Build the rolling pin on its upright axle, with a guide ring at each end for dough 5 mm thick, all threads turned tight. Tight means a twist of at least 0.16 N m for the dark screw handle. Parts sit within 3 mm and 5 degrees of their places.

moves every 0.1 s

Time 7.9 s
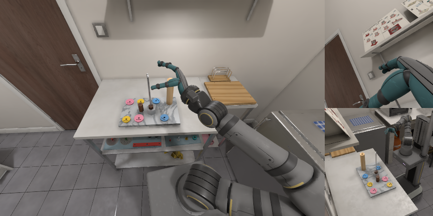C547 R496551339403505525521462590081t513490603i518589604m503590605e583575245

R500500501
R500498501
R500491501e500491500
R500481501e500482500
R500472501e500473500
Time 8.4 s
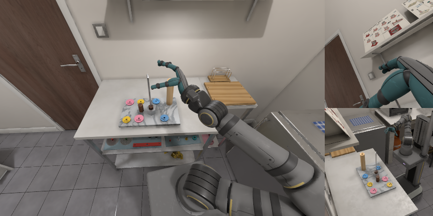C548 R496550339403505525521462590081t513490603i518589604m503590605e583575245

R500466501e499469501
R500466501e499469501
R500468502e500470500
R500472502e500471500
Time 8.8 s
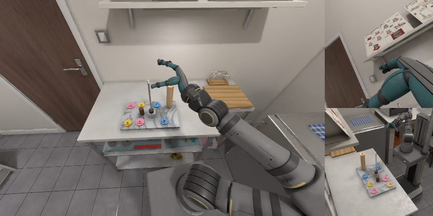C547 R495549339403505525521462590081t513490603i518589604m503590605e583575245

R500477502e501473500
Re501481499
R500493501
hold
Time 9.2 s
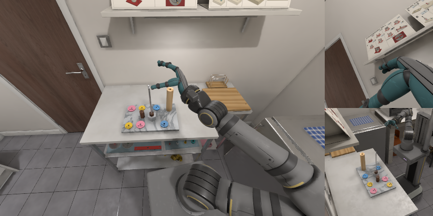C547 R495551339403505525521462590081t513490603i518589604m503590605e583575245

hold
hold
B500503499
B501511497
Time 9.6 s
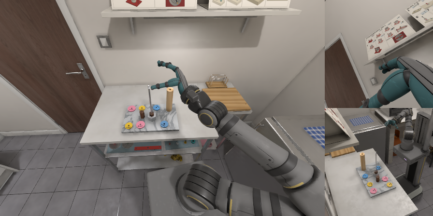C548 R495551339403505525521462590081t513490603i518589604m503590605e583575245

B502523493
B503536489
B504547485
B505555483
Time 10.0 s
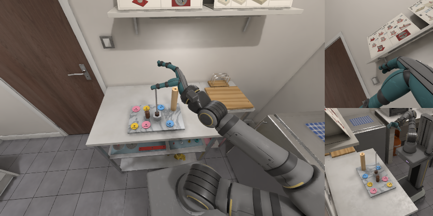C547 R495551339403505525521462590081t513490603i518589604m503590605e585575245

B506562481
B507566479
B507568479
B506567479
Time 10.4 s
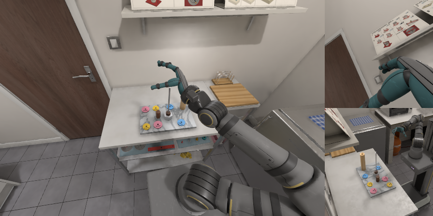C548 R495551339403505525521462590081t513490603i518589604m503590605e587575245

B506563480
B505557482
B504549485
B503539488
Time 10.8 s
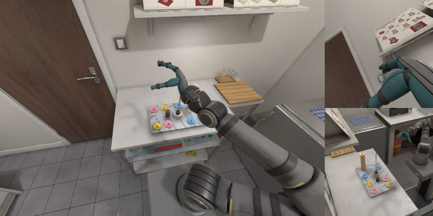C547 R496551339403505525521462590081t513490603i518589604m503590605e586575245

B503527491
B501514495
hold
hold
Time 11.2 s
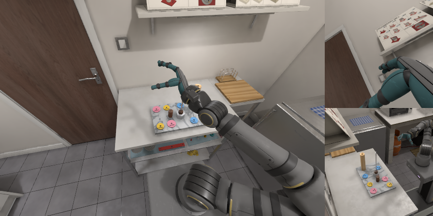C547 R496551339403505525521462590081t513490603i518589604m503590605e583575245

hold
hold
hold
Ri499500500m500493500
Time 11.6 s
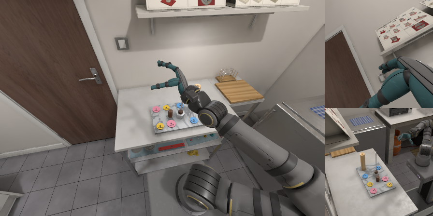C547 R495551339403505525521462590081t513490603i518589604m503589605e583575245

Ri497500500m500474495
Ri496500500m501455478
Ri496500500m502457461
Rm501474464
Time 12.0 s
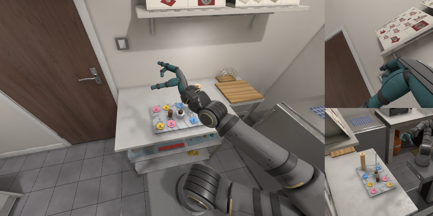C547 R495551339403505525521462590062t513490603i514588604m504541576e583575245

Rm500492482
Rm501498492
hold
Rt500503501i500497501
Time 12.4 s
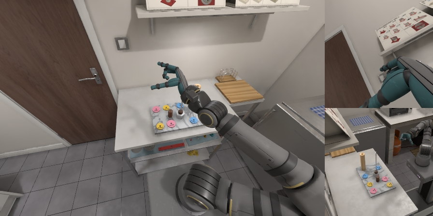C547 R495551339403505525521462590060t513490603i513587604m505537563e583575245

Rt500508501i500491501m500500499
R500500501500499500500t500511501i500488501
Rt500512501i500490500
Rt500502500i500502499
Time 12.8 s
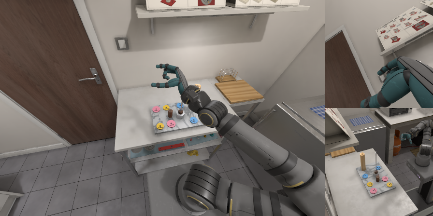C547 R495551339403505524521462590041t513501605i513574606m505537563e584576245

Rt500507501i500498500m500500498
Rt500503499i500499499m500500499
Rt500502499i500498499m500500501
Rt500501499i500499499m500500501
Rt500504500i500496500
Rt500501500i500499500
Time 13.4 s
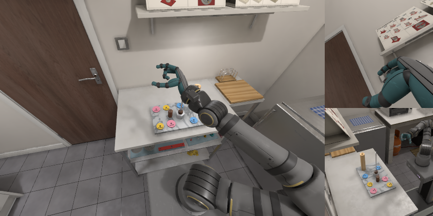C547 R495551339403505524521462590035t513506604i513572605m505537562e584576245

R500500502
R500500503
Rt500499500
hold
hold
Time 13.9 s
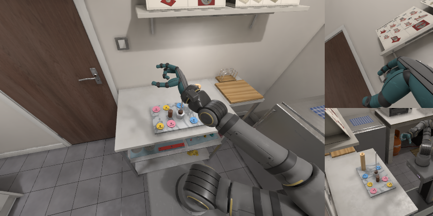C547 R495551340403505524521462590037t513505604i513573605m505537562e584575246

hold
R500499501
R497497500502501497500
R493493499505501493500
R486487497510502488500
R477482494514502482500
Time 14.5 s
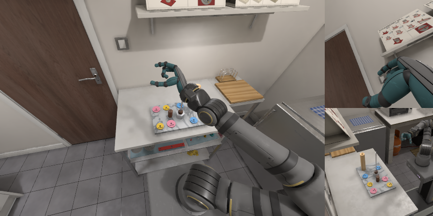C547 R494549339404510526519457588037t513505604i513573605m505537562e582574245

R467477490519502477500
R455474485523501471500
R442474479527499468500
R430475473527497470500
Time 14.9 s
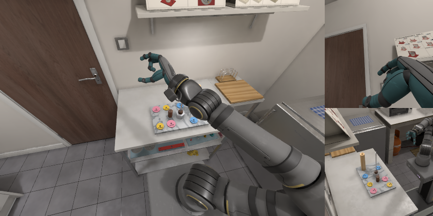C547 R482542335410530532505435576037t513505604i513573605m505537562e575565245

R421478470522495482500e453464500
R424480477510494504500e445467495
R440484494496494527500e440471493
R464488515485497546500e438476495
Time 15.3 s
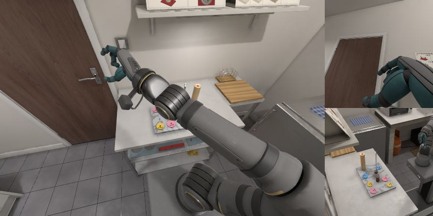C547 R458535327411531532496423564037t513505604i513573605m505537562e559554244

R491493536480500558500e438479501
R519500552479505566500e439481509
R548510563482511570500e441483518
R577523570487519571500e446485529
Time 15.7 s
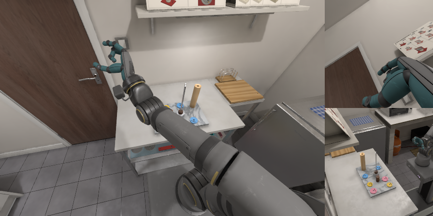C547 R458532339408478533540451577037t513505604i513573605m505537562e540548246

R600540574490532565500e455486543
R612559574487546552500e467487557
R612578570478557536500e480490567
R606596559467561523500
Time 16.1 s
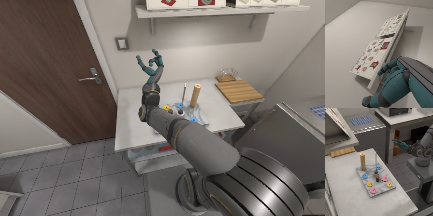C547 R490546363455441567583498555037t513505604i513573605m505537562e528543260

R596609543458560514500
R583616524450556509500
R565619505444549505500e503511566
R538617489439537502500e505514561
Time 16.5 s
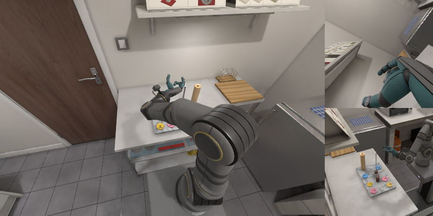C548 R519581375512480597598521492037t513505604i513573605m505537562e527544282

R507609479437521500500e507516554
R480593474440505500500e507516544
R465574473448494501500e506515533
R462555474457489502500e506512524
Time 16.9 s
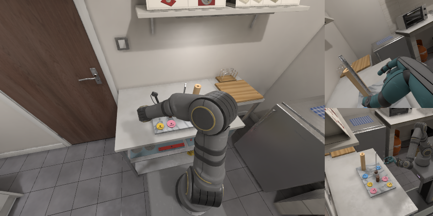C548 R518615367527541587595506468037t513505604i513573605m505537562e529549297

R466540477467488503500e505509517
R474527482476489502500e504506512
R483516488485492502500
R491508494
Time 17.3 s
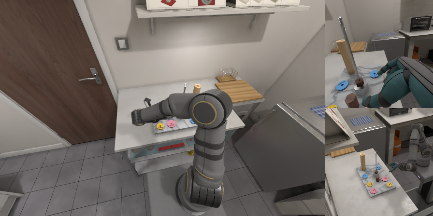C548 R508626361516566573598500479037t513505604i513573605m505537562e531552302

hold
hold
R500500501499500500500
hold
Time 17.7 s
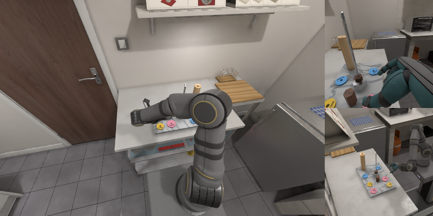C548 R507627360514568572598500480037t513505604i513573605m505537562e531552302

hold
R507503501t500498500i500502500
R514508501t500494500i500506500
R526515502
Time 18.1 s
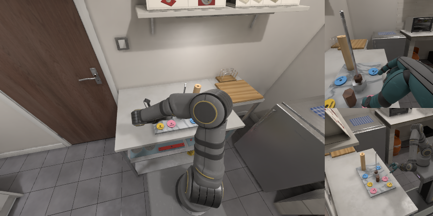C548 R508628360515568571598500480040t513503604i513576605m505537562e531552302

R536521503
R546527504
R552530505
R557533505
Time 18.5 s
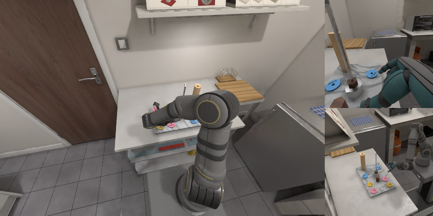C548 R518634361515568572598500480046t513499604i513579605m505537562e534551301

R558534504e520506506
R558535504e522508509
R557534504e524511512
R553532504
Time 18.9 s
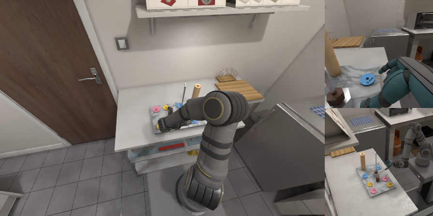C548 R538646363515568571598500480046t513499604i513579605m505537562e541553304

R548528503
R538522502
R528516502
R517510501
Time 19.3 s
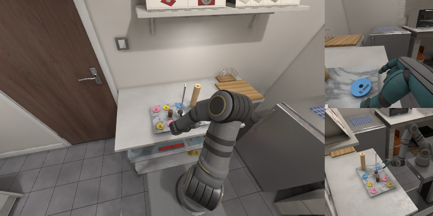C548 R552654364515569571598500480046t513499604i513579605m505537562e546556307

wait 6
R500499500
hold
hold
hold
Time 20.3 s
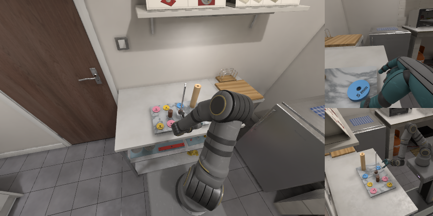C548 R554655363515568571598500480046t513499604i513579605m505537562e547557307

R502504507
R503509514
R506516524
R507520530
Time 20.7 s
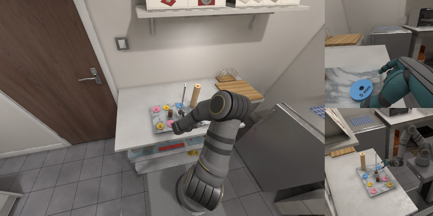C548 R554658367515569571598500480046t513499604i513579605m505537562e548559310

R507521528
R505520522
R503514513
hold
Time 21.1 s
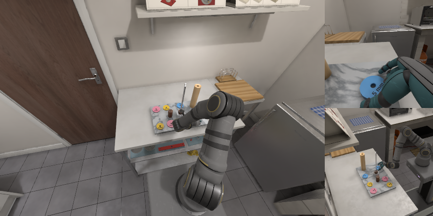C548 R556664374515569571598500480046t513499604i513579605m505537562e550566316

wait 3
R500501500
Rt499500500
hold
hold
Rt499506500i500494500
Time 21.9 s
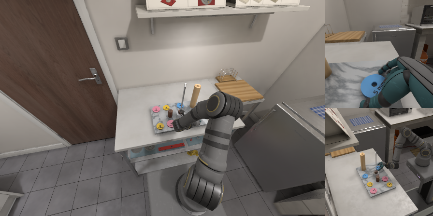C548 R556665375514568571598500480046t514499604i513579605m505537562e550567317

hold
hold
Rt499505500i500494500
Rt499505500i500494500
hold
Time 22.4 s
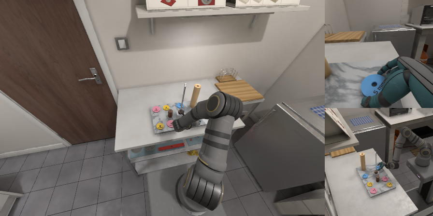C548 R556665375515568571598500480037t514505604i513572605m505537562e550567317

Rt498505500i499495500
Rt498500500i499499500
Rt499504500i500494500m500500499
Rt499509500i500490500m500500497
Rt500513500i501487499
Rm500500497
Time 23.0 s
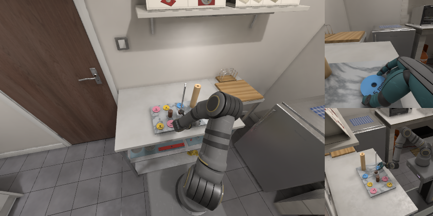C548 R556665375515568571598500480033t514507605i513569605m505537559e550567317

Rt499514499i500487498m500500497
Rt499513499
Rm500500497
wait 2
R500494501i501487499m500500498
R500485501
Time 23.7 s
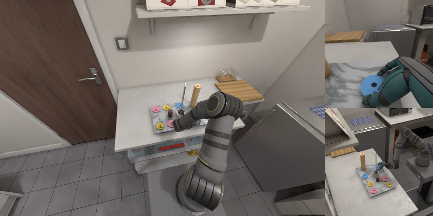C548 R556664375515568571598500480033t514507605i513569605m505537555e550567317

R500470501
R499456501m500501498e495470470
R497444501
R496437501
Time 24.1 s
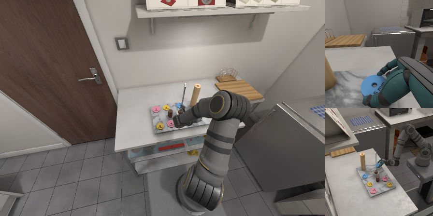C548 R556653375515568571598500480033t513507605i513569605m505538553e548559309

R495433502500499500500
R494432502
R494431502
R493431502500499500500
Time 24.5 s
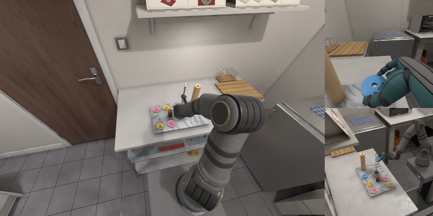C548 R554632375514569571598500481033t513507605i513569605m505538553e541548292

R491431503
R488431504
R484432505500499500500
R481434506
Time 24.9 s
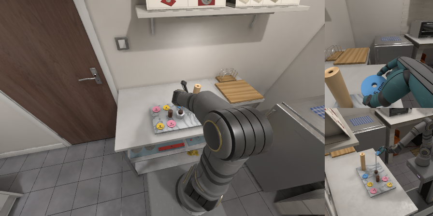C548 R551610376514568572598500481033t513507605i513569605m505538553e531543278

R479439507500499500500
R478447507
R480459507
R484471505t502513499
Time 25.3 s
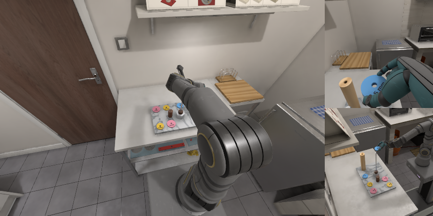C548 R545594378513568572598500482033t513507605i513569605m505538553e528543274

R490483504
hold
hold
hold
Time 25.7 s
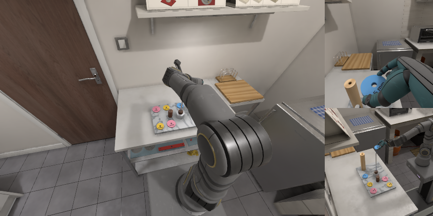C548 R542589379513568572598500482033t514507605i513569605m505538553e528543274

hold
R496500504
R490500507
R483500512
R478501515501500499500
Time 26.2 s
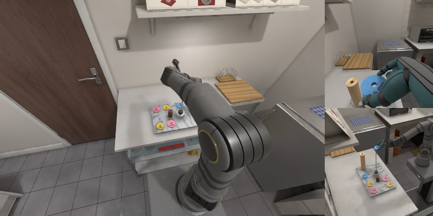C548 R539589381513568572598500482033t514507605i513569605m505538553e529543277

R478501514
R482502512
R489503508
R494507505
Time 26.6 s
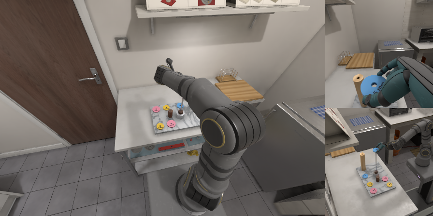C548 R533589385514568572598499482033t514507605i513569605m505538553e532544284

R498509502
R500510501
hold
Rt499513499
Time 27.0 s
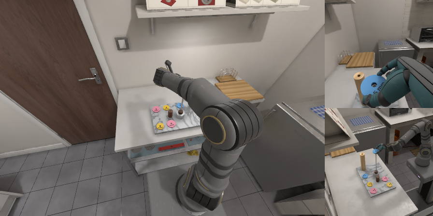C548 R533592385514568572598499482033t514507605i513569605m505538553e533545285

hold
hold
R500507500e505501504
R500515500499500499500
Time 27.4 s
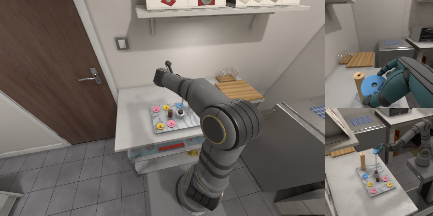C548 R533592385514568572598499482033t513508605i513569605m505538553e533545285

R501526500
R501536501
R501547501
R500556501
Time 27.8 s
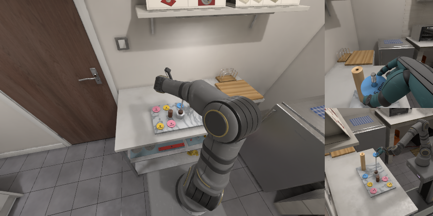C548 R533602385515568572598498482033t513508605i513569605m505538553e536546290

R500561500
R500563500t502513499
R500564500
R500564500
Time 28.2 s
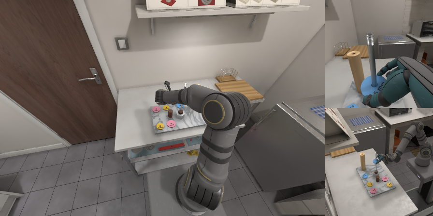C548 R533621385515568572598498482033t513508605i513569605m505538553e538551300

R500563500
R500560500e505528536
R500553499
R501543499
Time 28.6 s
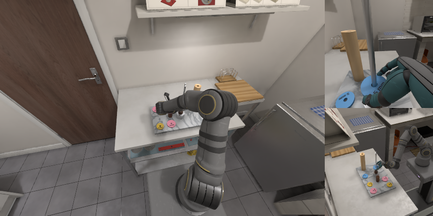C548 R533641385515568572598498482033t514508605i513569605m505538553e540559312

R500532499
R501522500
hold
hold
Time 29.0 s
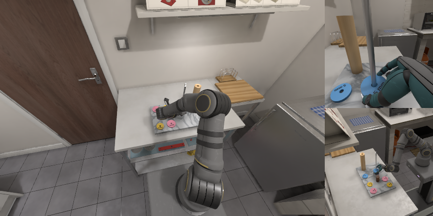C548 R533649385514568572598498482033t514508605i513569605m505538553e540564317

hold
hold
R500501500500499500500t500506500i501493500
Rt499500500i500500501
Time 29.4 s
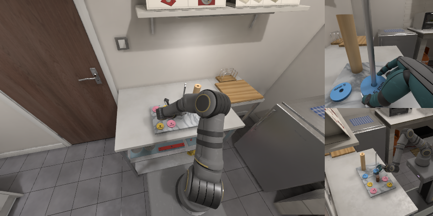C548 R533650385514568572598498483034t514507605i513570606m505538553e540564317

Rt500499500i500501500
R500500499500500500500t500498500i500501500
R500498492t500498500i500502499
R500495484t500497500i500502500
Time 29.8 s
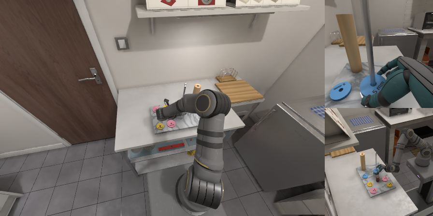C548 R532650384514568572599498483037t514505605i513572605m505538553e540564317

R509487476501496500500t499495500i500506500m500499504
R522479475501492501500t499496500m500500505
R540474486502487501500t499498500m500500505
R553472502503483501500m500500505
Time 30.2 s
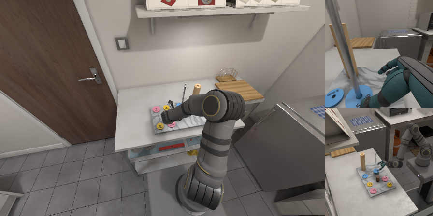C548 R539643378507567574600499492044t513501605i513577606m505537558e541556307

R560473520503480501500t499500500m500500504
R559475533503479501500m500499504e517486468
R554478539502479501500
R548481542502481500500
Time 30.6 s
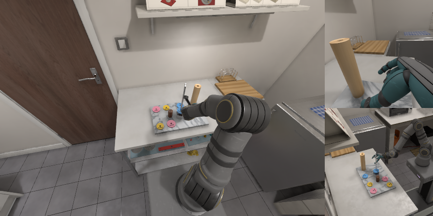C548 R556636388489564576599500514043t513501605i513577606m505536562e546550296

R538485537502485500500
R527490529502489500500
R516494518
R507497510501496500500
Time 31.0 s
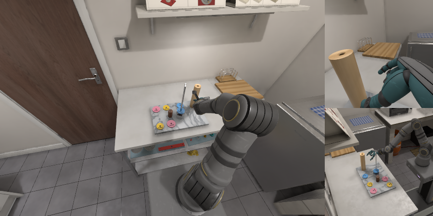C548 R564633396480563575597500525043t513501605i513577606m505536562e551551296

hold
R501499502
hold
hold
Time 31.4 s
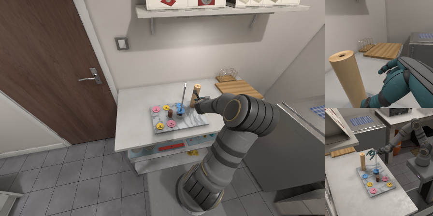C548 R565632397479563575596500527043t513501605i513577606m505536562e552552296

R498502508
R496505516
R493509528
R491511535
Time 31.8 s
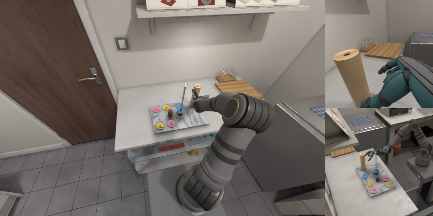C548 R564634402479563575596500527043t513501605i513577606m505536562e553554299

R491511535
R492509529
R495506518
hold
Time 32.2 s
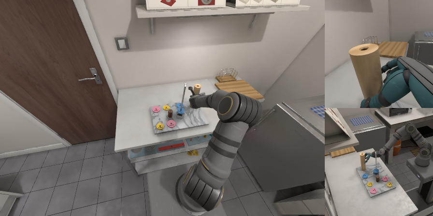C548 R561637410479563575596500527043t513501605i513577606m505536562e554559306

hold
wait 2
Rt500504500i500496500
hold
Ri500496500
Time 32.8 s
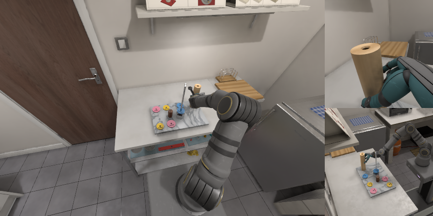C548 R561637411479563575596500527038t513504605i513574606m505536562e554560307

Rt500503500i500496500
Rt500503500i500496500
Rt500503500i500496500
Rt500503500i500496500
Rt500503500i500496500
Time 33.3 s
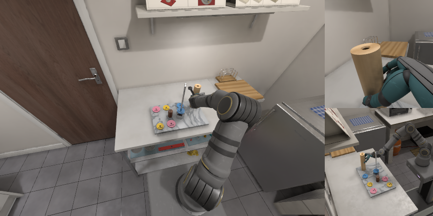C548 R561637411479563575596500527033t513507605i513569606m505536562e554560307

Rt500503500i499495500
Rt500503500i499495500
Rt500504500i500495500
Rt500499500i500499500
Rt500505500i501494499
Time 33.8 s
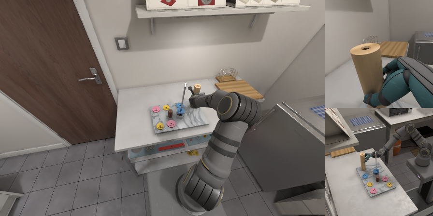C548 R561637411479563575596500527028t512510605i512565606m505536562e554560307

Rt501511499i502488498m500500498
Rt501517497i502484496m500500497
hold
Rt501517497i501483496m500500497
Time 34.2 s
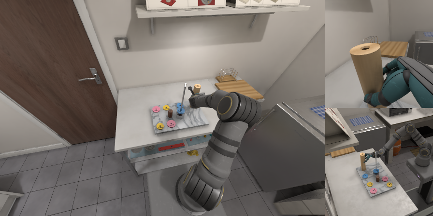C548 R561637411479563575596500527026t513511604i513563605m505536560e554560307

Rm500500497
hold
Ri502484497m500500497
hold
hold
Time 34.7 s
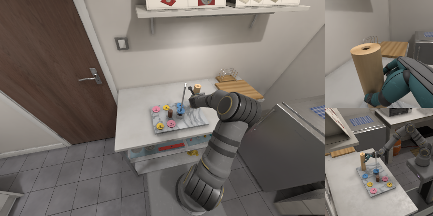C548 R561637411479563575596500527026t512512604i512563605m505536555e554560307

R500492500m500500498
R500482500
R500466501e492486485
R499453499500501500500m500501499e487481478
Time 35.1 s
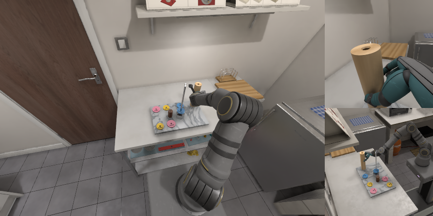C548 R561631411479563575596500527026t512512604i512563605m505536554e553558305

R493441495500502500500e481476472
R486435490500504500500
R480433485500506500500
R475434483500507500500
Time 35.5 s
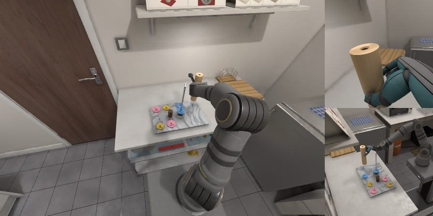C548 R557612408483563576598500522026t512512604i512563605m505537553e546550296

R473434481500508500500
R473434481500508500500
R472434480500508500500
R472435480499508501500
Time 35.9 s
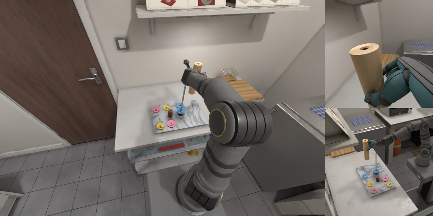C548 R549591402490562578599499514026t512512604i512563605m505537553e537545286

R472435480499508501500
R473436481499508500500
R475439482500508500500
R477444484500508500500
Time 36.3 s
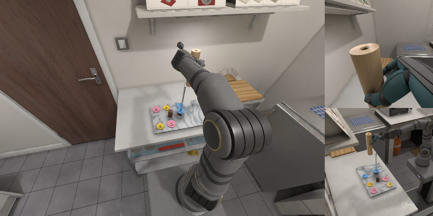C548 R541571396496563578600500505026t512512604i512563605m505537553e532544280

R482455487500506500500
R487466491500505500500
R493480495
hold
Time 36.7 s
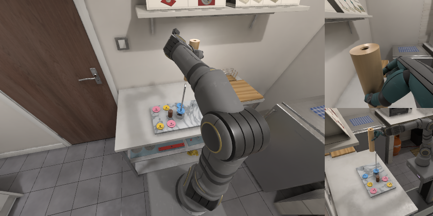C548 R537561393500563578600500500026t512512604i512563605m505537553e531544280

R500496499
hold
hold
hold
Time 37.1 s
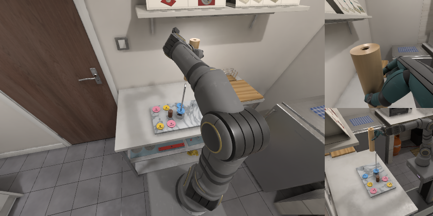C548 R537561393500563578600500500026t512512604i512563605m505537553e531544280

R497501493
R493501485
R490502479
R490502478
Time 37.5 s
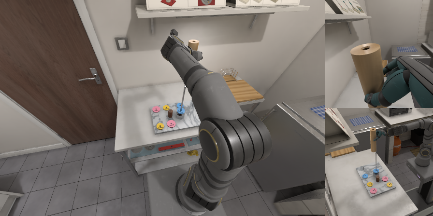C548 R535561388500562578600500500026t512512604i512563605m505537553e529543276

R493505484
R497507492
R499509497
R500509500
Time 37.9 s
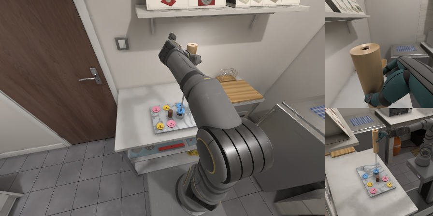C548 R533563385500562578600500500026t512512604i512563605m505537553e527543272

R500506500
hold
hold
hold
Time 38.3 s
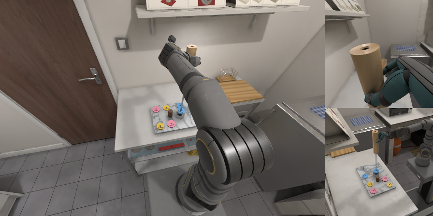C548 R533565385500563578600500500026t512512604i512563605m505537553e527543272

R501506499t503516498
R501514499501500500500
R501525499
R501535499
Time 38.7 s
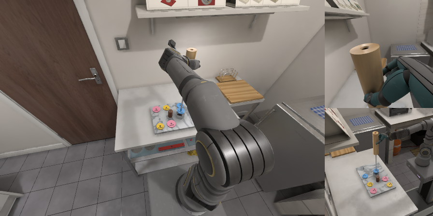C548 R533568385500562579600500500026t513511604i512563605m505537553e527543271

R501545500
R500553500
R500559500
R500561500
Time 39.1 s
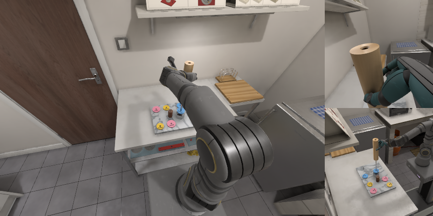C548 R533586385501562579600500500026t513511604i512563605m505537553e527543272

R500562500
R501562500
R500561500
R500558500e518507534
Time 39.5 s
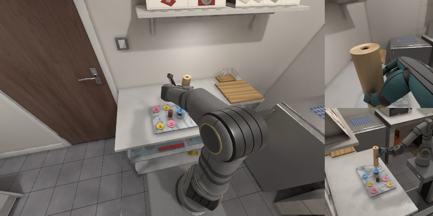C548 R533605385501562579600500500026t513511605i512563605m505537553e531544280

R500550500
R501540500
R500528500
R500520500t501517497
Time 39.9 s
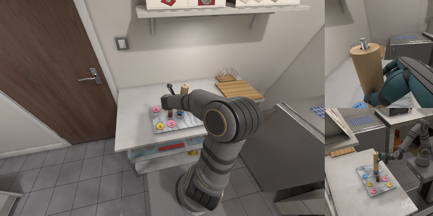C548 R533618385500562579600500500026t513511604i512563605m505537553e536546289

R500512500
hold
hold
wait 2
R501500500500499500500t501513499i502487498
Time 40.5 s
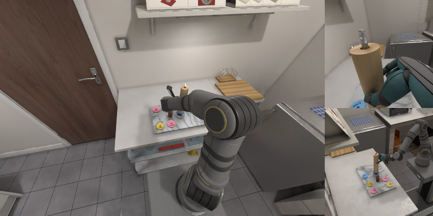C548 R533620385500562579600500500026t513511604i512563605m505537553e536547291

Rt500504500i500496500
Rt500499500i500501500
R501500499t500499500i500501500
R501499493500501500500t500498500i500502500
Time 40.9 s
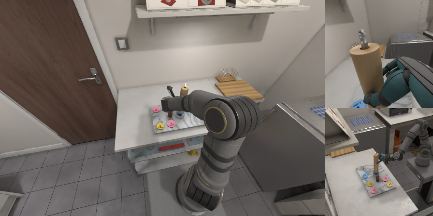C548 R533620385500562579600500501029t513509605i512565606m505537553e536547291

R502497485500500500500t500498500i500502500
R509496478500496500500t500495500i500507500m500500501
R519498475500490500500t500491500i500512500m500499505
R530503483500484500500t500490500i500513500m500499506
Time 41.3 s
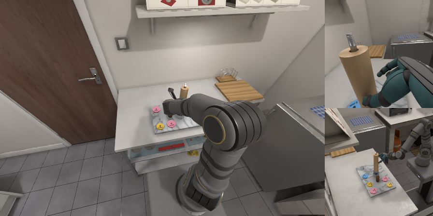C548 R535619379497561579600500504037t513505605i512571606m505537555e533544282

R537508495500479500500t500494500m500499506
R540513507499477500500m500500505
R540516513498476500500
R535519516498475500500
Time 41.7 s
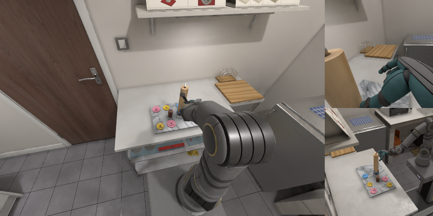C548 R546622379479561576596499527047t513498605i512580606m505536561e532543277

R528521518498475500500
R519523521499475500500
R512523524499475500500
R506523526500474500500
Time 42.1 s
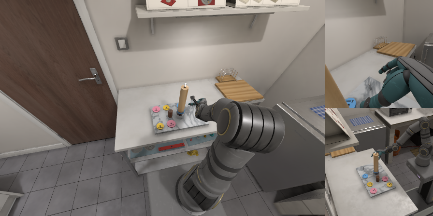C548 R553629385460563567586500551047t513498605i512580606m505536562e542545285

R501523528500474500500e560525524
R496523529500474501500
R493523530501475501500
R490523531501475501500
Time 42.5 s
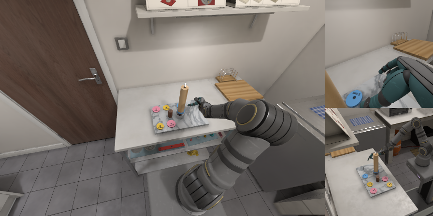C548 R551636393443564552568501573047t513499605i512580606m505536562e561554292

R488524532501475500500
R486523531501476500500
R486521531501477500500
R488519530502480500500e557615504
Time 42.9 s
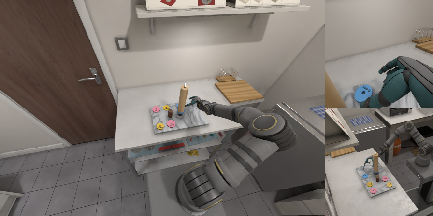C548 R546645401431564534546501589047t513499605i512580606m505536562e582575296

R490517530502481500500e536614507
R492515526502484501500e514593512
R491514520501487501500e500568514
R493511512501491501500e496542510
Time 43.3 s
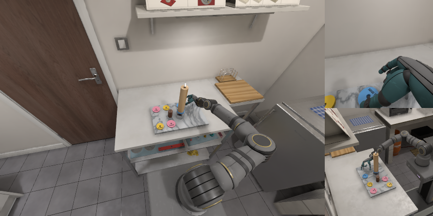C548 R542650409426564522528500596047t513499605i512580606m505536562e590607299

Re496520508
R497502503
hold
hold
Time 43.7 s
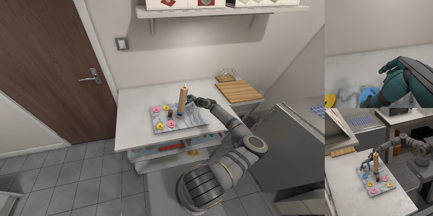C548 R541652411425563519524500597047t513499605i512580606m505536562e589612300

hold
R500501500
R497507501
R494515502
R489525504
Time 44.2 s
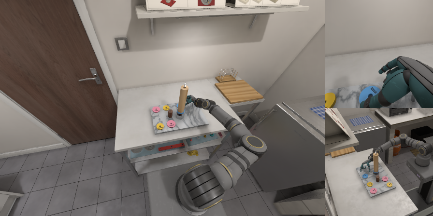C548 R540654411425563519524500597047t513499605i512580606m505536562e589612301

R487533504
R487533504
R491528503
R494518502
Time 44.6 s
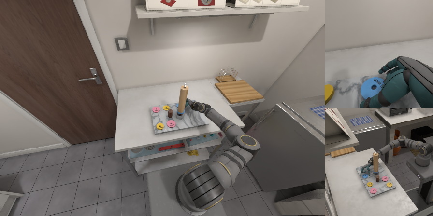C548 R537664412425563519524500597047t513499605i512580606m505536562e587617304

hold
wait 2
R499502500t499502500i500499500
Rt499508501i500493501m500500499
Rt500515501i501486501m500500497
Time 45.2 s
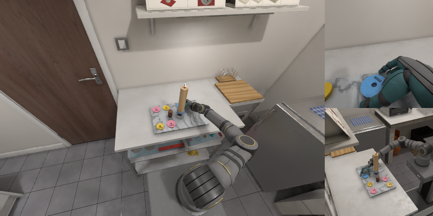C548 R536665412425563519524500597046t514499605i513579606m505536562e587618304

Rt500516501i501484501
R500502500t499512500i500488500m500500497
Rt498503499i499497499m500500497
Rt498493499i499506499
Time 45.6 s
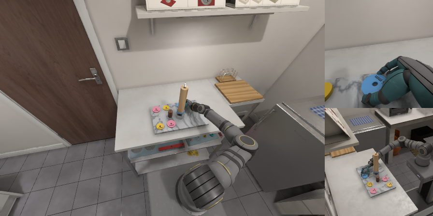C548 R536665412425563519524499597033t515508605i514572606m505536557e587618304

Ri499507499
Rt498495500i499504500m500500501
Rt498506500i499494500
Rt498512499i500488499m500501500
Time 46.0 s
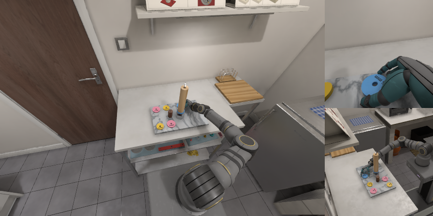C548 R537665412425563519524499597037t515505605i514574606m505536558e587618304

Rt498513499i500487499m500500498
Rt499511499i500489499
Rt499512499i500488499m500500498
Rm500500498
Rt499512499i500487499m500500498
hold
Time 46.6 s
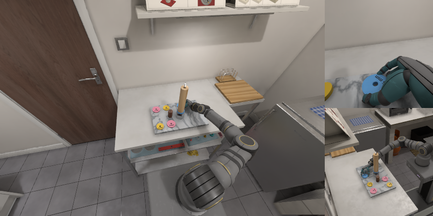C548 R537665412425563519524499597032t515509605i514571606m505537554e587618304

hold
R500493500m500501499
R501483500499500500500e503492497
R506465499499501500500
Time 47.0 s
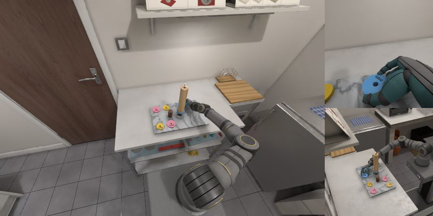C548 R537663412425563519524500597032t514509605i513571605m505537553e587617304

R512450497500502500500
R519439495500504500500
R524434494500505500500
R528431493500506500500
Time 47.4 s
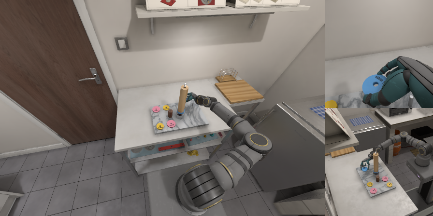C548 R543644411426563522529500596032t514509605i513571605m505538553e590606300

R529431493500507500500e506464479
R526429492500507500500
R522428490500507500500
R513427487500507500500
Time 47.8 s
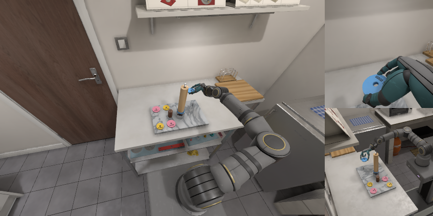C548 R551622408428563528536500593032t514509605i513571605m505538553e591594294

R503427484500508500500e493455477
R488430480500508500500
R474435478500508500500
R463445477500508500500
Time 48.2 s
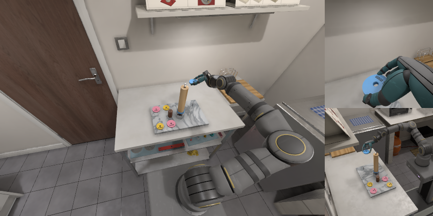C548 R548600402431563535544499590032t514509605i513571605m505538553e588578286

R458455478500507501500
R461469481499505500500
R469480486499504500500
R481489492
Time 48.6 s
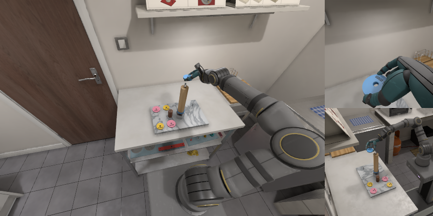C548 R536590397433563539550500587032t514509605i513571605m505538553e579564280

R490495497500501500500
hold
hold
hold
R499500495
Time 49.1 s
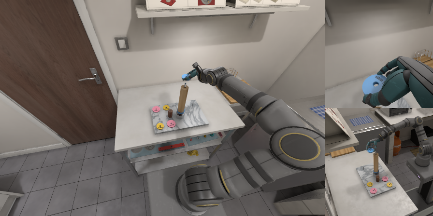C548 R535589396433563539550500587032t514509605i513571605m505538553e577561279

R498500488
R496500480e502498481
R494501475
R494501475501500500500
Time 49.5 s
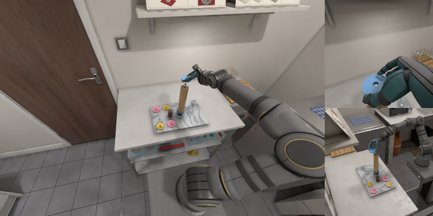C548 R534589391433563539550500587032t514509605i513571605m505538553e577561275

R495502479
R497504487
R499507494
R500509498
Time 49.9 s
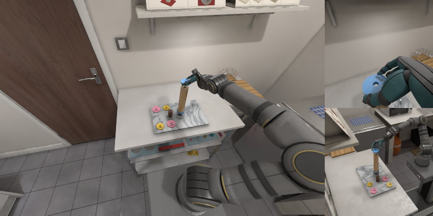C548 R533590386433563540550499586032t514509605i513571605m505538553e576560269

R500510500
hold
hold
hold
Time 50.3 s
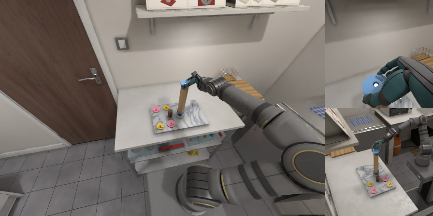C548 R533592386433563540550499587032t514509605i513571605m505538553e576560269

Rt501512499
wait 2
R500504501
R500507501
R500510501
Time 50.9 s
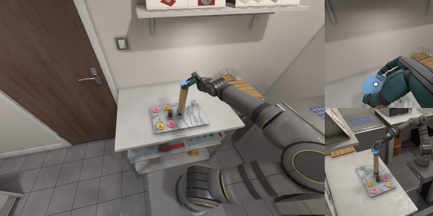C548 R533593386433563540550499587032t514509605i513571605m505538553e576559269

R500511501
R500512501499500499500
R500511501
hold
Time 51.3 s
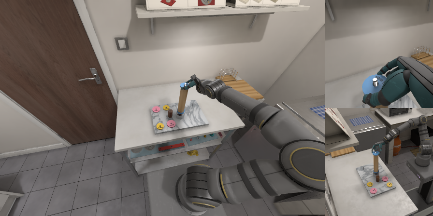C548 R533597386433563539550499587032t514509605i513571605m505538553e575559270

hold
hold
R500501500
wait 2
Rt500509499i500490499
R500501501500499500500t500503500i500497500
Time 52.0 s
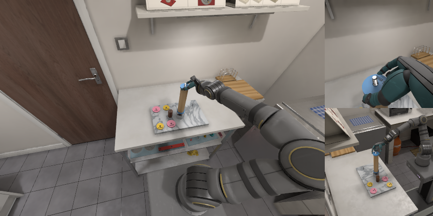C548 R533598386433564539550499587033t514509605i513571605m505538553e575558270

Rt500499500i500501500
R500499501500500500500t500499500i500501500
R501492500t500498500i500502500
R501483499t500498500i500502500
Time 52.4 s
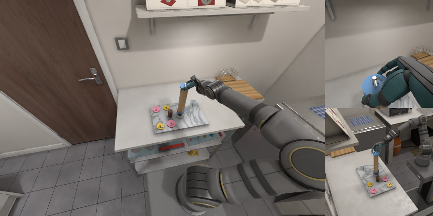C548 R533598386433564539550499587035t515507605i513573605m505538553e575559270

R491473497499498496500t499494500i500505500m500500501
R478468497498495492500m500499505
R457476498497491487500t499496500m500499506e488491515
R441489499496489484500t499498500m500499506e478484523
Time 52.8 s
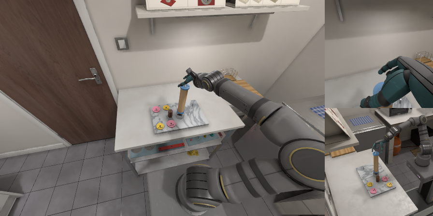C547 R525589385437570534545497589043t514502605i513577605m505536558e574558271

R435503501496487481500m500500505
R437513501496486480500
R449524502496486479500
R463533502496486479500
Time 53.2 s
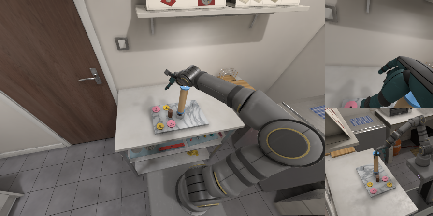C548 R507594385450584522530493595044t513501605i513578605m505537562e565553280

R478543503496486479500
R489550504495486479500
R499557504495486479500e490504526
R507562504495486479500e494507527
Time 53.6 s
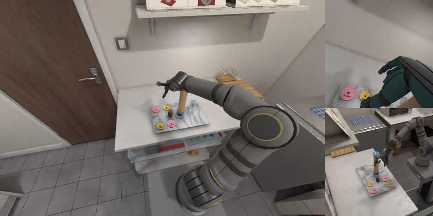C548 R504610385468594511514493599044t513501605i513578605m505537562e559552288

R514566504496486479500e497510528
R519567504496486479500e498512528
R520565504496487480500e498513528
R520560504496489482500e498514527
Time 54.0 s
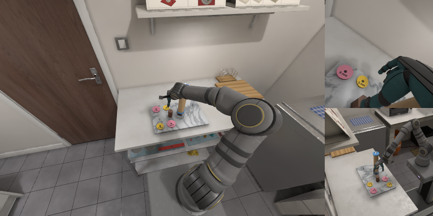C548 R510631386488599503498497600044t513501605i513578605m505537562e559555297

R516549503497491486500
R512536502498493490500
R507521501499496494500
hold
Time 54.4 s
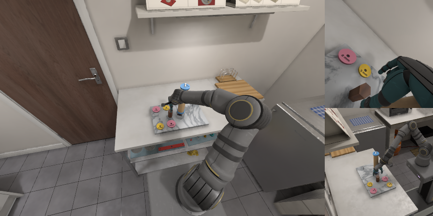C548 R514642387499600500490500600044t513501605i513578605m505537562e558559303

hold
R501501500
hold
hold
R500506500
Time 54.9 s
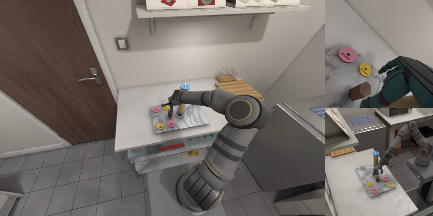C548 R514643387500600500490500599044t513501605i513578605m505537562e558559303

R500512500
R500522500
R500528500500499500500
R500527500
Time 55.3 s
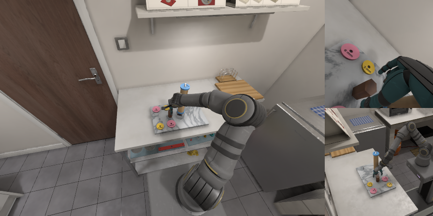C548 R514649387500600500490500599044t513501605i513578605m505537562e557560305

R500523500
R500514500
hold
hold
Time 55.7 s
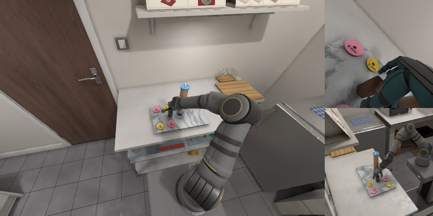C548 R514654386500600500489500599044t513501605i513578605m505537562e557562308

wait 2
Rt500503500i500495500
hold
Ri500495500
Rt500503500i500495500
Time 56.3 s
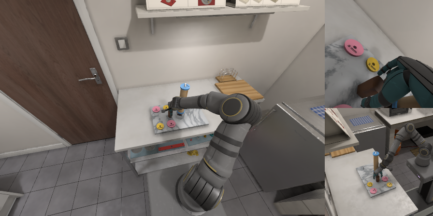C548 R514654386500600500489500599039t513503605i513573605m505537562e557562308

Ri500495500
Rt500503500i500495500
Ri500495500
Rt500503500i500495500
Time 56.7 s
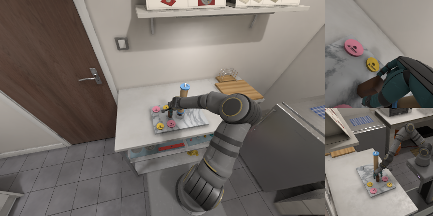C548 R514654386500600500489500599033t513506605i513567605m505537562e557562308

Ri500495500
Rt500503500i500495500
Rt500503500i500495500
Rt500504500i500495500
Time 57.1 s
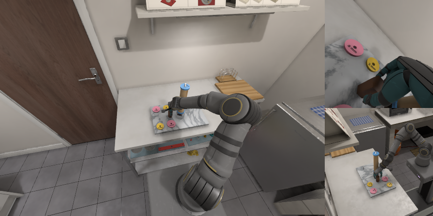C548 R514654386500600500489500599027t513509605i513561605m505537562e557562308

Rt500504500i500495500
Rt500505500i500495500
Rt500505500i500495500
Rt499506500i500495500
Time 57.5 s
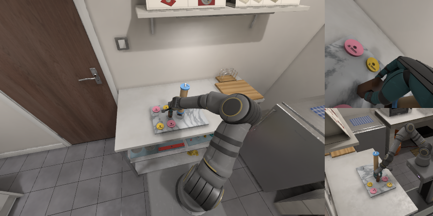C548 R514654386500600500489500599019t513514605i513556606m505537562e557562308

Rt500502500i500499500
Rt500505499i501494498
Rt501510498i502489497m500500498
Rt501515497i502485495m500500497
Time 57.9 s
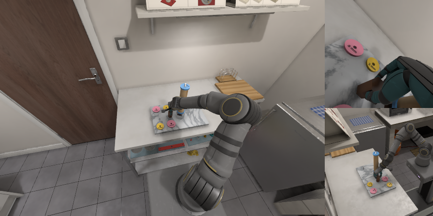C548 R514654386500600500489500599017t513516605i513554605m505537562e557562308

hold
Rt501515497i502485495m500500497
hold
Rm500500497
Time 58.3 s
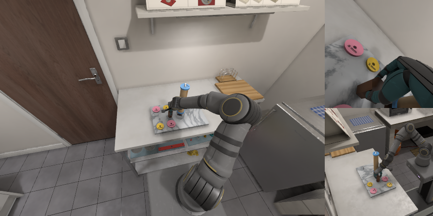C548 R514654386500600500489500599016t513516605i514553605m506537558e557562308

hold
hold
R500491500m500500498
R499481500e501494492
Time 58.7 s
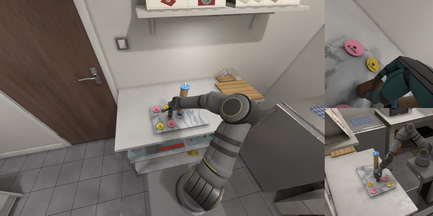C548 R514653386500600500489500599016t513516605i514553605m506537555e557562308

R496464500500501500500e501489485
R493450500m500501498e500486480
R488438499500502500500e498484478
R483431498e496484478
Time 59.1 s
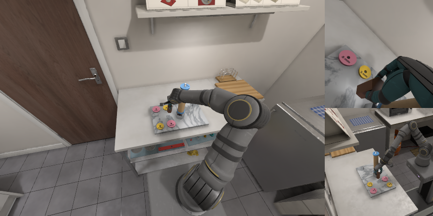C548 R512638386500600501491499600017t513516605i514553605m506538553e557558303

R480428497499502500500e494486481
R479426497499502500500e493488484
R481426497499502500500e492490487
R484425498500502500500e492492490
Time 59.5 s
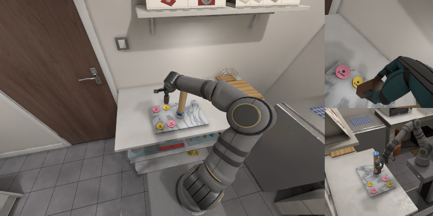C548 R506615386500600500493500600017t513516605i514553605m506538553e555554297

R491425499500503500500e493493492
R500425500500503500500e494495494
R515429501499503500500t502515497i501486496e499497495
R530435503499503500500e503499495
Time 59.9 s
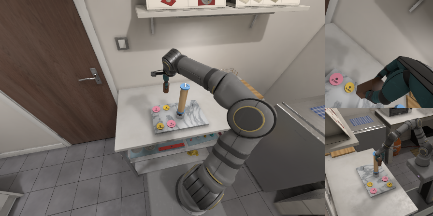C548 R505594386500600500496500600017t513516605i513553605m506538553e553552295

R543447505500503500500e509501495
R550460506500503500500
R545474505
R536484504500502500500
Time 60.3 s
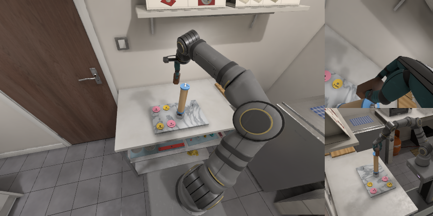C548 R520579387500600500499500600017t514516605i513554606m506538553e556552293

R522492502
R512497502
hold
hold
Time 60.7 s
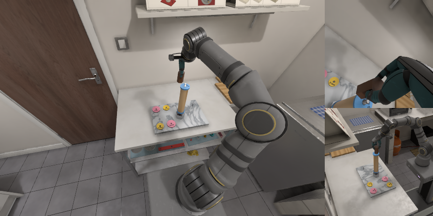C548 R524578388500600500500500600017t514516605i513554606m506538553e558553292

hold
hold
R508500499
R516501498
R523502497
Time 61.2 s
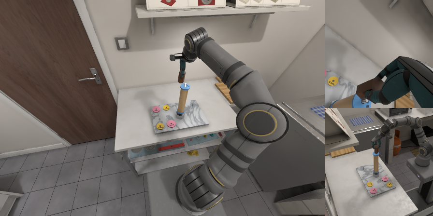C548 R526578387500600500500500600017t514516605i513554606m506538553e559553292

R523503497
R517505498
R509507499
R503509500
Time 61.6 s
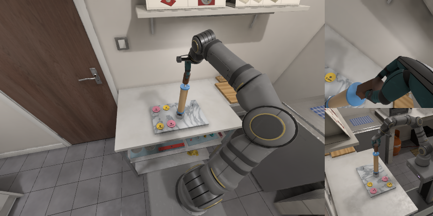C548 R532579387500600500500500600017t514516605i513554606m506538553e561553289

R501509500
R500507501
hold
hold
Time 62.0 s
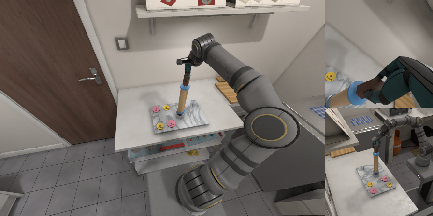C548 R532582387500600500500500600017t514516605i513554606m506538553e562553289

hold
hold
R501503500t500515497i503485495
R501506500
R501506500
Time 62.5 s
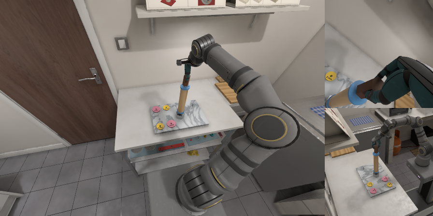C548 R532583386500600500500500600017t513516605i514554606m506538553e562553289

hold
hold
hold
R500501500499523500500e480490499
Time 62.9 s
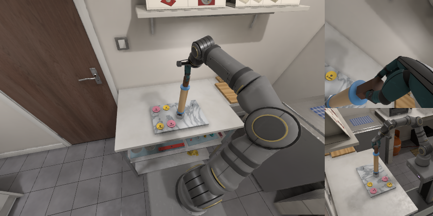C548 R532584386500600500500500600017t513516605i514554606m506538553e562553288

R500502501499546500500
R500501500500566500500e448483511
R501500500501574499500
R502499500501577499500t504515497
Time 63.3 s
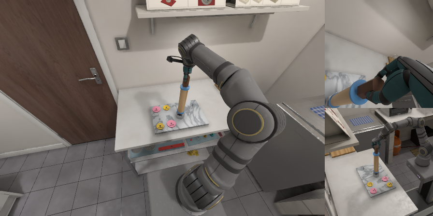C547 R532584387499600498553502585016t511517604i514553606m506538553e550549292

R502499500501576498500
R500500500501569498500
R499501499500558497500
R498501498500539498500
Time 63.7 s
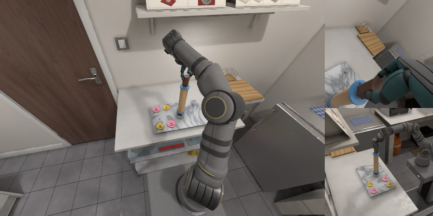C548 R533584386499600500597501525017t513516605i514553606m506538553e540556307

hold
hold
hold
hold
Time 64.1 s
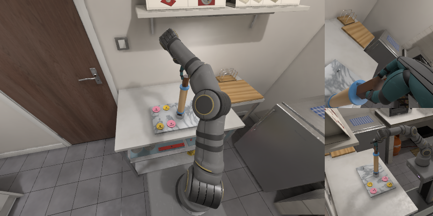C548 R533584386500600500600500507017t513516605i514553606m506538553e536559312

hold
Rt502507499i500492498
R500500501500497500500t501500500i500499500e498496496
R500500501500489500500t500499500i500501500e501489487
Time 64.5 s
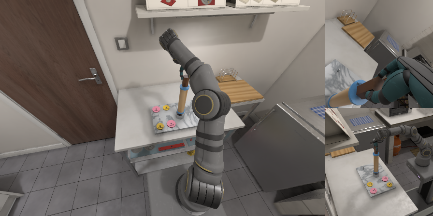C548 R533584386500600500600500509018t513515605i514555606m506538553e536559312

R500500501500477500500t500498500i501501500
R501500501500459500500t500498500i501502500
R501499500500443500500t500497500i501502500
R501499500500431500500t500494500i500511499m500499503
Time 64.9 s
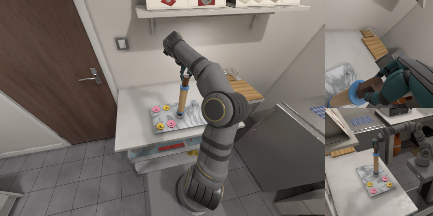C548 R533584386500600500586501550023t513513605i515558606m506538553e539552302

R499500499500426500500i499509499m500499506e507476438
R499500500501424500500t500498500m500499506
R499500501501424500500t500502500i499502500m500500505e515493467
R500499502502424500500t500504500i499500500m500500504
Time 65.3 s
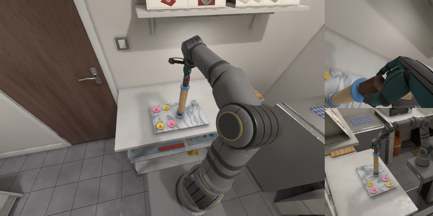C547 R532585386500600498523502597028t513510605i513566605m506536560e542545285

R501498502502423501500
R501496502502423502500
R501496501502423502500
R501497501501423502500
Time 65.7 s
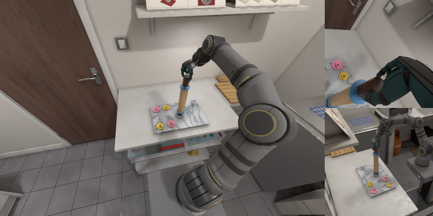C548 R532584386501600499444501583026t513513605i513566605m506536562e559552290

R501500501501423501500
R501502501500429501500
R501503501499435501500
R500504500499451501500
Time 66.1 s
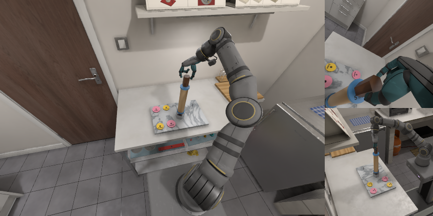C548 R532583387500600501403500522026t513513605i513566605m506536562e563567310

R500504499498469501500
hold
hold
R500501499
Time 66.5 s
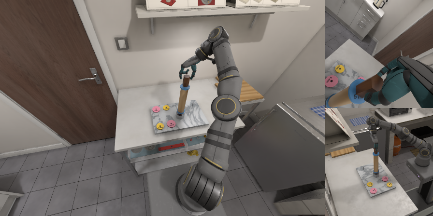C548 R532584386499600500400499503026t513513605i513566605m506536562e555572319

R500500499500500499500
R500500500
hold
hold
Rt500505500i500495500
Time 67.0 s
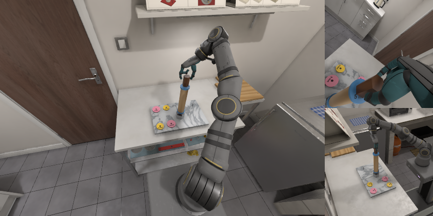C548 R532584386500600500400500503026t513513605i513566605m506536562e555572319

hold
R500500500500501500500i500495500
Rt500505500i500495500
R500500500500504500500i500495500
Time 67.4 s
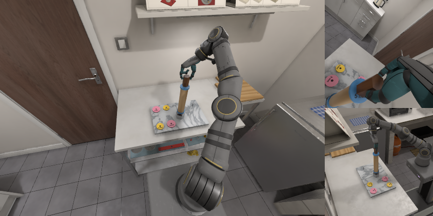C548 R532584386500600500400500504018t513518605i513560605m506536562e555572318

R500499500500507500500t500502500i500495500
R500499501500522500500t500504499i500497499e527489475
R500499500500541500500t501509498i501492498m500500498
R501499500500559500500t502515496i502488496m500500497
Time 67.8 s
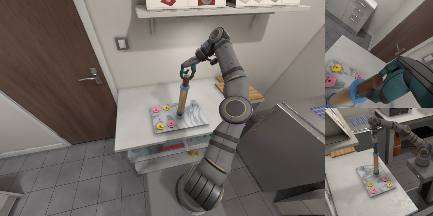C548 R532584386501600500403501523016t512519605i513558605m506536562e561569312

R500499499501568501500
R500500499501572501500t501515496i501487496m500500497
R500500500501574501500t502514497m500500497
R500501501501575501500e442455451
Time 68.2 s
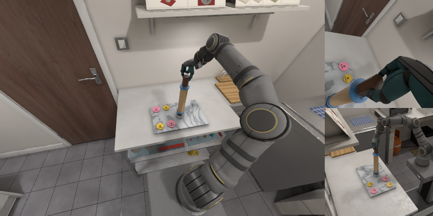C548 R532584386501600499444501583015t512520604i513558605m506537558e562554292

R501501501501575501500m500500497
R501501501501574500500
R502500501501574500500
R502499501501574499500i502487497m500501498
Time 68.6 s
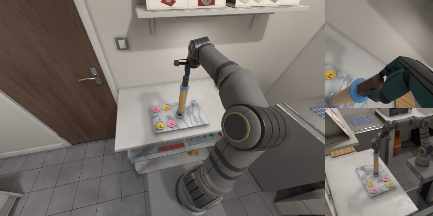C547 R532584386500600498519502598015t512520604i512558605m506537555e543545285

R502498501502575499500
R502499501502575498500
R501499501502576498500
R500500501501567498500
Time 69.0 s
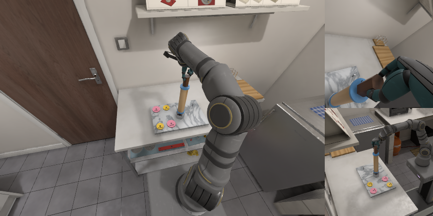C548 R533584386498600499584502555015t513520605i512558605m506538553e540549297

R499500500500554498500
R499500499499536498500
R499500499499520498500
hold
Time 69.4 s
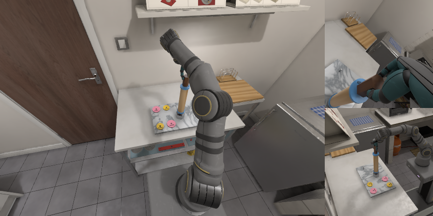C548 R533584386499600500599501510015t513520605i512558605m506538553e535557310

hold
hold
hold
Rt501510498i501491498
R501500500500497500500t500503500i500497500e505499499
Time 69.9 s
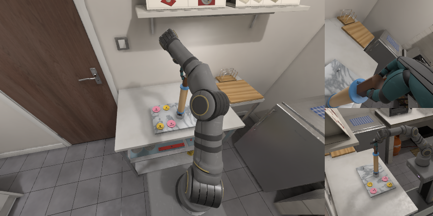C548 R533584386500600500600500508015t513520605i512558605m506538553e534558311

R501500500500489500500t500499500i500501500
R501500501500478500500t500499500i500501500
R501499501500459501500t500498500i500502500
R500499501500443501500t500498500i500502500
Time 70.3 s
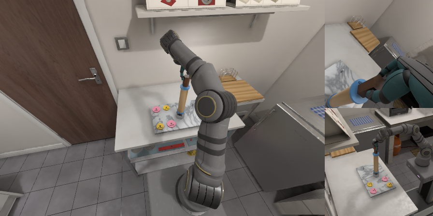C548 R533584386500600500596500527018t512518605i512560605m506538553e537554306

R500499500500431500500t500494500i500505500m500500502
R499500499501426500500t500495500m500499505e508475438
R499500500501424500500t500497500m500500505
R499500501501423500500m500500505
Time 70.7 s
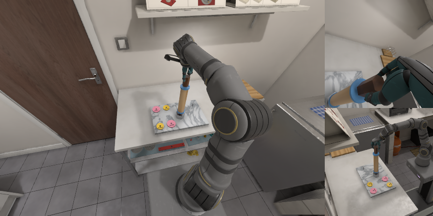C548 R532584386499600498551502586025t512513605i512564605m506537557e541546288

R500499502502423500500i501501500m500500504e535503487
R500498502502423501500m500499504
R501496502502423502500
R502496501502423502500t500501500
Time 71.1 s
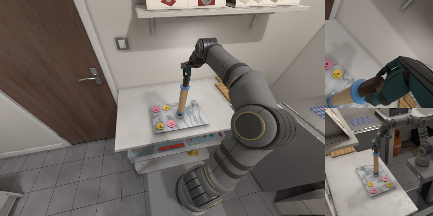C548 R532585386501600498472502596026t512513605i513565605m506536562e554549287

R502498501501423502500
R501500501500424502500
R501502501500429501500
R501504501499435501500
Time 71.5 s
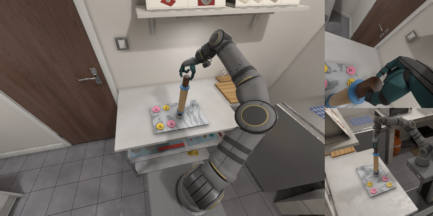C548 R532583386501600501411500545025t512513605i513565605m506536562e565564304

R500504500499450501500
R499504499
R499503498499485500500
R500502498
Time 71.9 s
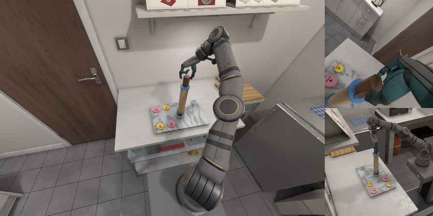C548 R532584386500600501400500504025t512513605i513565605m506536562e556572318

hold
hold
Rt501501500
Rt501506500i500495500
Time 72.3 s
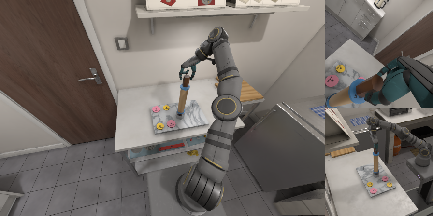C548 R532584386500600500400500503024t513514605i513565605m506536562e555572319

R500500500500501500500t500506500
Rt500506500i500495500
R500499500500502500500t500505500i500495500
R500499500500505500500t500500499i500497500
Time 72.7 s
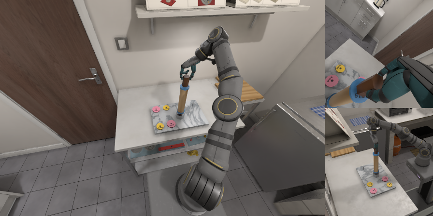C548 R532584386500600500400500504017t513519605i513560606m506536562e556572318

R500499500500512500500t500505499i500495499m500500499
R501499501500529500500t501511498i501491498m500500498e531484467
R500499501500548500500t502516496i501488496m500500497
R500499500500563500500i501488497
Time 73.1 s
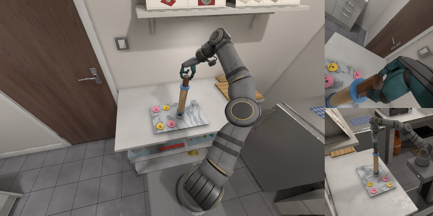C548 R532584386501600500407501536015t512520604i513559605m506536560e563568310

R500499499500571501500t502515496i501487496m500500497
R500500499501574501500i502486497m500500497
R500500500501576501500e454451442
R500501501501576500500m500500497
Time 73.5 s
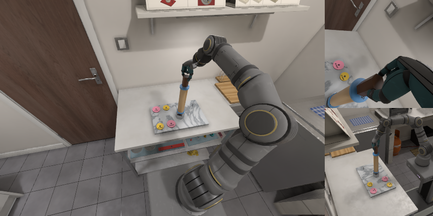C548 R532584386501600499459501591015t512520604i513559605m506536557e560553290

R501501501501576500500
R501500501501576500500
R502499501501576500500m500500498
R502499501502577499500
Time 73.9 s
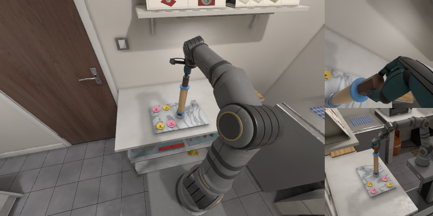C547 R532585386499600498538503592014t512521604i513559605m506536554e542545285

R502499501502577499500
R502499501502577498500t503514497m500501499
R501499501501576497500e485534568
R500500501500565497500
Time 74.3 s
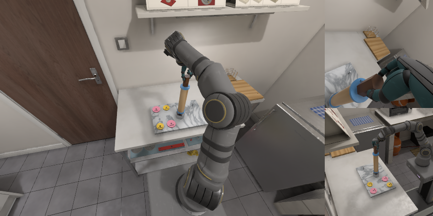C548 R533584386498600500593502536015t512520605i513559605m506537553e539551300

R499500500500550497500
R499500499500532498500
hold
hold
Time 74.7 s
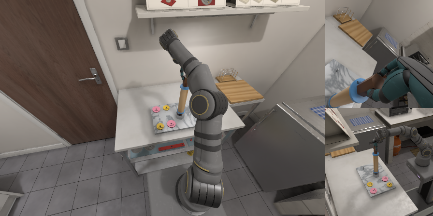C548 R533585386500600500600500503015t513520605i513559605m506537553e534559312

hold
hold
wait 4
R502499500
hold
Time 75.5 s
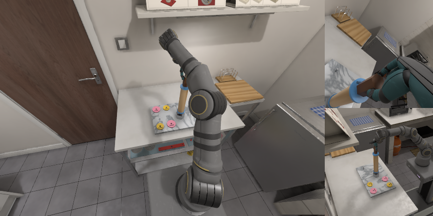C548 R533584386500600500600500501015t513520605i513559605m506537553e534560313

hold
hold
R500500500500499500500t502511497i501489497
R500500500500497500500t501504499i500496499
R500500500500489500500t500499500i500501500
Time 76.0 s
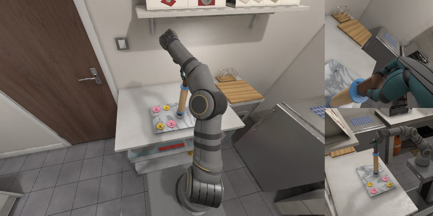C548 R533585386500600500600500502016t513520604i513559605m506537553e534559313

R501499500500478500500t500499500i500501500
R501499500500460500500t500498500i501502500
R501499500500444500500t500498500i500502500
R500499500500434500500t500494500i500505500m500500501
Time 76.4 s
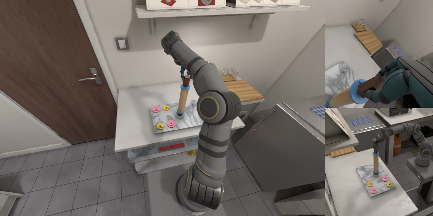C548 R533584386500600500593500535019t513518604i514561605m506537553e538553303

R499500500500429500500m500499505
R498500500500427500500m500499506
R499500501501426500500t500499500m500499506
R500499501502426500500i499500500m499500505e511496476
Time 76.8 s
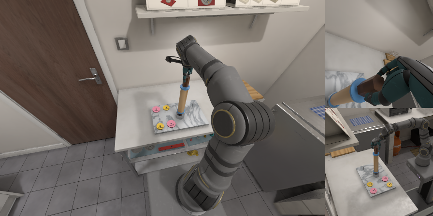C548 R532585386500600498542502591025t513513605i513565605m506536559e539545286

R501499502502427501500
R501498502502427501500
R501496502502426502500
R501496501502425502500
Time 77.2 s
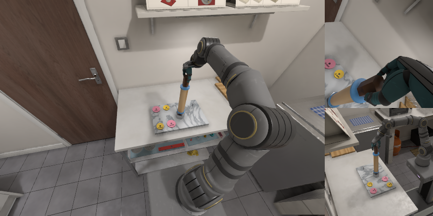C548 R532584386501600499465502594025t513513605i512565605m505536562e551548286

R501498501501425502500
R501500501500425501500
R501502501499428501500
R501504501499439501500
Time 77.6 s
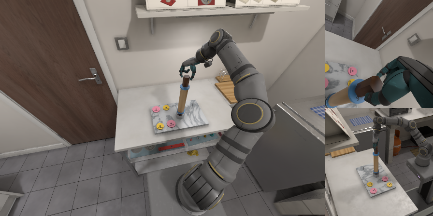C548 R532583386501600501409500540025t513513605i512565605m505536562e562562305

R500505500499454501500
R500504499499471500500
R499503498
hold
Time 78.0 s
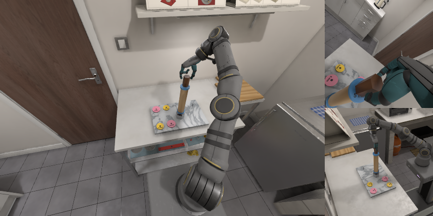C548 R532584386500600501400500501025t513513605i512565605m505536562e553572319

R500501499
hold
R500500500499500500500
hold
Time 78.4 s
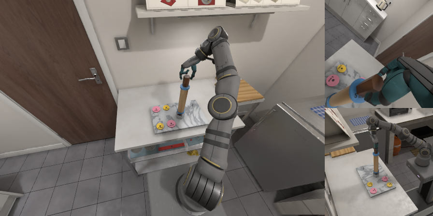C548 R532584386500600500400500499025t513513605i512565605m505536562e553572320

hold
hold
Rt500503500i500497500
R500499500500501500500t500505500i500495500
Rt500505500i500494500
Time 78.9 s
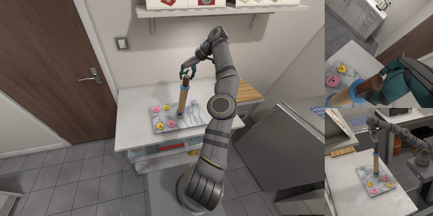C548 R532584386500600500400500499022t513515605i513563606m505536562e552572320

R500499500500502500500t500505500i500494500
R500500500500505500500t500504500i500494500
R501500500500511500500t500500499i500498500
R501499501500527500500t501505499i501494499
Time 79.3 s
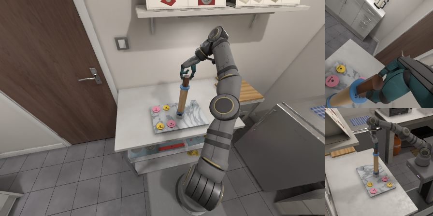C548 R532584386500600500400500504018t512517605i513559606m505536562e555571318

R501499501500545500500t501511498i501489497m501500498e535468447
R501499500500560500500t502515497i502486496m501500497
R500500499501569501500
R500500499501574501500t502515496i502486496m500500497
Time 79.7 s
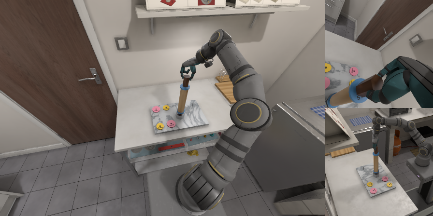C548 R532584386501600499416501555016t512519604i513558605m506536559e563560300

R500501500501576501500t502515497i501486496m500500497
R501501501501577500500
R502501501501577500500m500500497
R502500501501577500500
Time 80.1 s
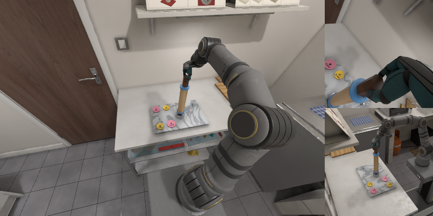C547 R532585386500600498483502599015t512519604i513558605m506536556e546546285

R502500501501577500500
R502499501502578499500t502514497m500501498
R502499502502578499500
R502499502502578498500
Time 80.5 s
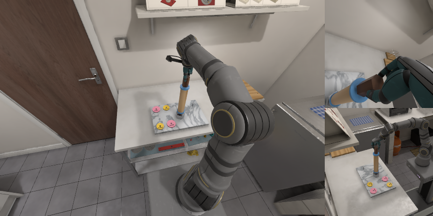C548 R533584386498600498560503580016t513519604i512557605m506537554e539546289

R501500501501578498500
R500500500500568497500
R499500499500554497500
R499500499500535497500
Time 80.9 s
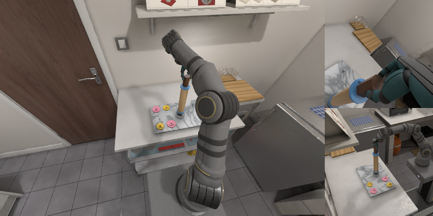C548 R533584386498600500598502518016t512519605i512557605m506537553e535555307

R499500499500519498500
hold
hold
hold
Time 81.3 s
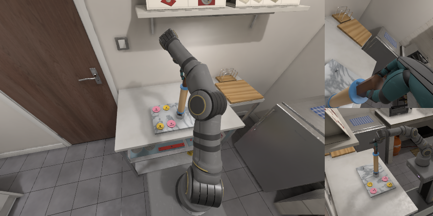C548 R533584386500600500600500501016t512519604i512557605m506537553e533559312

hold
Rt501510498i501491498
R501500500500497500500t500502500i500498500e505500500
R501500500500489500500t500499500i500501500e509493491
R501500501500478500500t500498500i500501500
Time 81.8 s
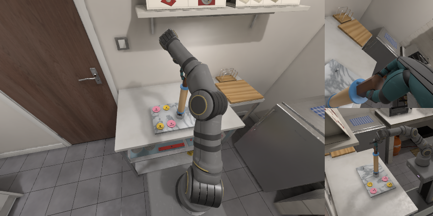C548 R533584386500600500600500504018t512518605i512559606m506537553e534558311

R501499501500460500500t500498500i500502500
R500499501500445500500t500498500i500502500
R500499500500434500500t500495500i500506500m500500502
R499500499500429500500t500496500m500500505
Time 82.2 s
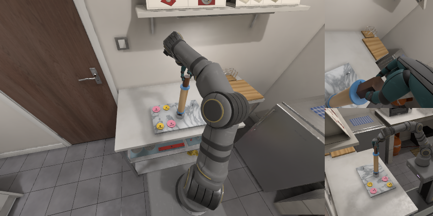C548 R533584386500600500586500552022t512515605i512562606m506537554e539550298

R499500500500428500500e503480445
R499500500501427500500t501500500m500500505
R500499502501428500500m500500504
R501499502502427501500m500499504e531504494
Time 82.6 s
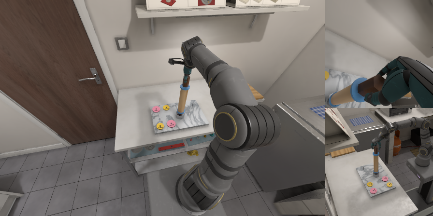C548 R532585386500600498524502597026t513513605i512565605m506537560e540545284

R501498502502427501500
R501497502502427502500
R501496501502427502500
R501497501501426502500
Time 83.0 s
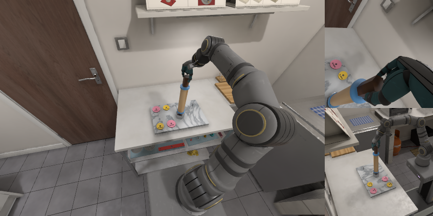C548 R532584386501600499449501586025t513513605i512565605m506536562e556551289

R501499501500426501500
R501502501500428501500
R501504501499440501500
R500505500499454501500
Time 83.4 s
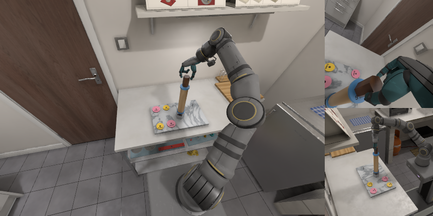C548 R532583386501600501404500527025t513513605i512565605m506536562e561566309

R500504499499472500500
R500503499499485500500
R500501499
hold
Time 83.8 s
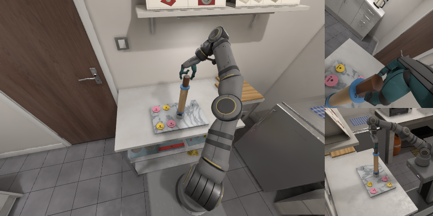C548 R532584386500600501400500503025t513513605i512565605m506536562e555571318

hold
hold
Rt500503500i501496500
R500500500500501500500t500505500i501494500
Ri500494500
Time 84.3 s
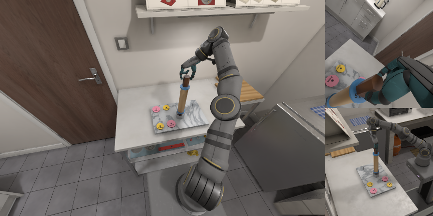C548 R532584386500600500400500502021t513515605i513562606m506536562e554571318

R500500500500502500500t500505500i500494500
R500500500500505500500t500505500i500494500
R500499500500512500500t500503499i500496499
R501498500500529500500t501508498i501492498m500500498e527480466
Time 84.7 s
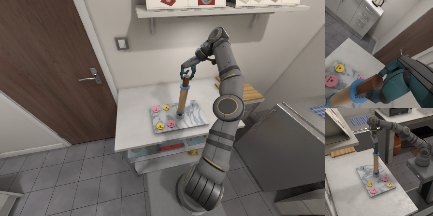C548 R532584386500600500400500507017t512517605i513559606m506536562e557570316

R500498500500548500500t502513497i502487496m500500497
R501499500500563500500t502514497
R500500500500572501500t501515497i501486496m500500497
R500501500500576501500m500500497
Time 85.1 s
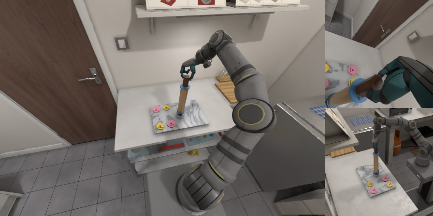C548 R532584386501600500420501560016t512519604i513557605m506536559e563558298

R500501501501577501500t502514497
R501501501501577500500m500500497
R502501501501577500500
R502500500501577500500
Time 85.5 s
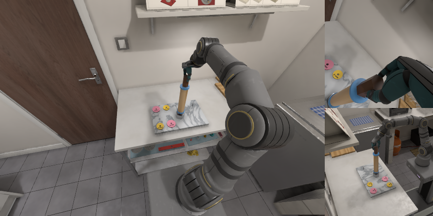C547 R532584386500600498480502598016t512519604i512557605m506536556e545546284

R502500500501577500500m500500498
R502499501502578499500
R502499502502578498500
R501499502502578497500m500501499
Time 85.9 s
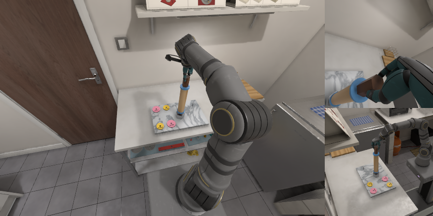C548 R533584386498600498558503582015t513519604i512557605m506536554e540547290

R501500501501577497500
R500500500501566497500
R499501499500551498500
R499500499500531498500
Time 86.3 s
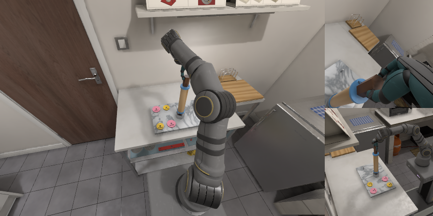C548 R533584386499600500598501518016t512519604i512557605m506537553e535556309

R499500499
R500500499499507499500
hold
hold
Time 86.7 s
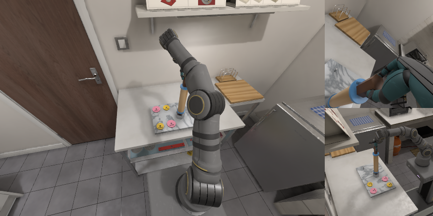C548 R533584386500600500600500498016t513519604i512557605m506537553e532560313

hold
R500500500500499500500t502511498i502489498
R500500501500497500500t501504499i501496499
R500500501500489500500t500499500i500501500
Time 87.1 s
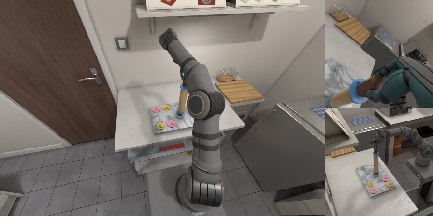C548 R533584386500600500600500499017t513518604i513558605m506537553e532560313

R501500501500477500500
R501499501500460500500t500498500i500502500
R501499500500444500500t500498500i500502500e521466446
R500499500500434500500t500495500i500505500m500500501
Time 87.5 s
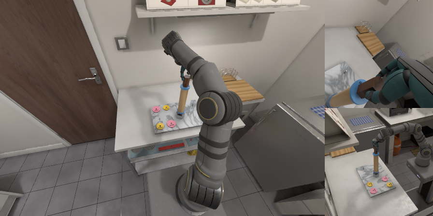C548 R533584386500600499591501541020t513516604i512560605m506537553e537553303

R499500499500429500500i500505500m500499505
R499500500501427500500m500499506
R499500500501426500500t500499500m500499506
R500499501502426501500t500501500m499500505
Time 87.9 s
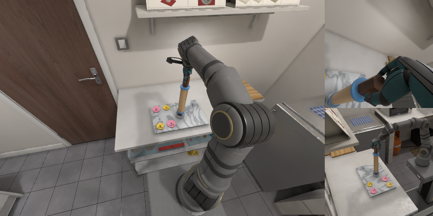C548 R532585386500600498535502594025t513512605i512565605m506536560e538545286

R501498502502427501500t500501500e522501492
R501497503502427501500
R501497503502426501500
R501496501502425502500
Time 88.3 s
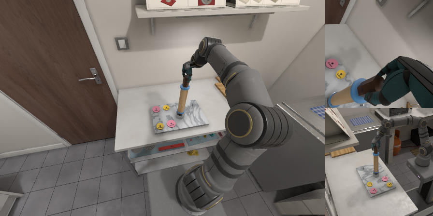C548 R532585386502600499459502591025t513513605i512565605m505536562e547547286

R501497501501425502500
R501498501501425502500
R501501501500428502500
R501503500499439501500
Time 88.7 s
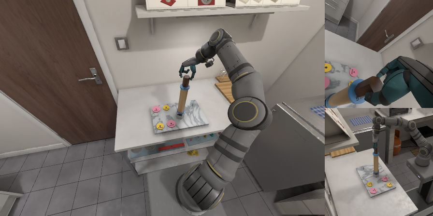C548 R532583386500600501406500535025t513513605i512565605m505536562e561560303

R501505500499454501500
R500504499499472500500
R500503499499485500500
hold
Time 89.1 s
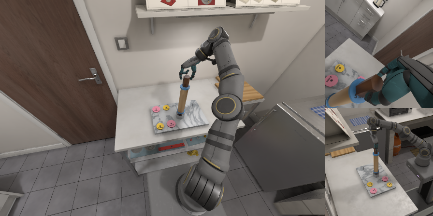C548 R532584386500600501400500503025t513513605i512565605m505536562e555570317

hold
hold
hold
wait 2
R501500500500501500500t500505500i500495500
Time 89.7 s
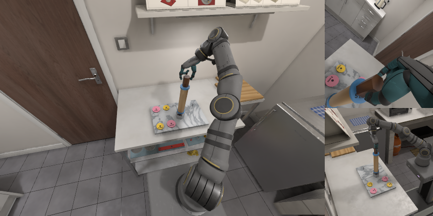C548 R532585386500600500400500502024t513514605i512565605m505536562e554571318

hold
Rt500505500i500495500
R500499500500502500500t500504500i500495500
R499499500500505500500t500504500i500495500
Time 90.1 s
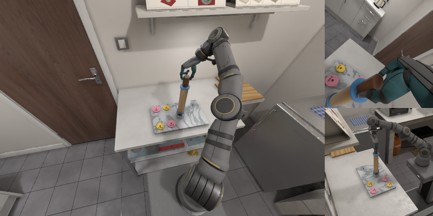C548 R532585386500600500400500504017t513518605i513560606m505536562e555570317

R500499500500512500500t500501500i500499500
R500499501500529500500t501506499i501494499
R500499501500548500500t501511497i501489497m500500498e523464445
R500499500500564500500t502514496i502486496m501500497
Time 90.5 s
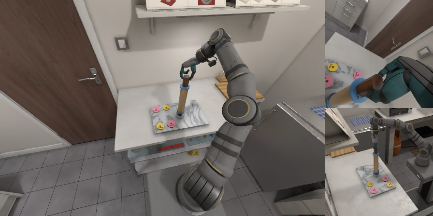C548 R532584386501600500406501535016t512519604i513559605m505536561e560564309

R500500499500572501500
R501500500500576501500t502515497i502486497m500500497
R501501501501577501500m500500497
R502501501501577500500
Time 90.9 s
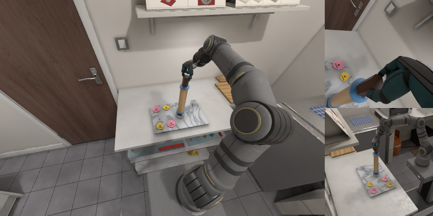C548 R532585386500600499460501592015t512520604i514558606m505536557e553549289

R502501501501577500500i501486496m500500497
R502500500501577500500
R502500501501577499500
R502500501501577499500m500501498
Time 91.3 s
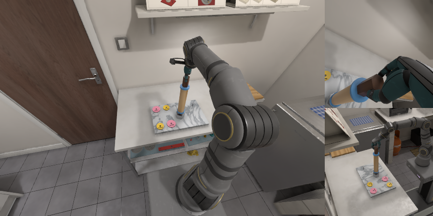C547 R533585386499600498540503592015t512520604i513558605m505536555e539545284

R502499502502578498500
R502499502502579498500
R501500501501577497500
R500500500500566497500
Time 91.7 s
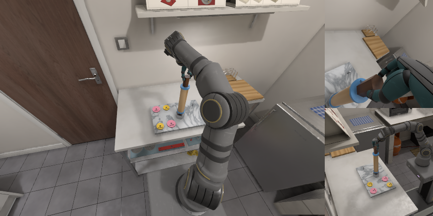C548 R533584386498600500594502533016t512519605i513558605m505537553e538551300

R499501499500550497500
R499501499500531498500t503515496m500501499
hold
R500500500499507499500
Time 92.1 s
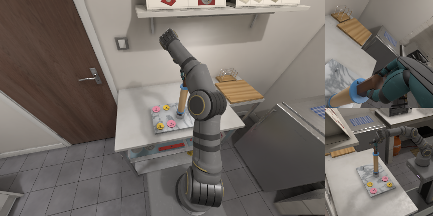C548 R533585386500600501600500499016t513520604i513558605m505538552e532559312

hold
R500500500
hold
Rt502511497i501489497
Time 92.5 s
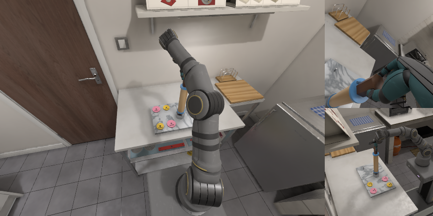C548 R533585386500600500600500498016t513520604i513558605m505538552e532560313

Rt501504499i501496499
R501500501500498500500t500499500i500501500
R501500501500490500500t500499500i500501500e509492490
R501500501500479500500t500498500i500501500
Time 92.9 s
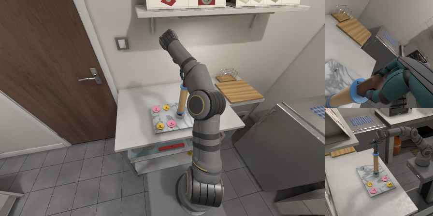C548 R533585386500600500600500503019t513518604i513560605m505538552e532559312

R501499501501461500500t500498500i500502500
R500499500500446501500t500495500i500505500m500500501
R500499499500434501500i500505500m500499504
R499500499500429500500m500500505e510472436
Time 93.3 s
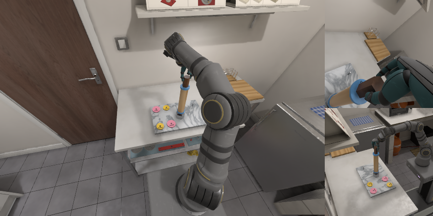C548 R533585386499600499583501556025t513514604i513564605m505538555e538550299

R499500500501427500500t500499500m500500505
R499500500501426500500m500500505
R500499501501426500500m500499504
R500499502502426500500m500499504e521500490
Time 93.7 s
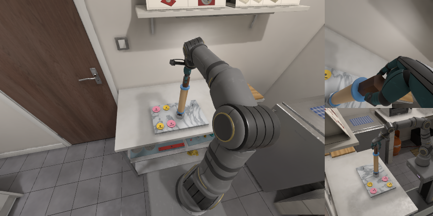C548 R532585386500600497518502598026t513513604i513565605m505537561e539545284

R501498503502426501500
R501497503502426502500
R501496501502426502500
R501497501501426502500
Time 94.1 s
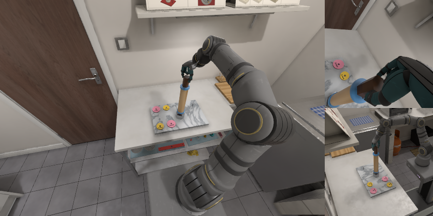C548 R532585386502600499443501582025t513513604i513565605m505537562e553549288

R501498500501425502500
R501501501500427502500
R501503501499437501500
R501505501499452501500
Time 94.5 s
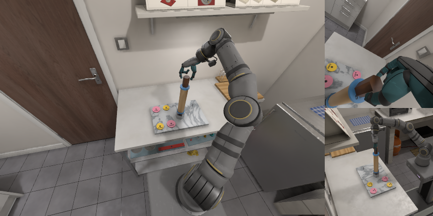C548 R532584386500600501402500522025t513513604i513565605m505537562e561564308

R500504499499470500500
R500503499499484500500
hold
hold
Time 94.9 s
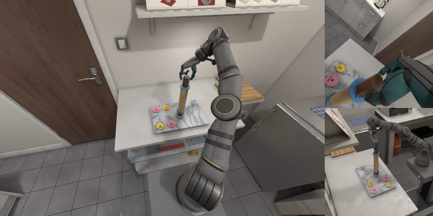C548 R532585386500600501400500502025t513513604i513565605m505537562e555571318

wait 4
R500500500
hold
hold
hold
Rt500505500i500495500
R499500500500501500500
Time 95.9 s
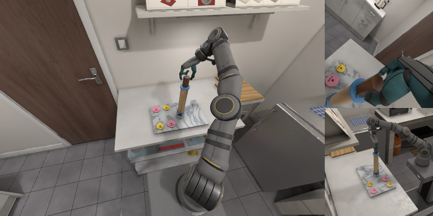C548 R532585386500600500400500502024t513514604i513564605m505537562e554571318

Rt500505500i500495500
R500500500500502500500t500504500i500495500
R500499500500505500500t500501500i500495500
R500499500500512500500i500499500
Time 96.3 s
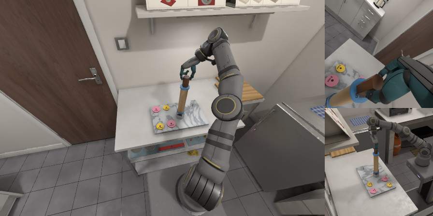C548 R532585386500600500400500504018t513517605i513559606m505537562e555570317

R500499500500529500500t500505499i500495499m500500499
R500499500500548500500t501512498i501491498m500500497e524464444
R501499500500563500500t502515497i502487496
R500500500500572501500m500500497
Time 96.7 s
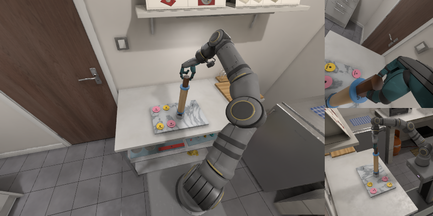C548 R532585386501600500410501543016t512518604i513558605m505537560e561561303

R500501500500576501500t502515497i501486496m500500497
R501501500501577501500
R502501500501577500500m500500497
R502501501501577500500
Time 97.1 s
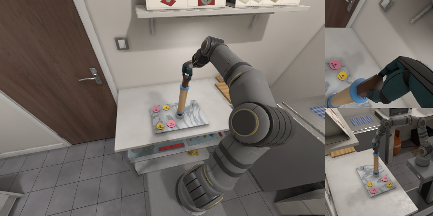C547 R532585386500600499469501595016t512519605i512557605m506537557e548547286

R502500501501577500500
R501500501501577500500m500500498
R502500501502578499500
R502499502502578498500
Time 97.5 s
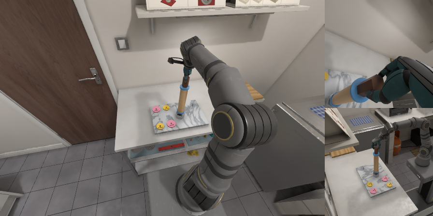C547 R532585386498600498548503587016t512519605i512557605m506537554e539545287

R502500502502578497500t503515497m500501498
R501500501501577497500
R500500500500566497500
R499501499500551498500
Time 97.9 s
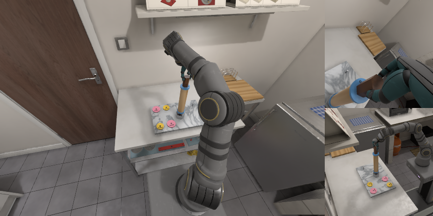C548 R533585386498600500597502525016t512519605i512557605m506538553e536554305

R499501499500531498500
hold
R500500499499507499500
R500500500
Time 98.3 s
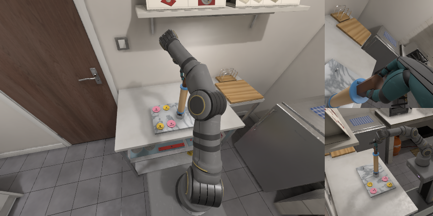C548 R533585386500600501600500499016t513519605i512557605m506538553e532559312

hold
hold
hold
R500500500500499500500t501512497i502489497
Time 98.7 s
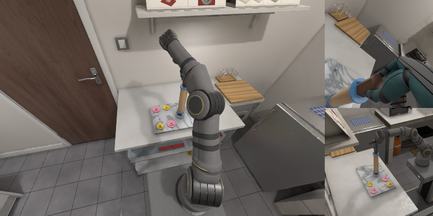C548 R533585386500600500600500498016t513519605i512557605m506538553e532560313

R500500501500497500500t501504499i501496499e504499498
R500500501500488500500t500499500i500501500e510491490
R501500501500477500500i500501500
R501500501500460500500t500498500i500501500
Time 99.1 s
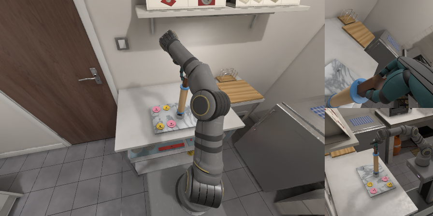C548 R533585386500600500599500512018t513518605i512559605m506538553e534558310

R501499500500444500500t500498500i500502500
R500499500500433500500t500495500i500505500m500500501
R499500499500428500500i500505500m500499505
R499500499501426500500
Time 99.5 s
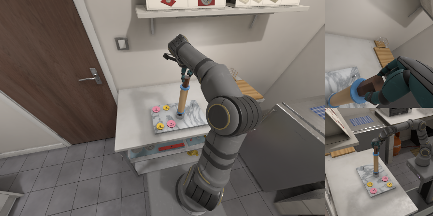C548 R532585386500600498568501573024t513513605i512564605m506537555e539548293

R499500500501426500500t500499500m500500505e500488457
R500499501502426501500m500500505
R501499503502426501500
R501497503502425501500m500500503
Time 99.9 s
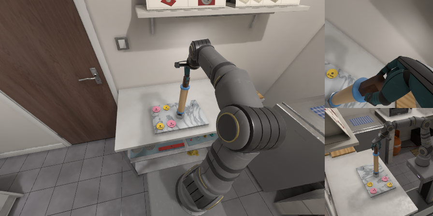C548 R532586386501600498495502600025t513513605i512565605m506537561e541545283

R501496502502425501500e564525528
R501496501502425502500
R502497501501425502500
R502499501500425502500
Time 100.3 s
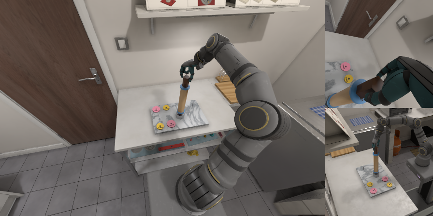C548 R532584386501600500425501566025t513513605i512565605m506537562e559554293

R501502501500427501500
R501504501499438501500
R500505500499453501500
R500504499498471500500
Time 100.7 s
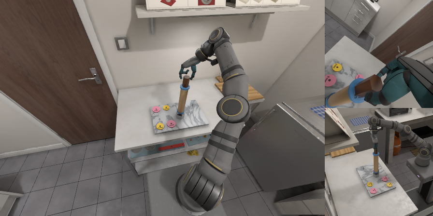C548 R532585386500600501400500507025t513513605i512565605m506537562e558568314

hold
hold
hold
hold
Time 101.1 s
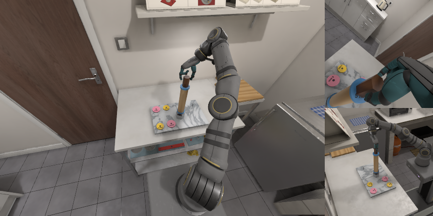C548 R532585386500600500400500499025t513513605i512565605m506537562e553572319

hold
Rt500503500i500497500
R500500500500501500500t500506500i500495500
hold
R500500500500502501500t500505500i500495500
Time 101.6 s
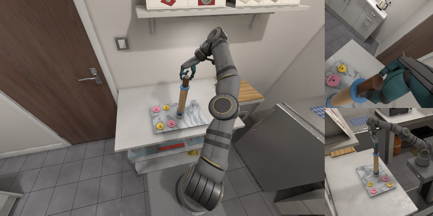C548 R532585386500600500400500500019t513518605i512561605m506537562e553572319

R500500500500505501500t500505500i500495500
R500499500500511500500t500500499i500495500
R501499501500528500500t501505499i501496499
R500499501500546500500t501511498i501491498m500500498
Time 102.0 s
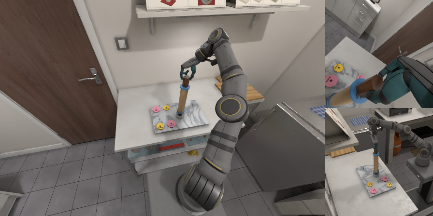C548 R532585386500600500401500516017t512518605i513558605m506537562e557569315

R500499500500562500500t502516496i502488496m500500497e520454430
R500500499500571500500
R500500499501575501500t502515496i502486496m500500497
R500501500501577501500
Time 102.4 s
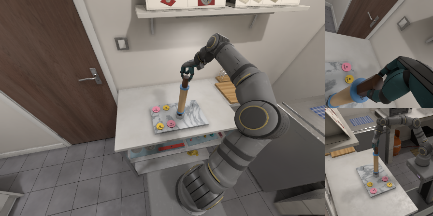C548 R532585386501600499438501578015t512520604i513558605m506537558e560554294

R501501501501578500500m500500497
R502501501501578500500
R502500501501577500500
R502499501501577500500t503514497m500500498
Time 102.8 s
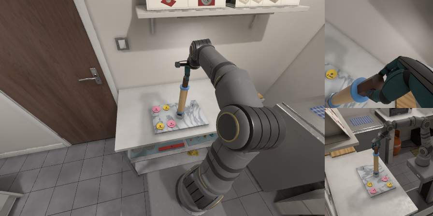C547 R532586386499600498516502599015t512520604i513558605m506537556e541545284

R502499501502577499500
R502499502502578498500
R501499502502579497500m500501498
R501499501501578497500
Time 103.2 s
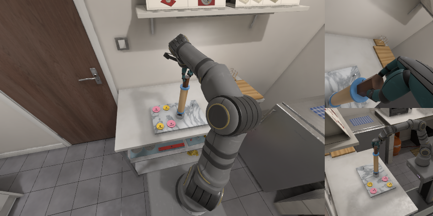C548 R533585386498600499583502555016t513520604i513558605m506538554e539548294

R500500500501568497500e483537565
R499500499500555497500
R499501499500536498500
hold
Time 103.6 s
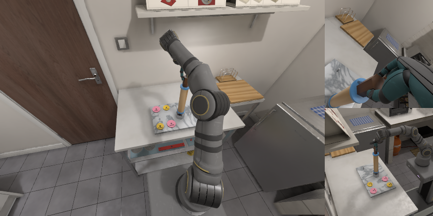C548 R533585386500600500600500502016t513520604i513558605m506538553e534558311

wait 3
R500500500
Rt502513497i501489497
Rt501505499i500495499
R501500500500499500500t500499500i500501500
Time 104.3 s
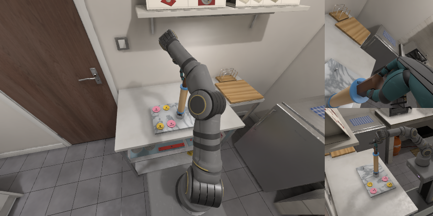C548 R533585386500600500600500498016t513519604i513558605m506538553e533560313

R501500501500491500500
R501500501500481500500t500498500i500501500
R501499501500463500500t500498500i500502500
R500499500500447500500t500495500i500504500
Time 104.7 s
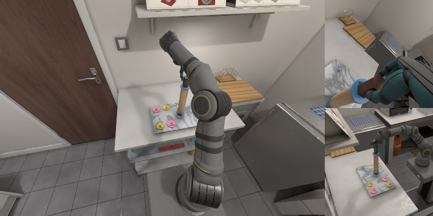C548 R533585386500600500599500515019t512517604i513560605m506538553e535556308

R500499500500435500500i500505500m500499504
R499499499500430500500m500500505
R499500500500428500500m500500505e503478442
R499500500501427500500m500500505
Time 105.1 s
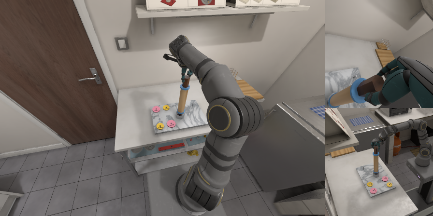C548 R533585386500600499572501570025t512513604i513565605m506538557e539547290

R500500501501427500500
R500499502502427501500m500499504e521500488
R501498503502426501500
R501496503502427502500
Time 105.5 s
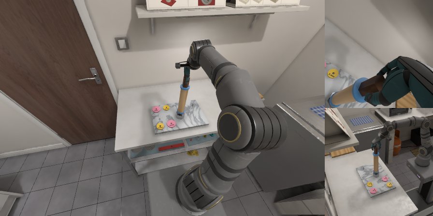C548 R532586386501600498492502600025t512513604i513565605m506537562e544545284

R502496502502436502500
R502497501502450502500
R501499501501468501500
R500500500
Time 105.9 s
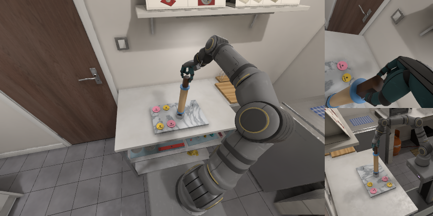C548 R532585386500600500437500578025t512513604i513565605m506537563e558553291

hold
hold
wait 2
Rt500505500i500496500
hold
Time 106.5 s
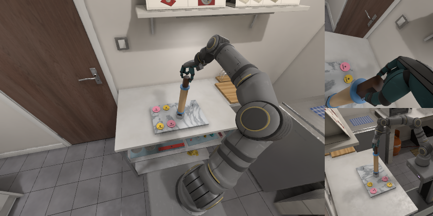C548 R532585386500600500433500574025t512513604i513565605m506537563e560554293

R500500501500501500500t500505500i500495500
R500500501500502500500t500505500i500496500
R500500501500505500500i500496500
R500500500500511500500t500504500i500496500
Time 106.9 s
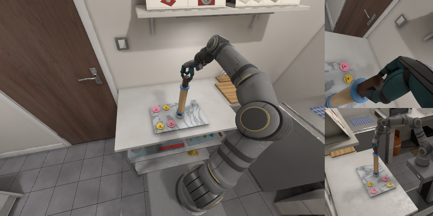C548 R532585386500600500434500575017t512519605i513559605m506537563e559553292

R500499500500529500500t500502500i500498500
R500500500500547500500t501507499i501494499m500500499
R500500500500562500500t502512497i501489497m500500497
R501501500500569500500t503514496i502487496
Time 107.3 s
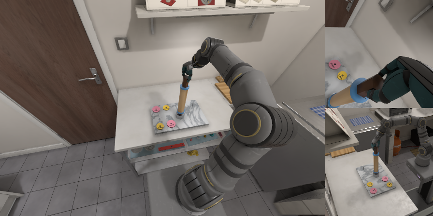C548 R532586386500600499469501595015t512520605i513558605m506537561e549547285

R501500501501571500500t503515496i502486496m500500497
R502499501501572500500m500500497
R502499501502572499500i501487497
R502499501502570499500m500500497
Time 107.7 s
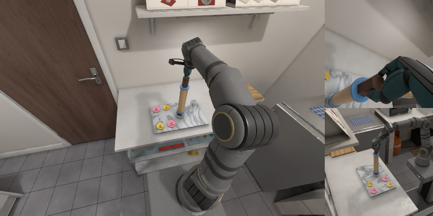C547 R532586386499600498534502594015t512520604i514558605m506537558e539545285

R501499502502561498500
R501499501501549498500
R500499501500539498500m500500498e498517537
R500500500500531499500
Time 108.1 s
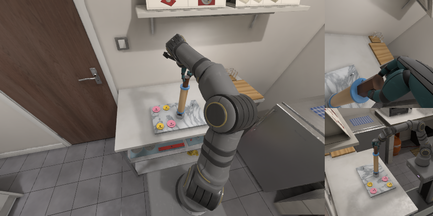C548 R533585386499600500586501552015t510520604i513558605m506537555e538549297

R501500500500527499500
R501500500500522499500t507515497i501486496m500501498
R501500500499515499500
Rt510515497
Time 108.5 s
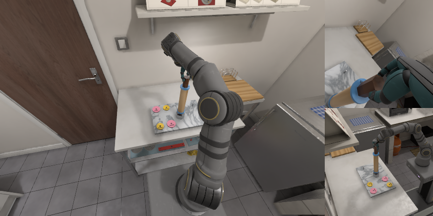C548 R533586386500600500596500529015t508520604i514557605m506538553e537553304

R500499500500504500500
hold
hold
hold
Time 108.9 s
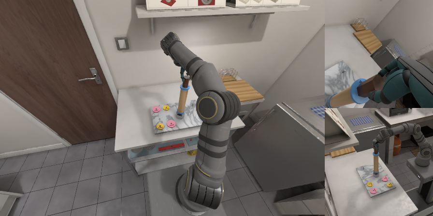C548 R533586386500600500597500526015t508520604i514557605m506538553e537554305

R501500500500507500500t511516496i500487496
R501500500500513500500
R500500500500513500500
R500500500499509500500
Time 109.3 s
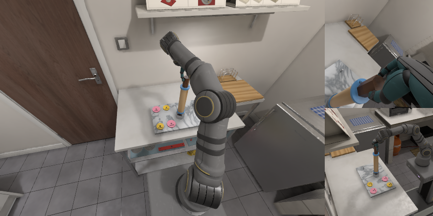C548 R533586386500600500599500516015t508520604i513558605m506538553e536555307

hold
hold
hold
hold
R501499500500508500500
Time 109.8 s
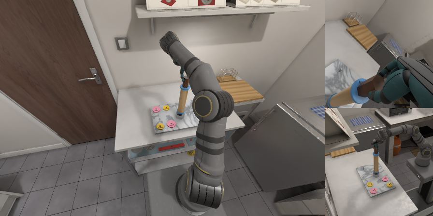C548 R533586386500600500599500514015t508520604i513558605m506538553e535556309

R501499499500514500500
R500500499500514500500
hold
hold
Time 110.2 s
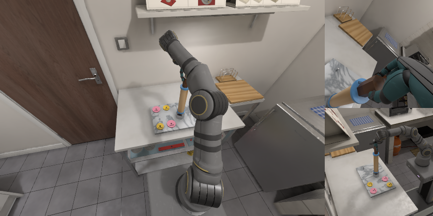C548 R533586386500600500600500503016t508520604i513558605m506538553e533558311

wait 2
Rt509512498i500490498
R501499500500500500500t503504500i500497500
Rt500499500i500501500
R501498500500501500500t500499500i500501500
R501491500t500498500i500501500
R502483500502500501500t501498500i500502500
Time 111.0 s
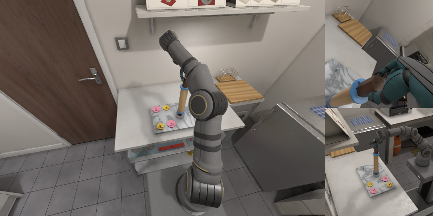C548 R533585386500600500600500502019t508517604i513561606m506538553e533559312

R506478499505495503500t501494500i500505500m500500501
R511477497509490504500t503490500i500511500m500499505
R515480496513486506500t503486500i500515500m500498506
R517485495515483507500t503489500i500511500m500499506
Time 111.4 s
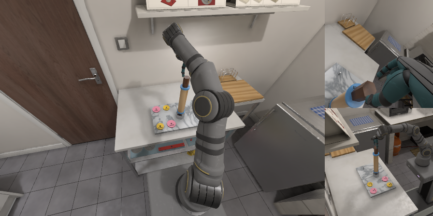C548 R535578386496600507599503510033t510508605i513571606m506536557e536554306

R517489494516482508500t502494500m499500505
R517493494517482508500
R517494495517482508500
R518495495517482508500t501500500m500500501
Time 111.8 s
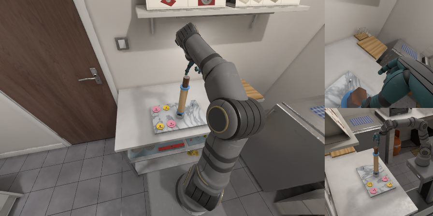C548 R540575385485596523595508530042t512502605i513576606m505536561e538546288

R518495496516482508500
R519495496517482508500
R519495497517482508500
R520494497518482508500
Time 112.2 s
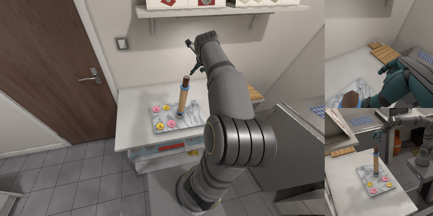C548 R545574383471589534586509550042t513502605i513576606m505536562e530543275

R520493497518482508500
R520493497517483508500
R519494497516483508500
R517495498515485507500
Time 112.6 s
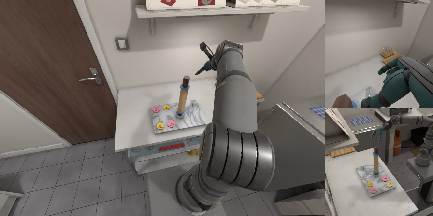C548 R550572383456579543574505567042t513502605i513576606m505536562e527543270

R514496498512487506500
R511496499510491504500
R507498500506494502500
hold
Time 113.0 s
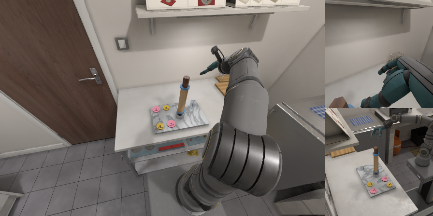C548 R554571382447571546566500575042t513502605i513576606m505536562e529543269

hold
hold
hold
hold
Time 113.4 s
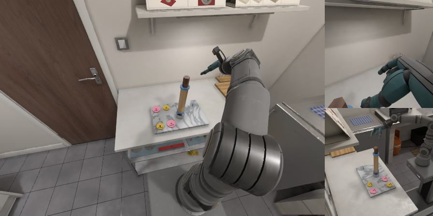C548 R554571382446571546565500576042t513502605i513576606m505536562e529543269

hold
hold
hold
hold
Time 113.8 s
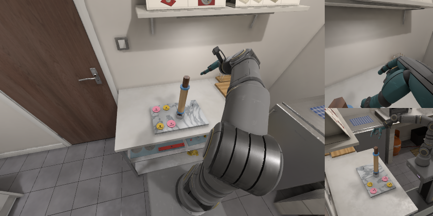C548 R554571382446571546565500576042t513502605i513576606m505536562e529543269

hold
hold
hold
hold
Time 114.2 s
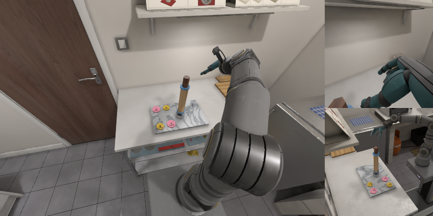C548 R554571382446571546565500576042t513502605i513576606m505536562e529543269

done
